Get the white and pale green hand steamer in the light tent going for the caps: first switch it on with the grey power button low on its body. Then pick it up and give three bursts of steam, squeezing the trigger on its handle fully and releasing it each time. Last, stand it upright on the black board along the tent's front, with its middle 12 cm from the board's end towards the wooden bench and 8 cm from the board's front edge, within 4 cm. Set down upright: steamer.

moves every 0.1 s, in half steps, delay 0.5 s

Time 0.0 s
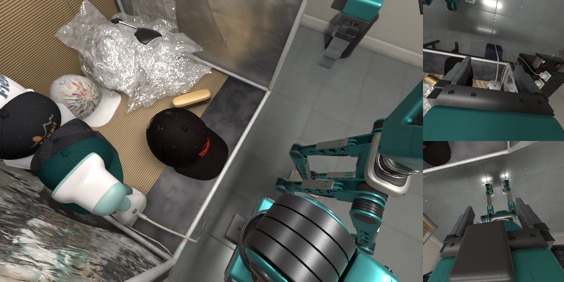C565 R569585347500600500549500587094e612543405 L517599249500600500451500413094e573556203

hold
L497502500498504501500
L496504498497510505491
L492510499492520512500
L486516499486532517491
L479520497481542524500
L475524498478550529490
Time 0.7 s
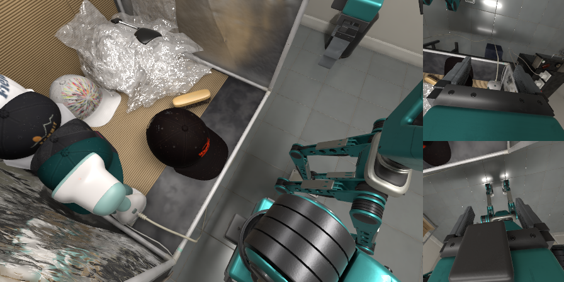C565 R569585347499600500549500587094e613543405 L517599249500600500451500413094e573556203

L473526499476554531500
L474524501476554531490
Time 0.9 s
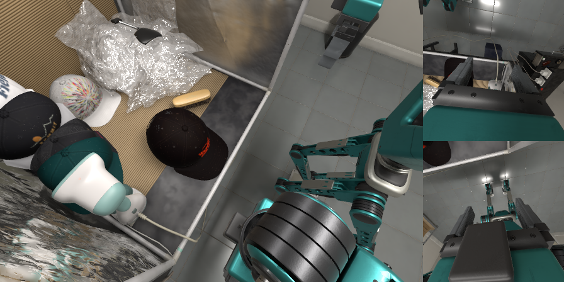C565 R569585347499600500549500587094e613543405 L516600248497600498446497416085e573557202

L473522502476554531500
L473522502476554531491
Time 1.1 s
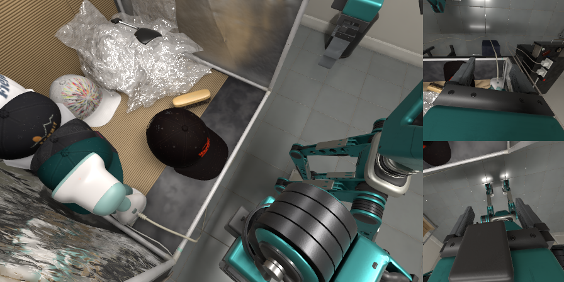C565 R569585347499600500549500587094e613543405 L514602248489599493436487425076e573558202

L474524503475554529500
L475524505475554529491
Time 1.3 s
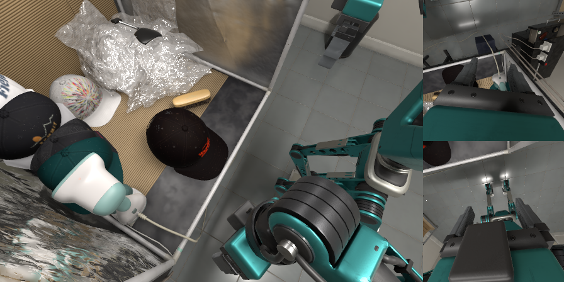C565 R569585347500600500549500587094e613543405 L511605248475596488424473440067e574560201

L475524505472552529500
L475526505468550527492
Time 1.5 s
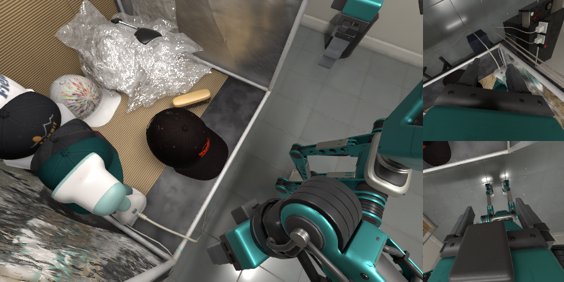C565 R569585347500600500549500587094e612543405 L508608248461591486418459460058e576561200

L474530506462548524500
L474530506460546523493
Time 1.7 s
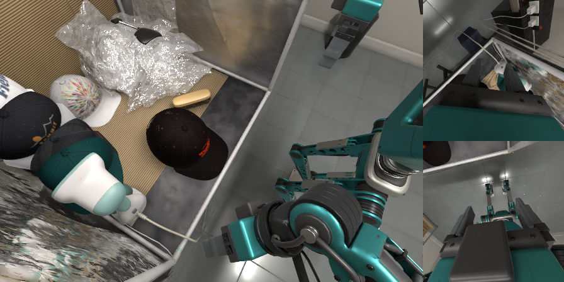C565 R569585347500600500549500587094e612543405 L506609248451586486417449476050e579559199

L475532508458546525500
L475532508458546525492
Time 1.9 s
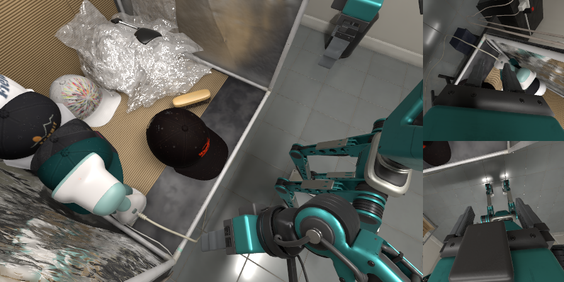C565 R569585347500600500549500587094e612543405 L503613249437577491422437505041e582557198

L475532508458546525500
L475530508459544526493
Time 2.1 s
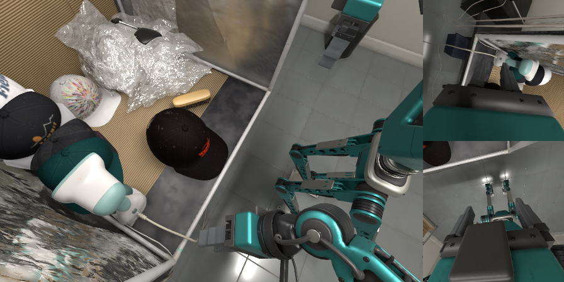C565 R569585347499600500549500587094e612543405 L500616250428569494432432527033e583556198

L478530511458546528500
L478530511457546526496
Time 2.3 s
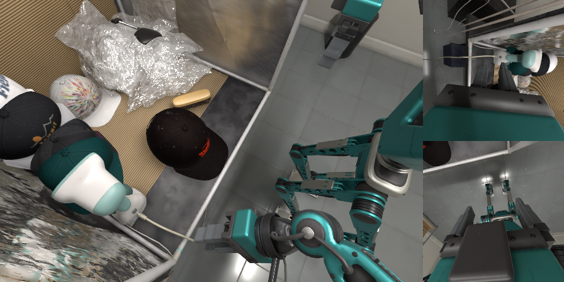C565 R569585347499600500549500587094e612543405 L497619250421562497445432549026e582556198

L478532511458544525500
L476534512460542523495
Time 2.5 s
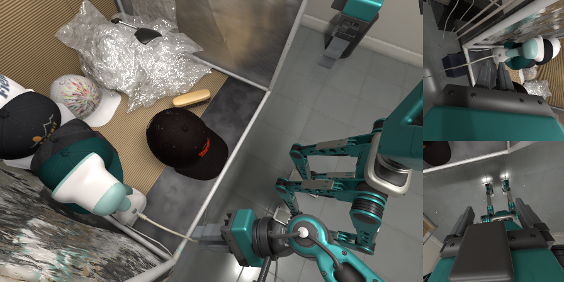C565 R569585347499600500549500587094e613543405 L494623251416554502461438568018e580558199

L469534513464538522500
L458534515470530520500
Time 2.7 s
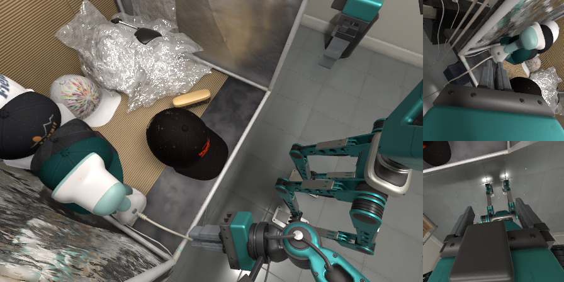C565 R569585347499600500549500587094e613543405 L492627252412546509480446582011e578561198

L444536518477520516500
L434536518483512514500
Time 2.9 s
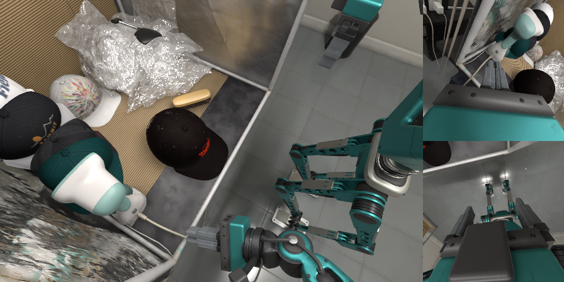C565 R569585347499600500549500587094e613543405 L489630254410540517500460592004e577564198

L433532517486506512500
L438528516491504511500
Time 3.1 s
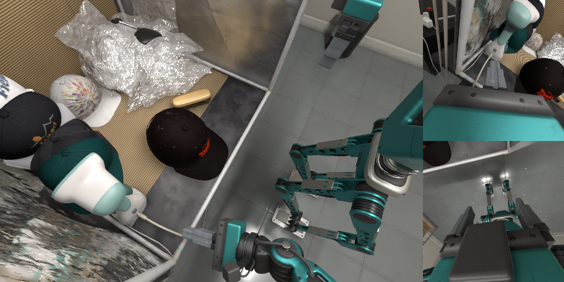C565 R569585347499600500549500587094e613543405 L486634255410535526518475595000e575567198

L452520511495502507500
L468512506498500504500
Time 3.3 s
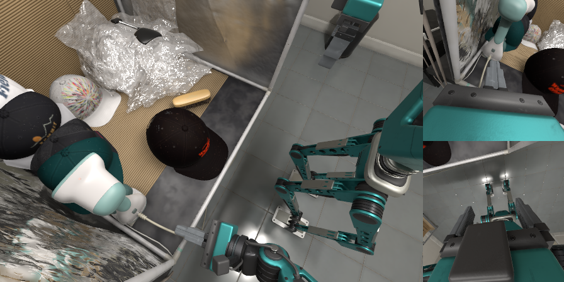C565 R569585347499600500549500587094e613543405 L481638257411531532529487595000e572573199

L483504504498500504500
L494502502498500501500
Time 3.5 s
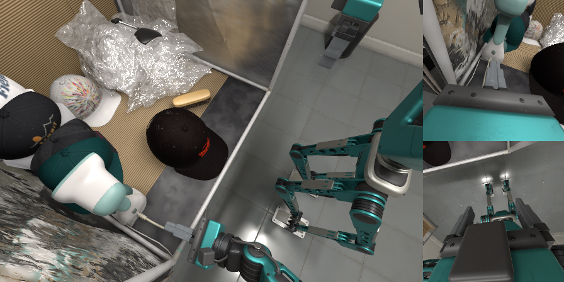C565 R569585347499600500549500587094e613543405 L474642259410529533533494594000e568581200

hold
hold
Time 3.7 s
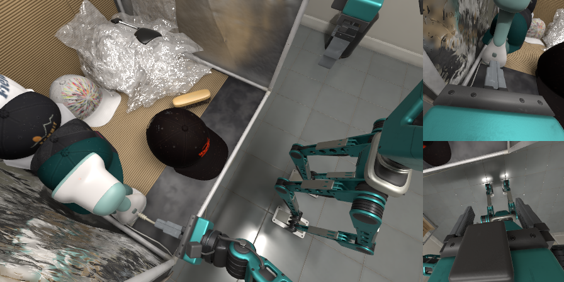C565 R569585347499600500549500587094e613543405 L467646261410527534535498594000e565589202

L491502502
L481506505500502500500
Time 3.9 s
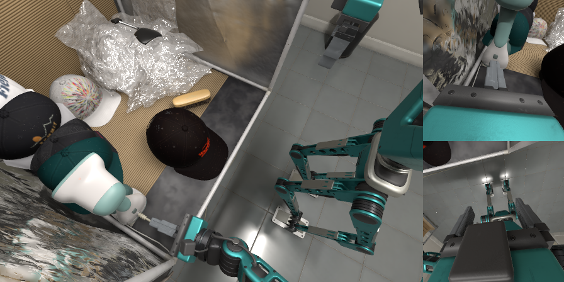C565 R569585347499600500549500587094e613543405 L464647261410526534535500594000e564593204

L468512511
L460516515500504500500
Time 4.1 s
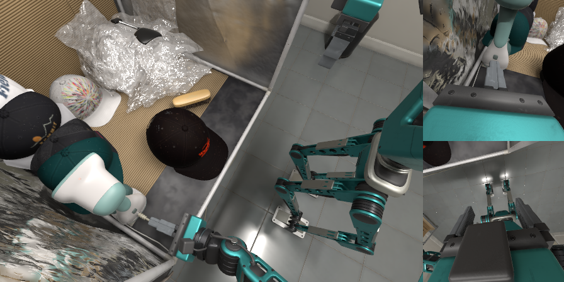C565 R569585347499600500549500587094e613543405 L464647261409526534535500594000e564594205

L458516515
L459514513500502500500
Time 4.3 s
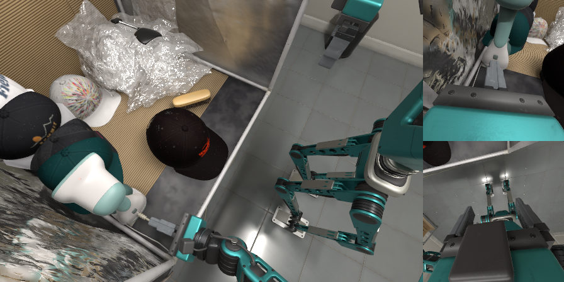C565 R569585347499600500549500587094e613543405 L464647261409526534535500594000e564594205

L471512512500502500500
L481508508
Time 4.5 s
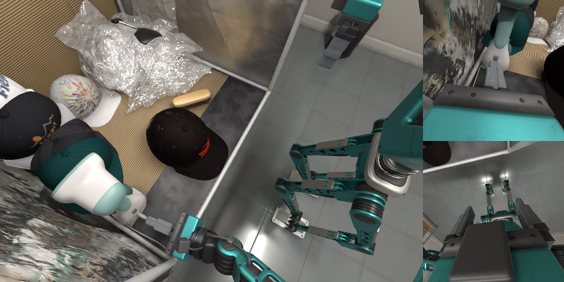C565 R569585347499600500549500587094e612543405 L461648262410526534536500593000e563596205

L485504504
L488504505
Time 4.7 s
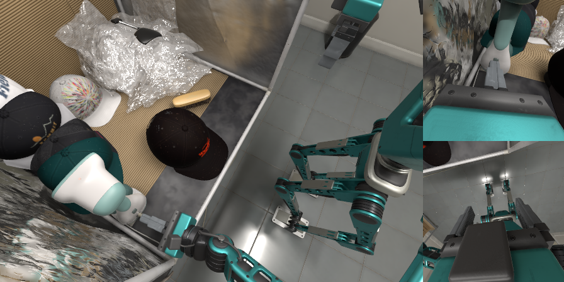C565 R569585347499600500549500587094e613543405 L456650264410526536537500593000e561600208

L491502502
L493502504
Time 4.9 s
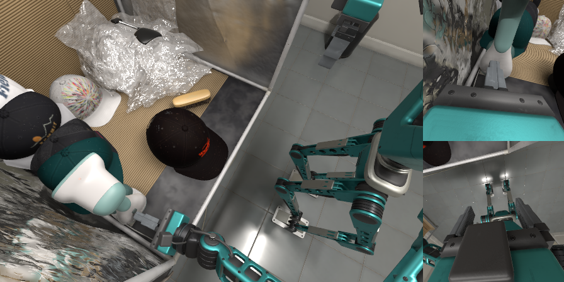C565 R569585347499600500549500587094e613543405 L452651266411526537538500593000e559604211

hold
L498504501
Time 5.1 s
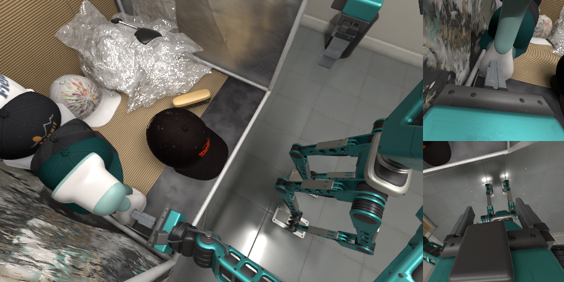C565 R569585347499600500549500587094e613543405 L450652266411526537538500592000e558606213

L504502499
L512498495500500500510
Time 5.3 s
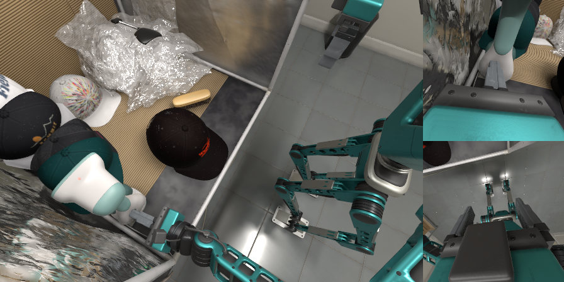C565 R569585347499600500549500587094e613543405 L449652267411526537538500592000e557607214

L520492493501502502507
L525480489503502503521
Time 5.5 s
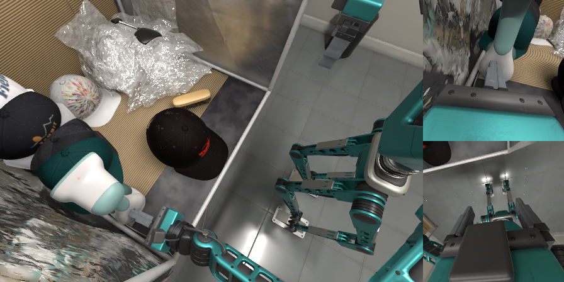C565 R569585347499600500549500587094e612543405 L449652267411526537538500592000e557607215

L519466495505504509500
L510456499507504515535
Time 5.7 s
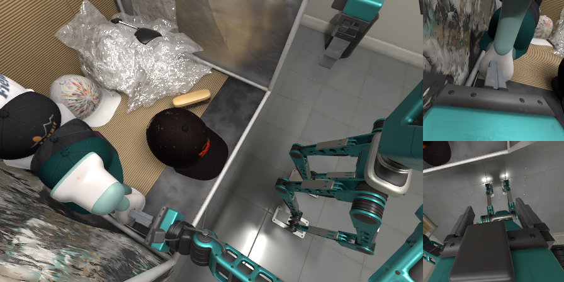C565 R569585347499600500549500587094e612543405 L449652267411526537538500592000e557608215

L505452503507506518500e507486489
L505448503507506518537e505484491
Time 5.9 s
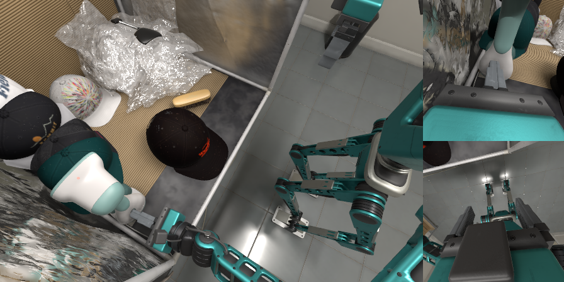C565 R569585347500600500549500587094e612543405 L451652266411525537538500592000e558607214

L507448505508506516500e504486492
L507454505508506516526
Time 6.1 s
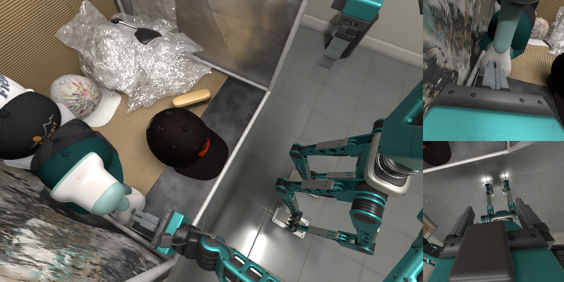C565 R569585347500600500549500587094e612543405 L453649265411523538539500592006e559605211

L503464503506506513500
L503476503504504507500
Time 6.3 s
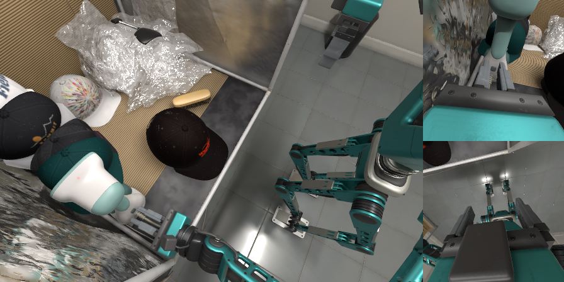C565 R569585347500600500549500587094e612543405 L454644265410517540541500591024e561604209

L501486502501502504500
hold
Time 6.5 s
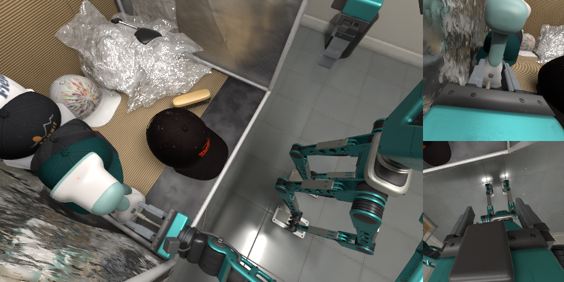C565 R569585347499600500549500587094e612543405 L455638266410510543543500590042e562602208

hold
hold
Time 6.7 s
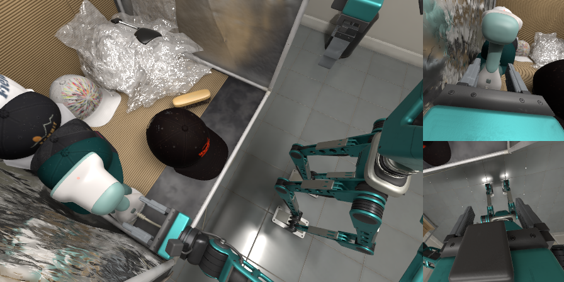C565 R569585347500600500549500587094e612543405 L456633266411503545545500589060e562601207

L490500503
L479500510500498500496
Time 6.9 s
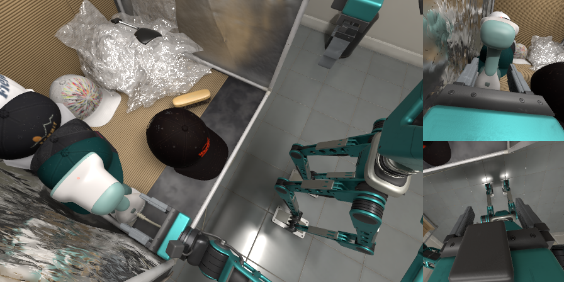C565 R569585347500600500549500587094e612543405 L456631266411501546546500589064e562600207

L466500515
L456502522500498500494
L451500525
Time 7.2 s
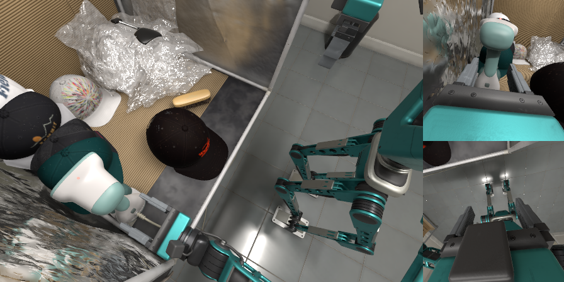C565 R569585347500600500549500587094e612543405 L456631266411500546546500589064e562600207

L452500524
L463500518
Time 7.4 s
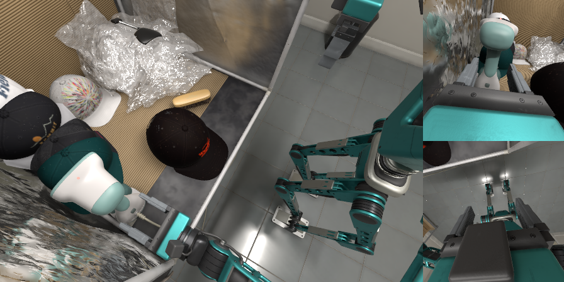C565 R569585347499600500549500587094e613543405 L455631267411500546546500589064e562600208

L475502511
L488500505
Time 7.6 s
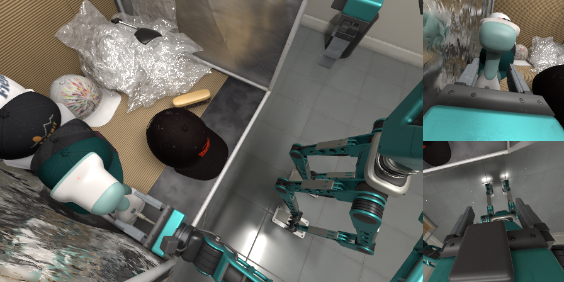C565 R569585347499600500549500587094e613543405 L451631268411500546546500589060e560604210

hold
L500500500
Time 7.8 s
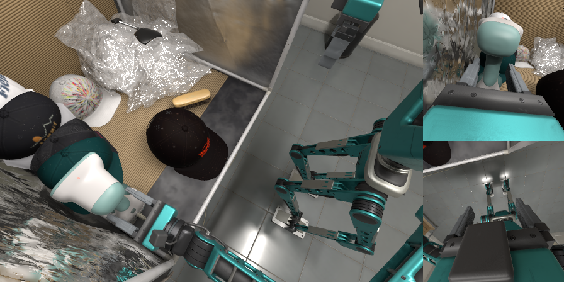C565 R569585347499600500549500587094e613543405 L446631271411500545545500589058e557607215

L500500500500498500460
L500500500500498500460
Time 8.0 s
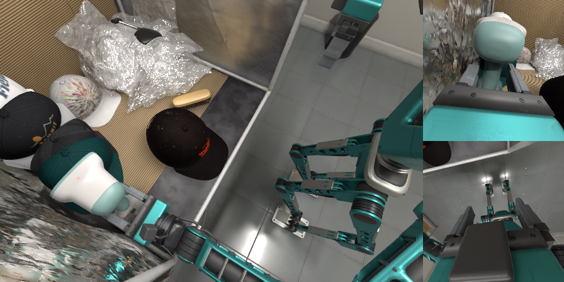C565 R569585347499600500549500587094e613543405 L441631273411500545545500589058e554609219

L500500500500500500460
L500500500500500500460
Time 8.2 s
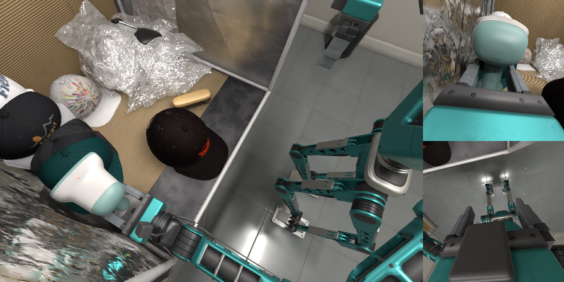C565 R569585347499600500549500587094e613543405 L440631274411500545545500589058e553610220

L500500500500500500460
L500500500500500500490
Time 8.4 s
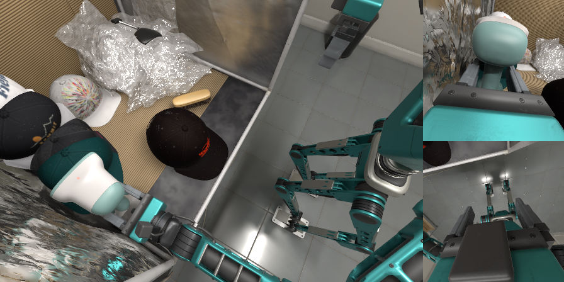C565 R569585347499600500549500587094e613543405 L440631274411500545545500589058e553610220

L500500500500500500490
L500500500502500499490
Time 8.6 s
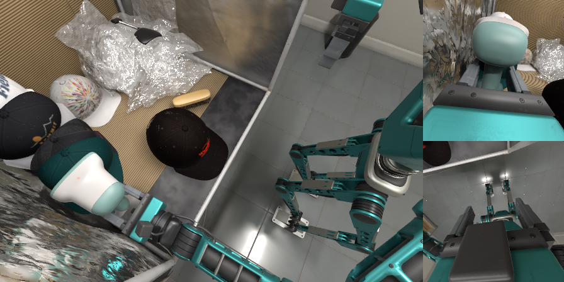C565 R569585347499600500549500587094e612543405 L440631274410500544544500590053e553610220

hold
hold
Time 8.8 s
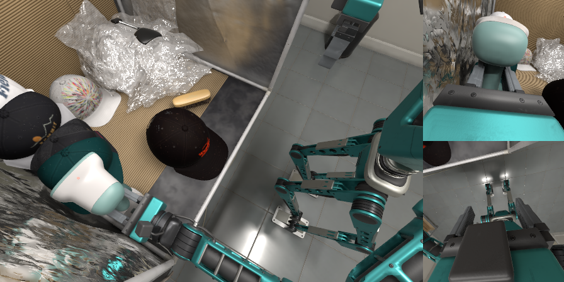C565 R569585347499600500549500587094e612543405 L440631274410500544544500590038e553610220

hold
hold
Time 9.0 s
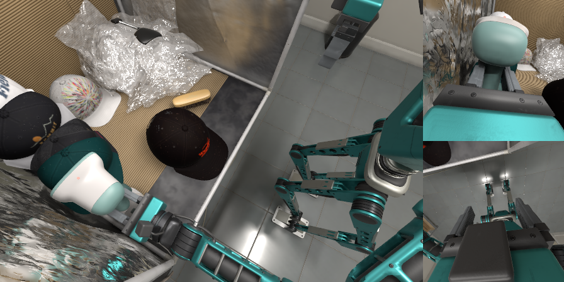C565 R569585347499600500549500587094e612543405 L440631274410500544544500590038e553610220

R496500498500498503500 L502496499
R492502496501494507492 L503492500
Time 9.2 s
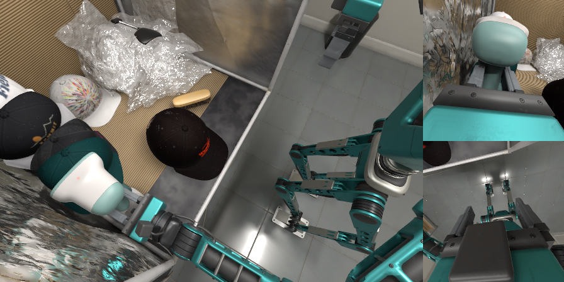C565 R569585347500600500549500587094e612543405 L440631274410500544544500590038e553610220

R485504492499490514500 L507480499501500502500
R480504488498486520484 L514466501501502502500
R476504486499482524500 L523446502503504503500
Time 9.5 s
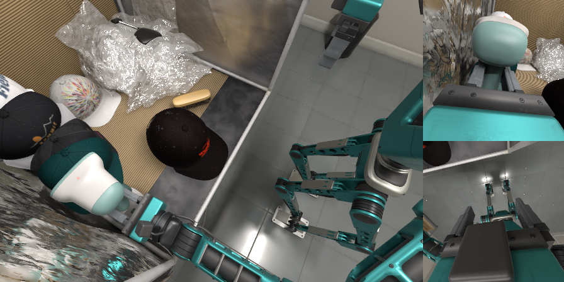C565 R569585347499600500549500587094e612543405 L440631274410500544544500590038e553610220

R472504482499480530491 L534436503501506504500
R469504482497480531500 L545424504500508503500
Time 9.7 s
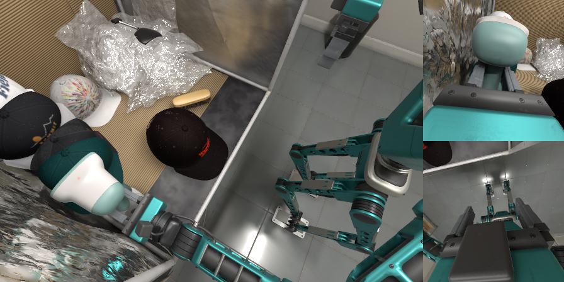C565 R568585347498600500548501588094e612543405 L440631274410501545545500590038e554610220

R469504482499480530492 L555416506501510502500
R469504482499480530500 L563408507501514502500
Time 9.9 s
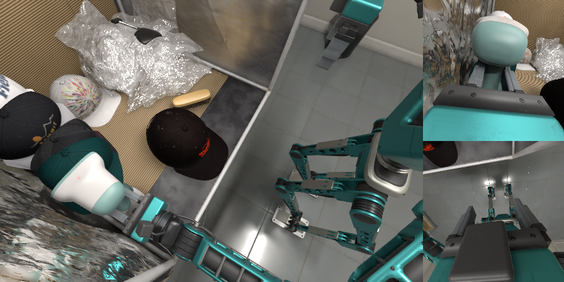C565 R566586345492600499544504590084e613543405 L441629274411501545545500589038e554610219

R469504482499478530491 L569412510500516503500
R469504482497478531500 L573416515500516503500
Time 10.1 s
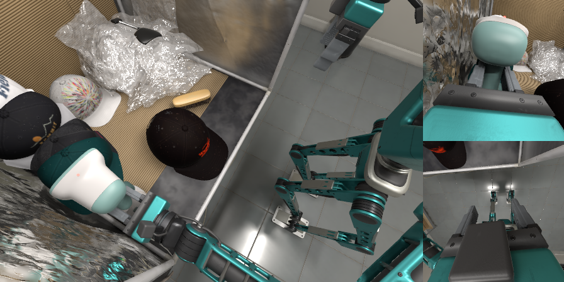C565 R563586344482598498537508593074e613544405 L444624274411501547547499589038e556608216

R472502482497480531492 L576424520501518502500
R472502482499480530500 L580436527501520502500
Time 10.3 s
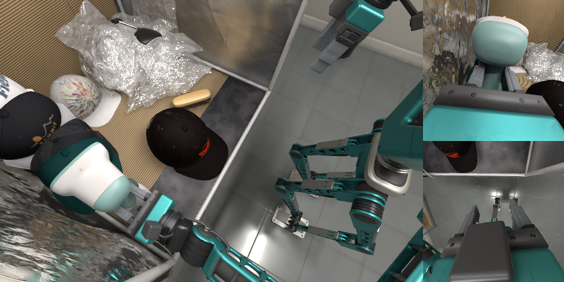C565 R559587342471596496528513595066e613545406 L449616275413501549549500587038e558603211

R470502480499478530492 L585452536500522503500
R470502480499478530500 L590468545500524503500
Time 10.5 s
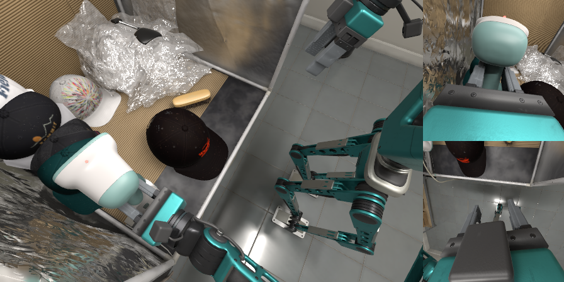C565 R556587339461592493519515597058e613545407 L457607275416501554554499584038e562594206

R470502480499480530491 L595480554501526502500
R472502479497480531500 L597488560501526502500
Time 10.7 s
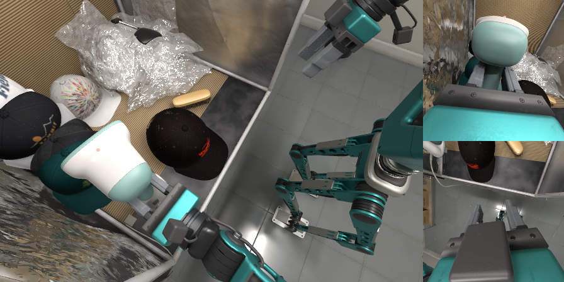C565 R552588338451587489509518598049e613547408 L465599277420501559559500580038e566585202

R472502479497478531492e499520511 L597494560501526502500
R473500481499478530500e498522510 L593496558501526502500
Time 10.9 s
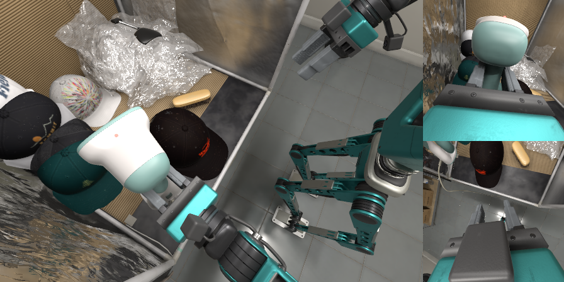C565 R549588335443581484499518598042e613549410 L474593280425501566566500575038e570575200

R473500481499480530491 L585496552501524502500
R474502478497480531500 L570496543503520500500
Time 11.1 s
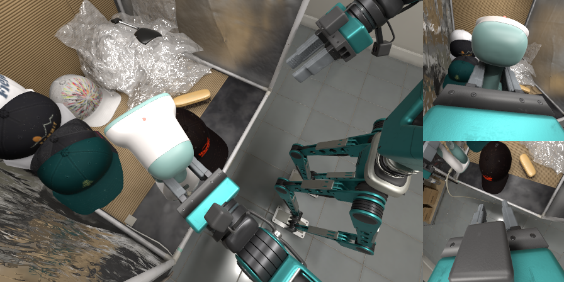C565 R545588333436574479489518598034e612551411 L484590285431501572572500569038e574569199

R474500478497478531495 L555496535503516500500
R475500479499480530500 L538496523501510502500
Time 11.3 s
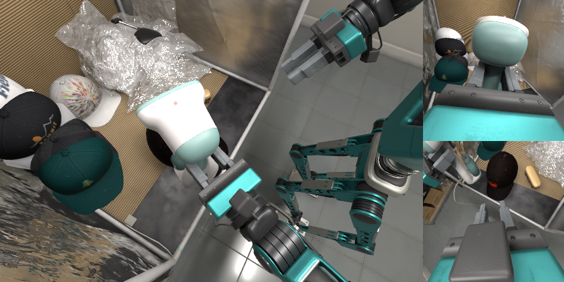C565 R542589331429566473479517596025e612554412 L495590292438501579579500562038e576565198

R472500479499480530494 L522496513501506502500
R468498477496480529500 L509496505
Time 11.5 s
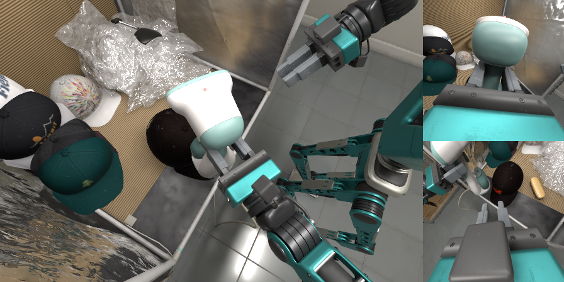C565 R539588329425557467469514594017e612556413 L505590298446501584584500554038e577563198

R461496478492484528500
R459496479489486525500
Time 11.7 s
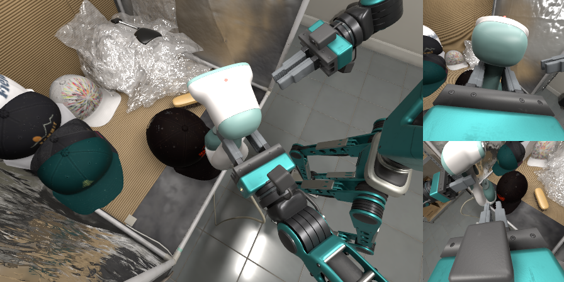C565 R536589326422548460460511591008e611560414 L512590302452501588588500548038e578562198

R462496482490488519500
R474496488490492513500e488554486
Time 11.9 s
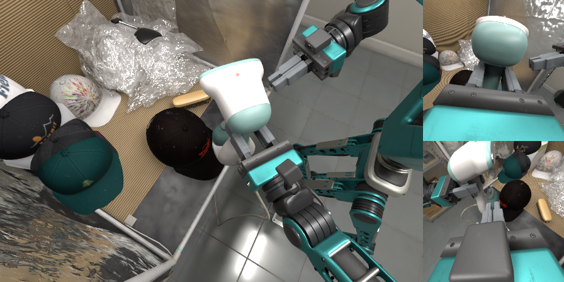C565 R534589324420541456455507589006e610565415 L515590304454500589589500546038e578562198

R484498493494496508500e495546494
L501496502
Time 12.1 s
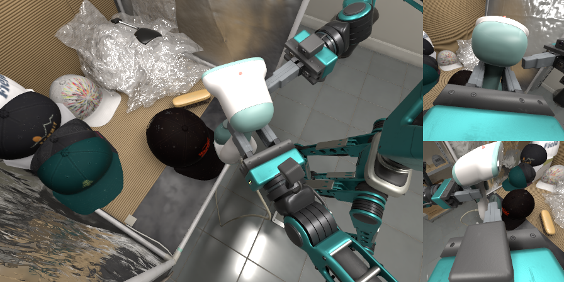C565 R529588321420529448446502584000e608570415 L516590305455500590590500545038e578562198

R499498498
hold
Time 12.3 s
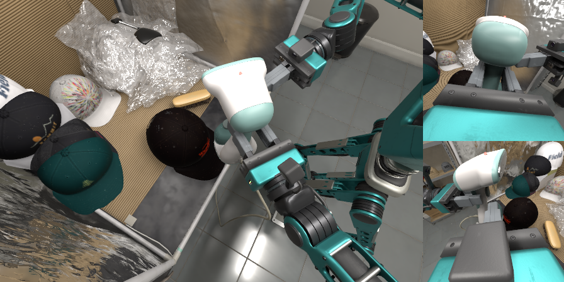C565 R524588319421520443441500581000e606577414 L516590305455500589589500545038e578562198

hold
hold
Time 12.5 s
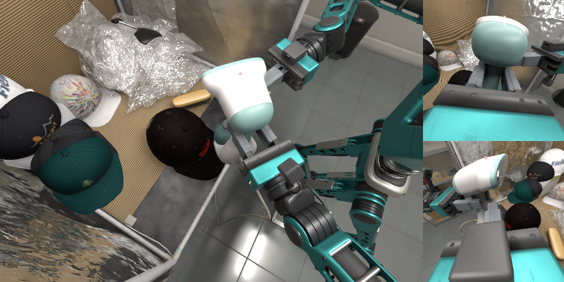C565 R521588318421515440439500579000e605583413 L516590305455500589589500545038e578562198

hold
hold
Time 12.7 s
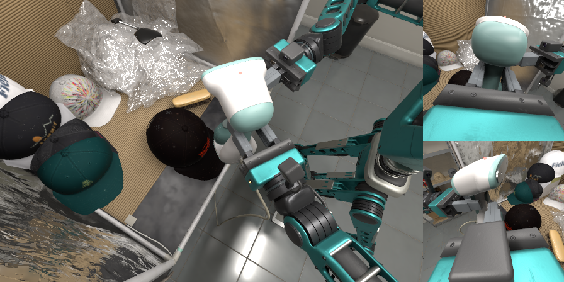C565 R521588318422514440439500579000e605585412 L516590305455500589589500545038e578562198

hold
R492498496
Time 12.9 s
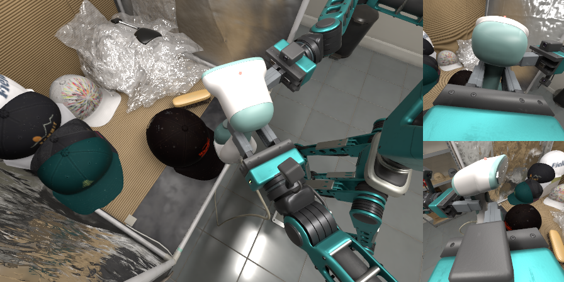C565 R521588318422514440439500579000e605585412 L516590305455500589589500545038e578562198

R483498489e487512482
R472500482e481516474 Le500502500
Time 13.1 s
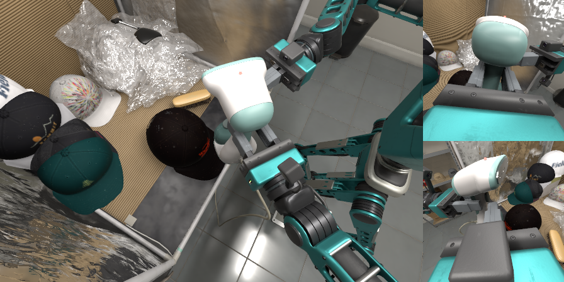C565 R521588318422514440439500579000e605585412 L516590305455500589589500545038e578562198

R464502478
R468500480
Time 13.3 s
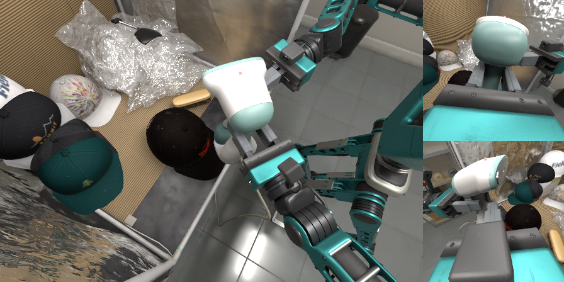C565 R521588318421514440439500579000e605585412 L516590305455500589589500545038e578562198

R478498487
hold
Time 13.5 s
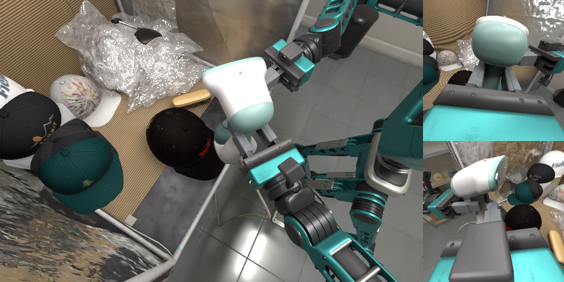C565 R519588317421514440439500579000e604585411 L516590305455500589589500545038e578562198

R499500498
hold
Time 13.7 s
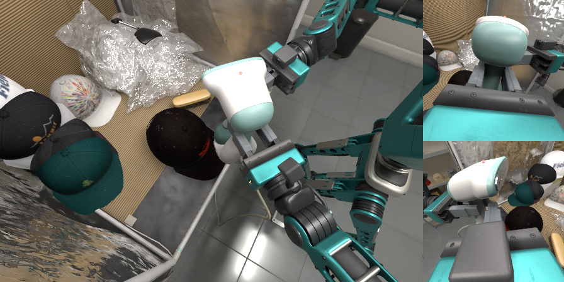C565 R516588315422514440439500579000e602587409 L516590305455500589589500545038e578562198

hold
hold
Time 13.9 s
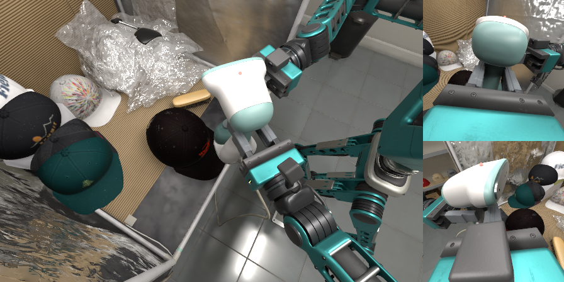C565 R512588313422514440439500579000e600586405 L516590305455500589589500545038e578563198

hold
hold
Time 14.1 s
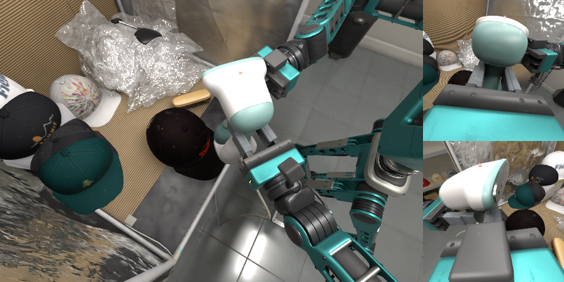C565 R512588312422514440439500579000e599586404 L516590305455500589589500545038e578563198

hold
hold
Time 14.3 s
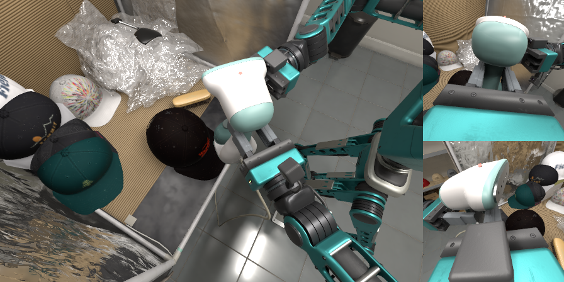C565 R512588312422514440439500579000e599586404 L516590305455500589589500545038e578563198

hold
hold
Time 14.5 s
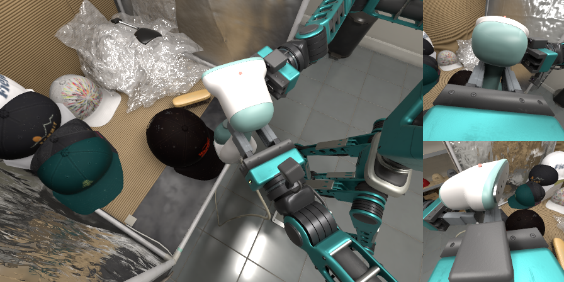C565 R512588312421514440439500579000e599586404 L516590305455500589589500545038e578563198

hold
hold
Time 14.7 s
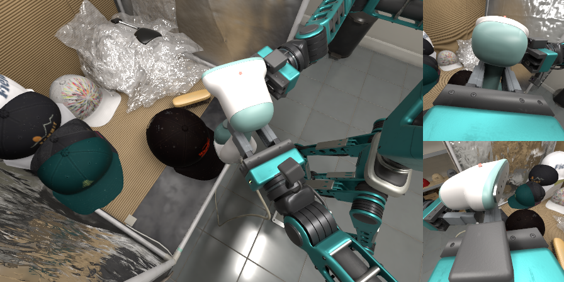C565 R512588312421514440439500579000e599586404 L516590305455500589589500545038e578563198

hold
hold
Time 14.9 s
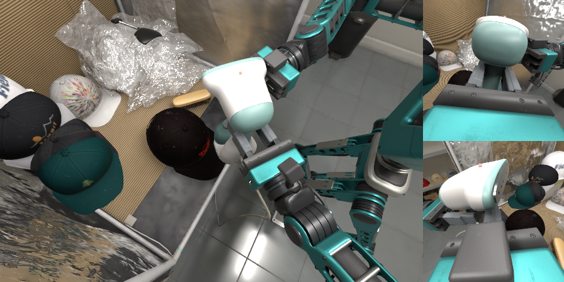C565 R512588312421514440439500579000e599586404 L516590305455500589589500545038e578563198

hold
hold
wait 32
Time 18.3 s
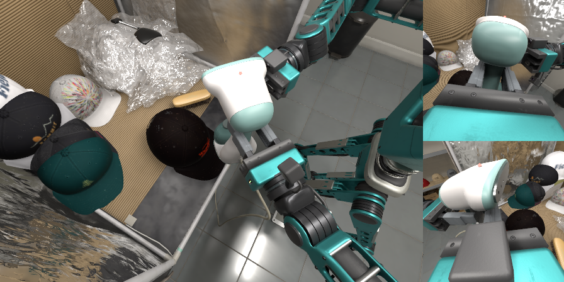C565 R512588312421514440439500579000e599586404 L516590305455500589589500545038e578563198

hold
hold
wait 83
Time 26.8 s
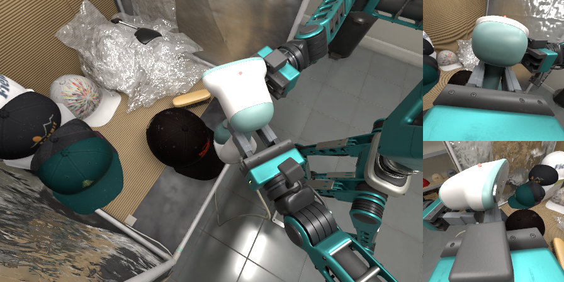C565 R512588312421514440439500579000e599586404 L516590305455500589589500545038e578563198

hold
hold
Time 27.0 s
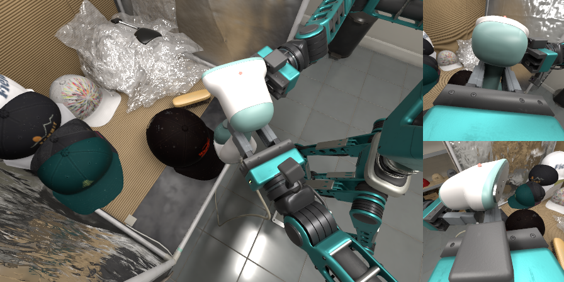C565 R512588312421514440439500579000e599586404 L516590305455500589589500545038e578563198

hold
hold
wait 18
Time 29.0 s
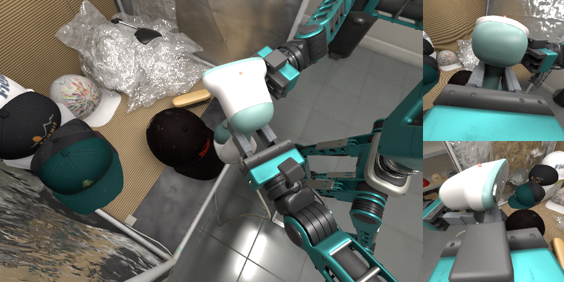C565 R512588312421514440439500579000e599586404 L516590305455500589589500545038e578563198

R505498488
R511498475
R512500471
R512500474
R510498478
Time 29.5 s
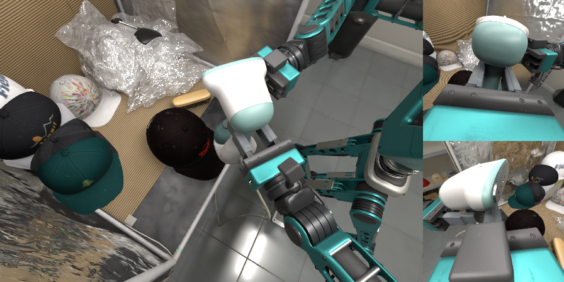C565 R512588312421514440439500579000e599586404 L516590305455500589589500545038e578563198

hold
hold
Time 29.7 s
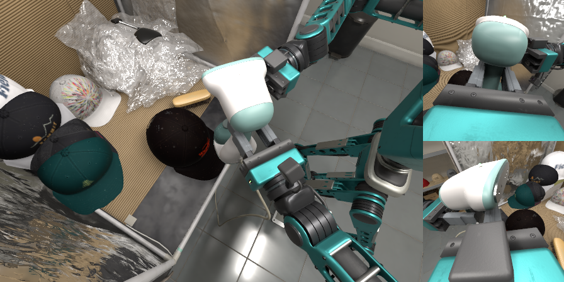C565 R512588312421514440439500579000e599586404 L516590305455500589589500545038e578563198

hold
hold
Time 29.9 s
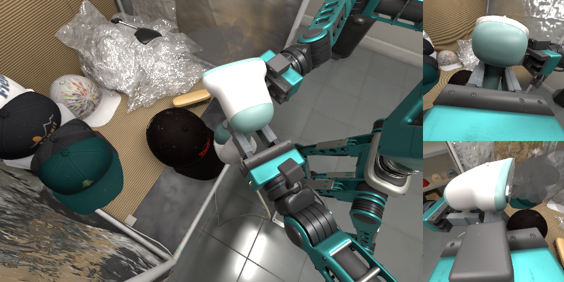C565 R513588309421515441440500580000e598588402 L516590304455500589589500545038e578562198

R504498499
R497498513
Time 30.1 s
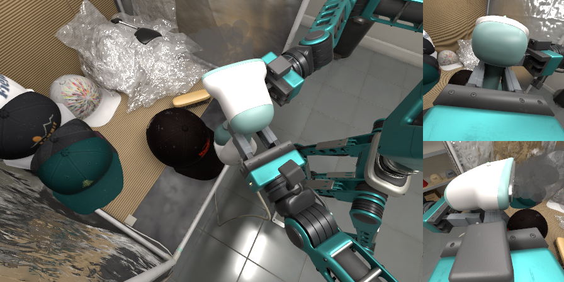C565 R513588309420515442441500581000e598588401 L516590304455500589589500545038e578562198

R494500521
R496500517
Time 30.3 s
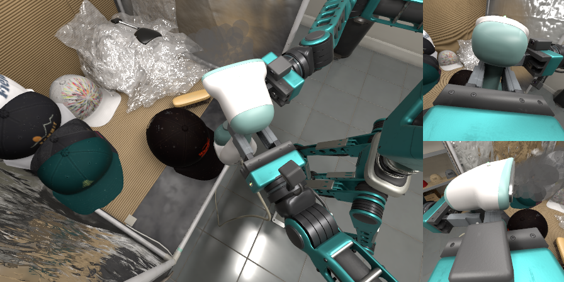C565 R513588309420515442441500581000e598588401 L516590304455500589589500545038e579562198

R498498510
R500498503
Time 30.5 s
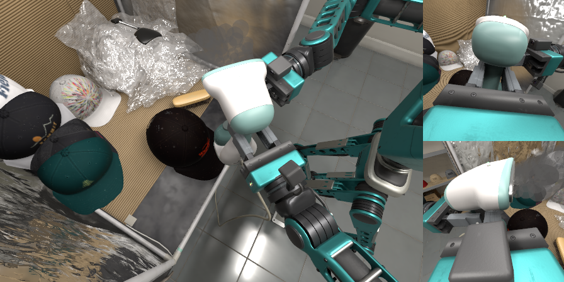C565 R513588309420515442441500581000e598588401 L516590304455500589589500545038e579562198

R504500489
R509500477
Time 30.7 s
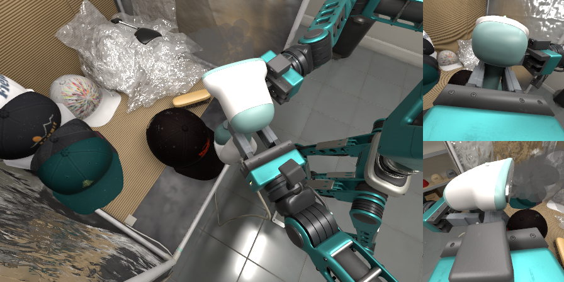C565 R512588310421514441440500580000e598587403 L516590304455500589589500545038e578562198

R511500473
R512498474
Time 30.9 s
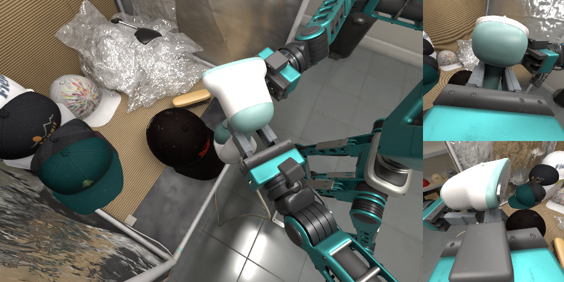C565 R512588312421514440439500579000e599586404 L516590305455500589589500545038e578563198

R512498480
hold
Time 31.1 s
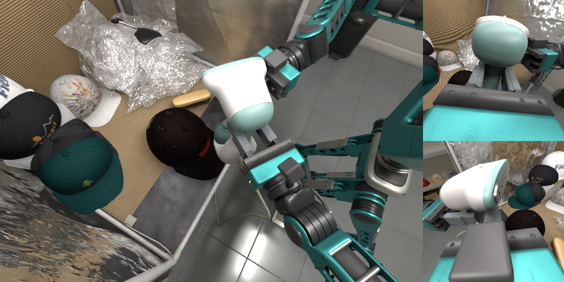C565 R512588312421514440439500579000e599586404 L516590305455500589589500545038e578563198

hold
hold
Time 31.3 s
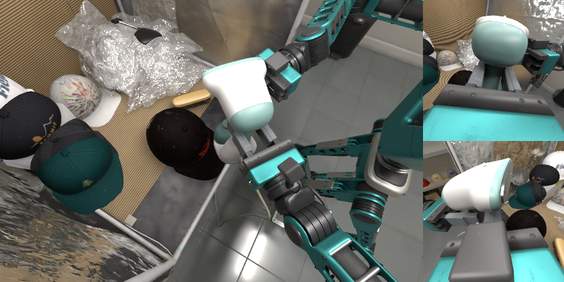C565 R512588310421514440439500580000e598587403 L516590305455500589589500545038e578563198

hold
R504498499
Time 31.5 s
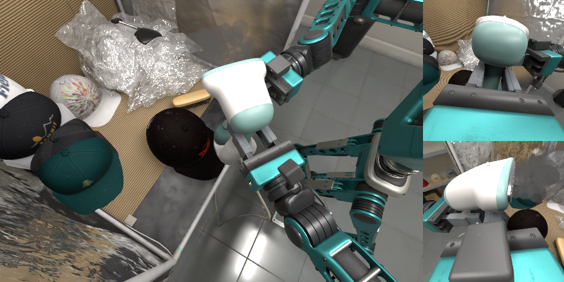C565 R513588309420515441441500580000e598588402 L516590304455500589589500545038e578562198

R499498511
R495498519
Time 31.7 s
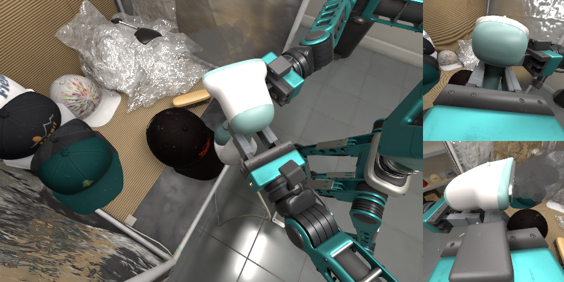C565 R513588309420515442441500581000e598588401 L516590304455500589589500545038e578562198

R496498517
R498500510
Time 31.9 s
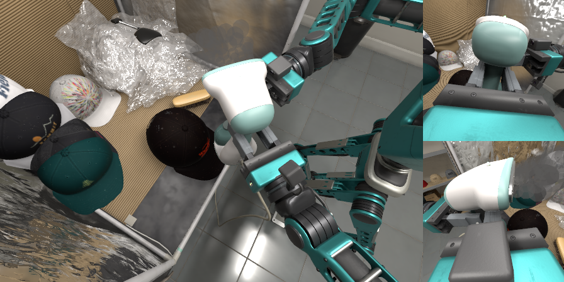C565 R513588309420515442441500581000e598588401 L516590304455500589589500545038e578562198

R500500503
R504500489
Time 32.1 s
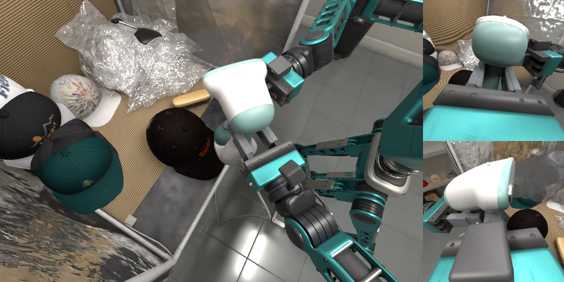C565 R513588309421514441440500580000e598588402 L516590304455500589589500545038e578562198

R509500477
R511500473
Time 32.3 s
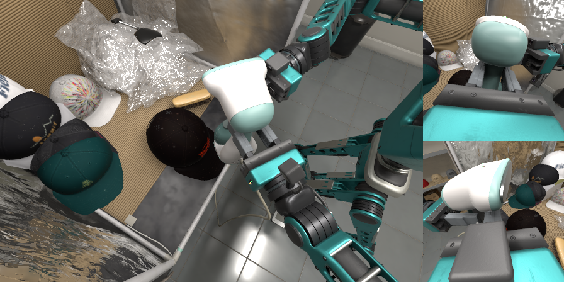C565 R512588311421514440440500580000e599587403 L516590305455500589589500545038e578562198

R512498474
R512498480
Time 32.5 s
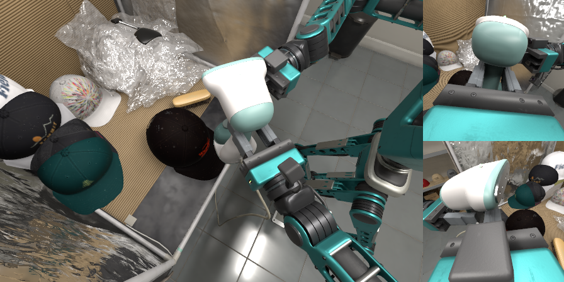C565 R512588312421514440439500579000e599586404 L516590305455500589589500545038e578563198

hold
hold
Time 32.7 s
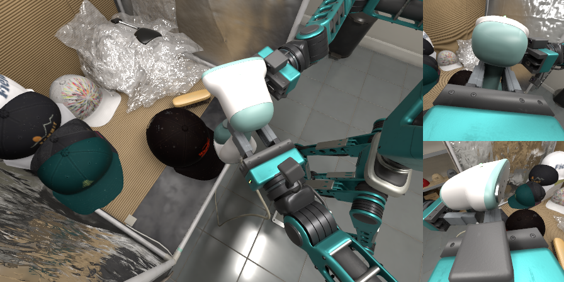C565 R512588311421514440439500579000e599586403 L516590305455500589589500545038e578563198

hold
hold
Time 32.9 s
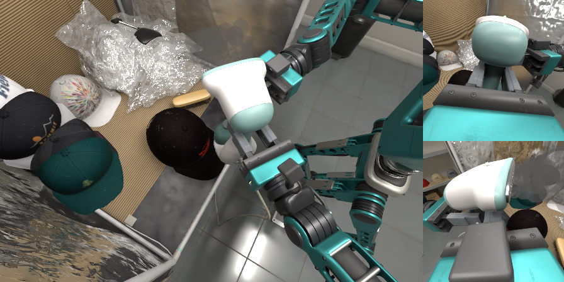C565 R512588310421514440440500580000e598588402 L516590305455500589589500545038e578562198

R505498491
R504498499
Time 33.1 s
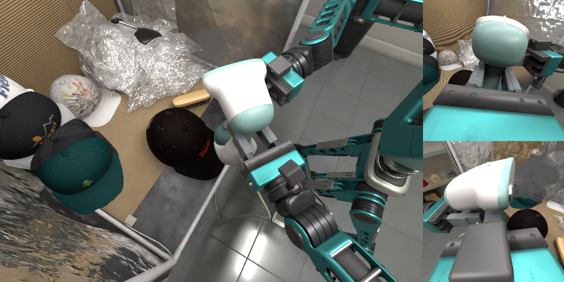C565 R513588309420515441441500581000e598588401 L516590304455500589589500545038e578562198

R500498513
R501498526
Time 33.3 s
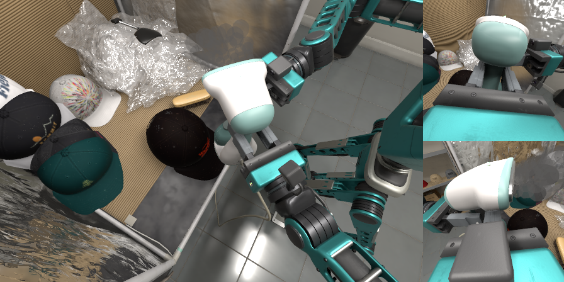C565 R513588309420515442441500581000e598588401 L516590304455500589589500545038e578562198

R520498530
R545500535 L500496503
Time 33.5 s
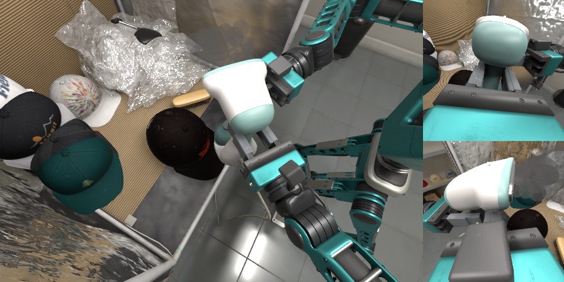C565 R513588309420515442441500581000e598589401 L516590304455500589589500545038e578562198

R565502540502498499500 L502498512
R574504542503498495500 L505498525
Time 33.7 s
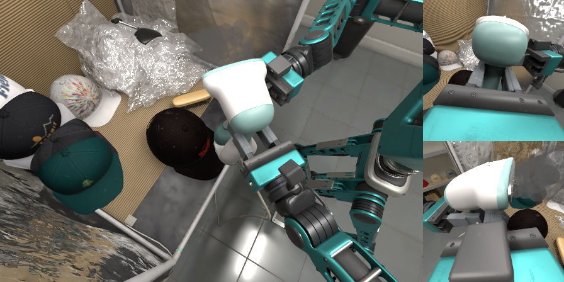C565 R513588309421514441440500580000e598588402 L516590304455500589589500545038e578562198

R572508542508498491500 L509498539501498502500
R563510541509496489500 L511498551e459542513
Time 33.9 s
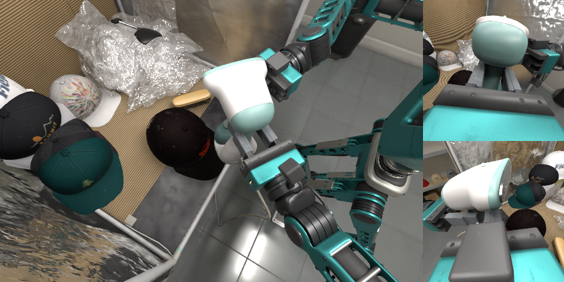C565 R513588312421514440439500580000e599587404 L516590305455500590590500545038e578562198

R555510537509496489500 L511502553500498500500e456542516
R540508526506498492500 L510502544
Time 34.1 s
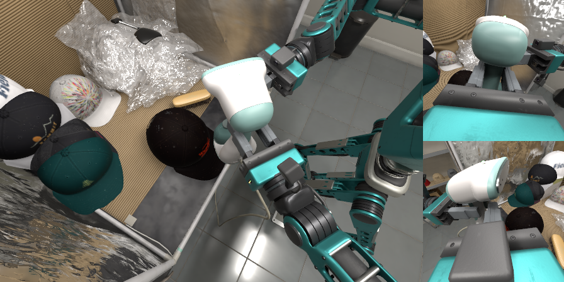C565 R517588315421514440439500579000e602588409 L516590305455500589589500545038e578563198

R527506517503498495500 L507498528503498500500
R520504515505498496500 L500496518503494500500
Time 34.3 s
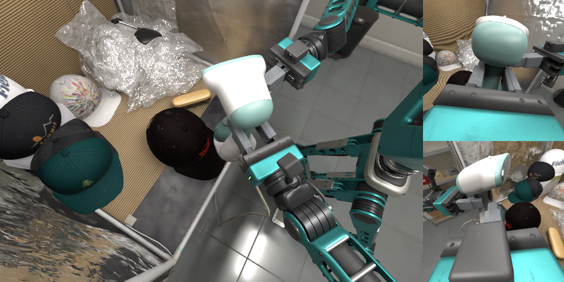C565 R525588320422516439439500579000e608587415 L516590307455500589589500545038e576566198

R520502515505500496500 L502498524501498502500e486586509
R522502513505500496500 L509498529e483570517
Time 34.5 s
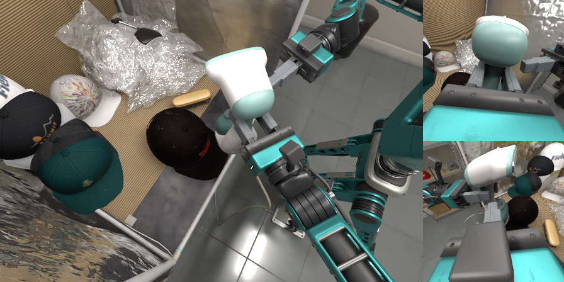C565 R533589324424521439438500578000e613583421 L517590313454500589589500546038e572570199

R522504513503498495500 L511494532e478552524
R520504515502498496500 L509498529500500500500e480544522
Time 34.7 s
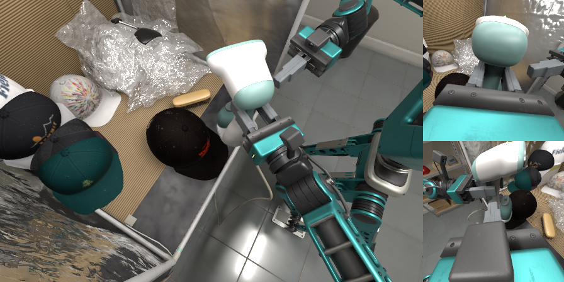C565 R537590328425525439437500578000e617580424 L518591318454501589589500546038e568575201

R523504515503498497500 L507498530500498500500
R543508529506498492500 L509502555501496502500
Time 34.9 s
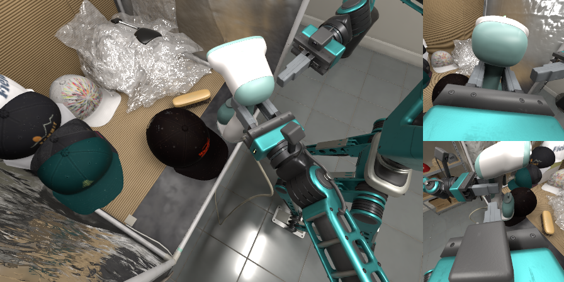C565 R540591329426527439437500577000e619578425 L518591320452500588588499548038e566583202

R571512547513496487500 L517506585501496502500
R584514557514496486500e595438530 L520516598
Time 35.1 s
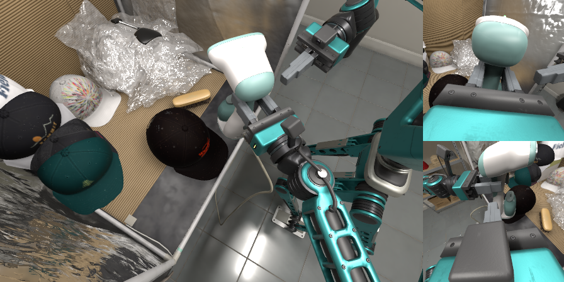C565 R542591331426530440437500577000e621576427 L519591323452500588588500548038e564591203

R584514557513496484500e602442522 L519528594501496502500
R570512546510496487500e587462513 L509544576
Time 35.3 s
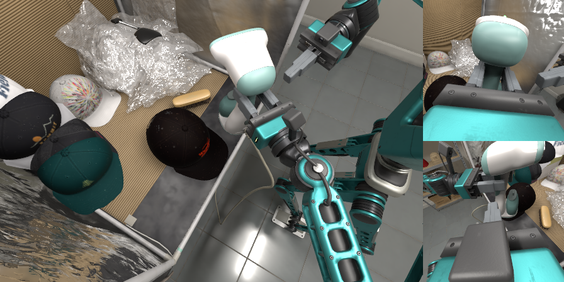C565 R544592332427531439436500577000e624575428 L520591326452500588588500548038e562595206

R551508533508496491500 L502558558503496500500
R527506517 L495572541502496499500
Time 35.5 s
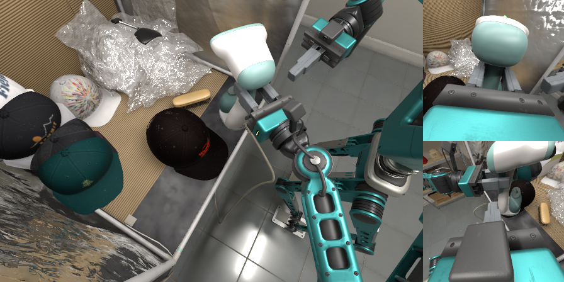C565 R548592335428534440436500576000e628572430 L520592331450500587587500550038e558602212

R509502505503498497500 L493580529502496499500
L491582523
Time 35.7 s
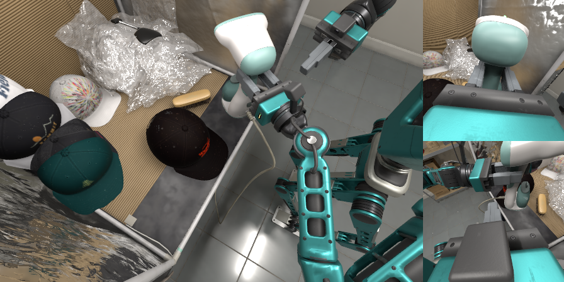C565 R557594341431541441434499576000e638565433 L522593342450500586586500550038e552612223

L491578521500498500500
L493566516500498500500
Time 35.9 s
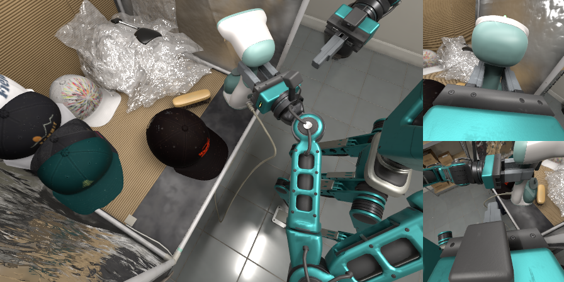C565 R566595347434547441433500575000e649561435 L524598351448500586586501552038e550621234

R500500500 L497554513
L500538506501498502500
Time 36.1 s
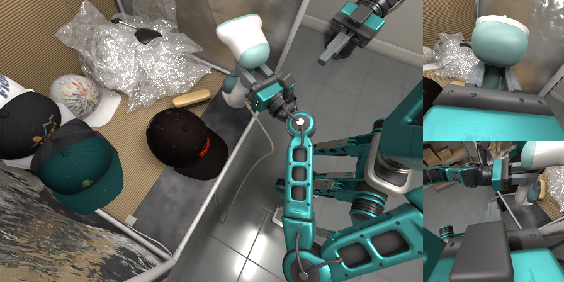C565 R569596349435549442433500574000e653561436 L523606356447500585585500553038e553627239

L500524503
L500514500
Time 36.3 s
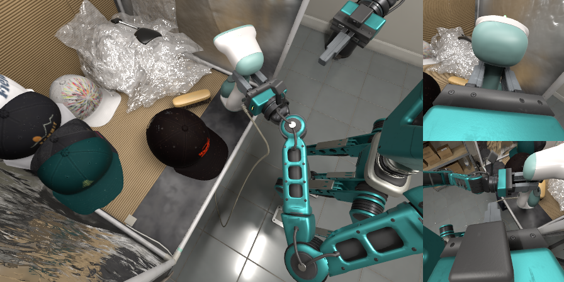C565 R569596349436550442432500574000e653560436 L522616359446500584584500554038e557633241

L502508499500500500534
hold
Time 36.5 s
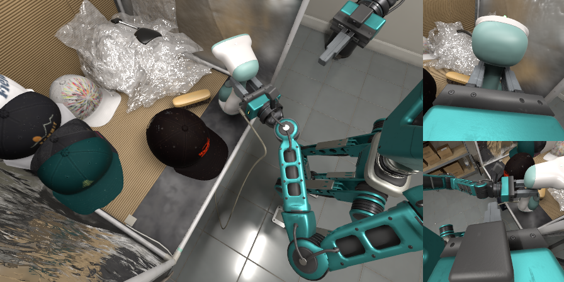C565 R569596349436550442432500574000e653560436 L521624361445500584584500555038e560637243

hold
hold
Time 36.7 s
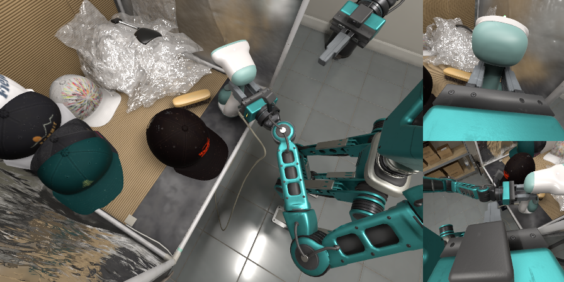C565 R569596349436550442432500574000e653560436 L521629362445500583583500555038e563640244

hold
hold
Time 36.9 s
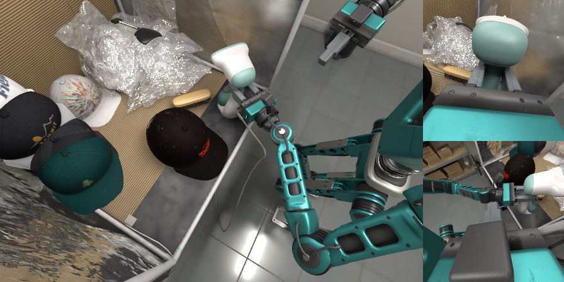C565 R569596349436550442432500574000e653560436 L521631362445500583583500555038e565641245

hold
hold
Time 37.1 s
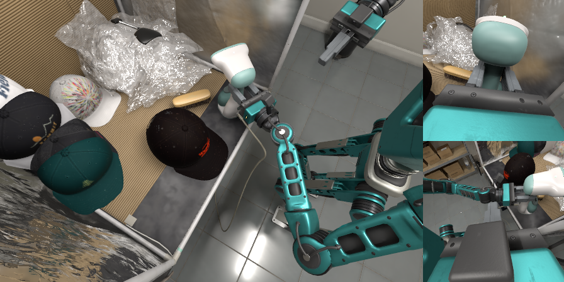C565 R569596349436550442432500574000e653560436 L521631362445500583583500555043e565641245

hold
hold
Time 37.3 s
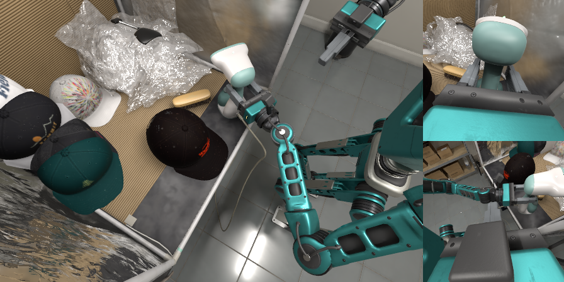C565 R569596349436550442432500574000e653560436 L521631362445500583583500555056e565641245

L507500489
L517498473500500500506e517500473
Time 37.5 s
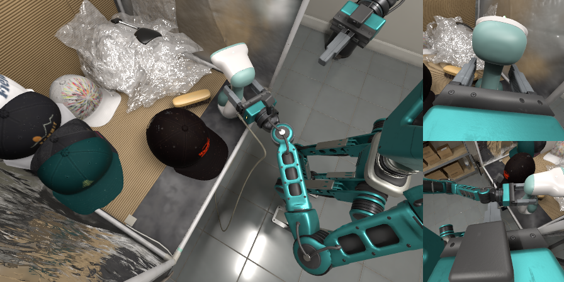C565 R569596349436550442432500574000e653560436 L521631362445500583583500555072e565642245

L533494452e527498451
L546492433500500500511e534492432
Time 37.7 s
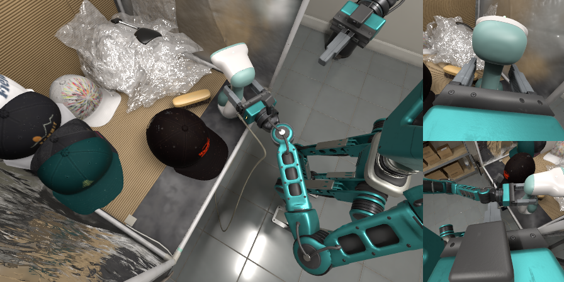C565 R569596349436550442432500574000e653560436 L521631362445500583583500555072e565642245

L549490425e542484423
L549490428
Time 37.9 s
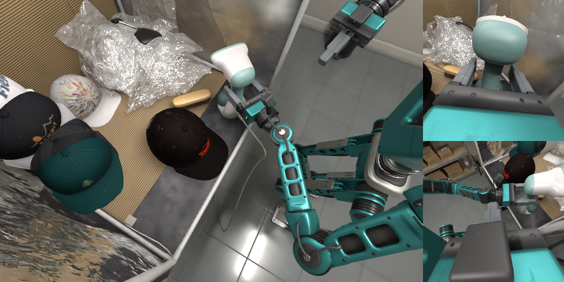C565 R569596349436550442432500574000e653560436 L521631362445500583583500555072e565642245

L537494445
L523496468
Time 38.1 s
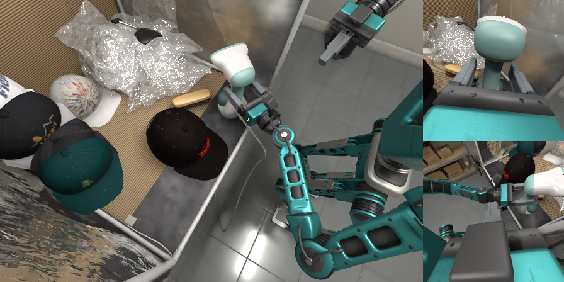C565 R569596349436550442432500574000e653560436 L523631359445500583583500555072e567641242

L510498487
L503500495500500500503
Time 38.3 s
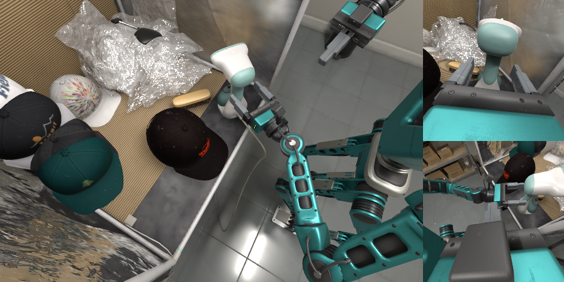C565 R569596349436550441432500574000e653561436 L528630352445500583583500555083e570641234

hold
hold
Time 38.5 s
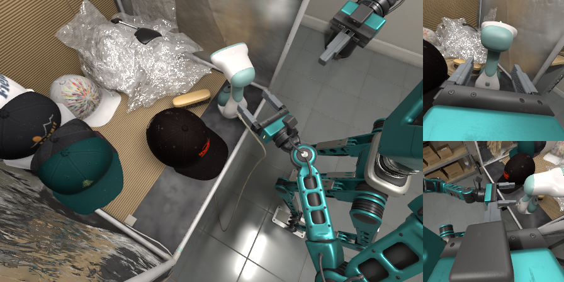C565 R569596349436550442432500574000e653560436 L533629344445500583583500555083e575638226

hold
hold
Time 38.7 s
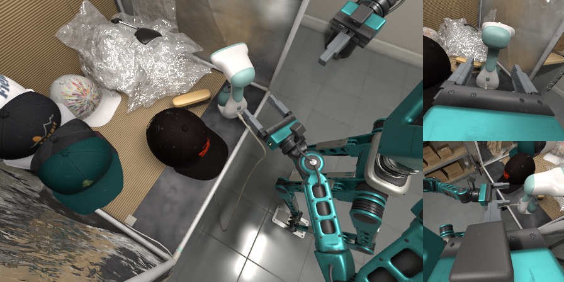C565 R569596349436550442432500574000e653560436 L536629340445500583583500555083e578637222

hold
hold
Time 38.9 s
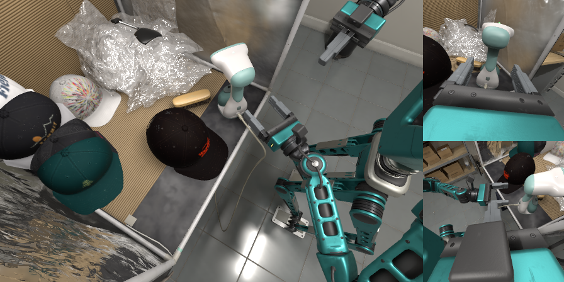C565 R569596349436550442432500574000e653560436 L536629339445500583583500555083e578636221

hold
hold
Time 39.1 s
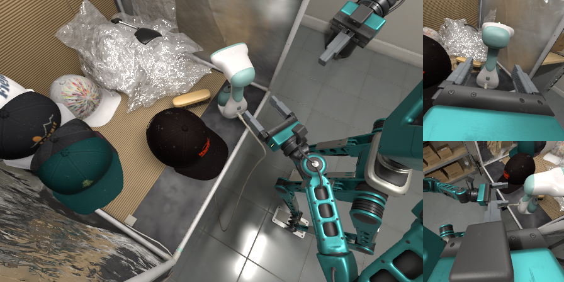C565 R569596349436550442432500574000e653560436 L536629339445500583583500555086e578636221

hold
hold
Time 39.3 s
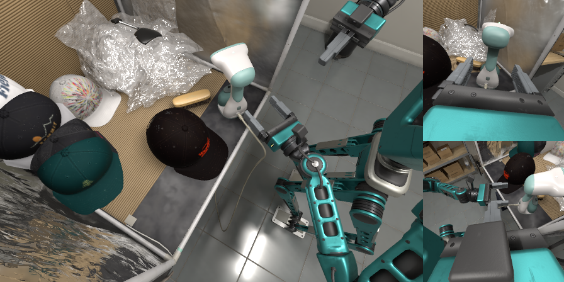C565 R569596349436550442432500574000e653560436 L536629339445500583583500555086e579636221

hold
hold
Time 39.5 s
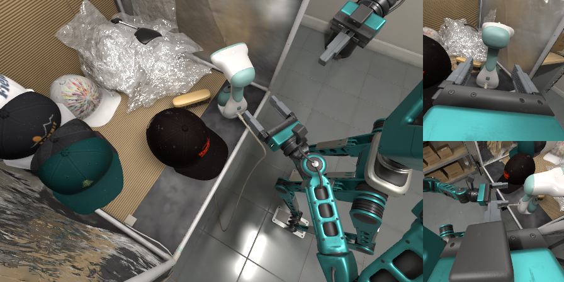C565 R569596349436550442432500574000e653560436 L536629339445500583583500555086e579636221

hold
hold
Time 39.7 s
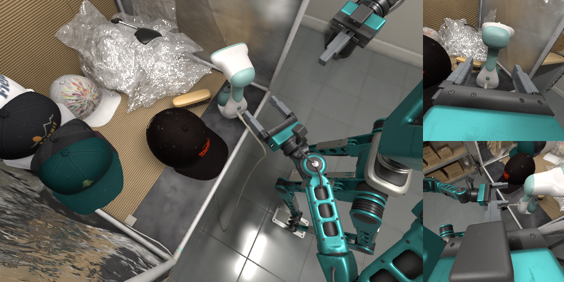C565 R569596349436550442432500574000e653560436 L536629339445500583583500555086e579636221

done
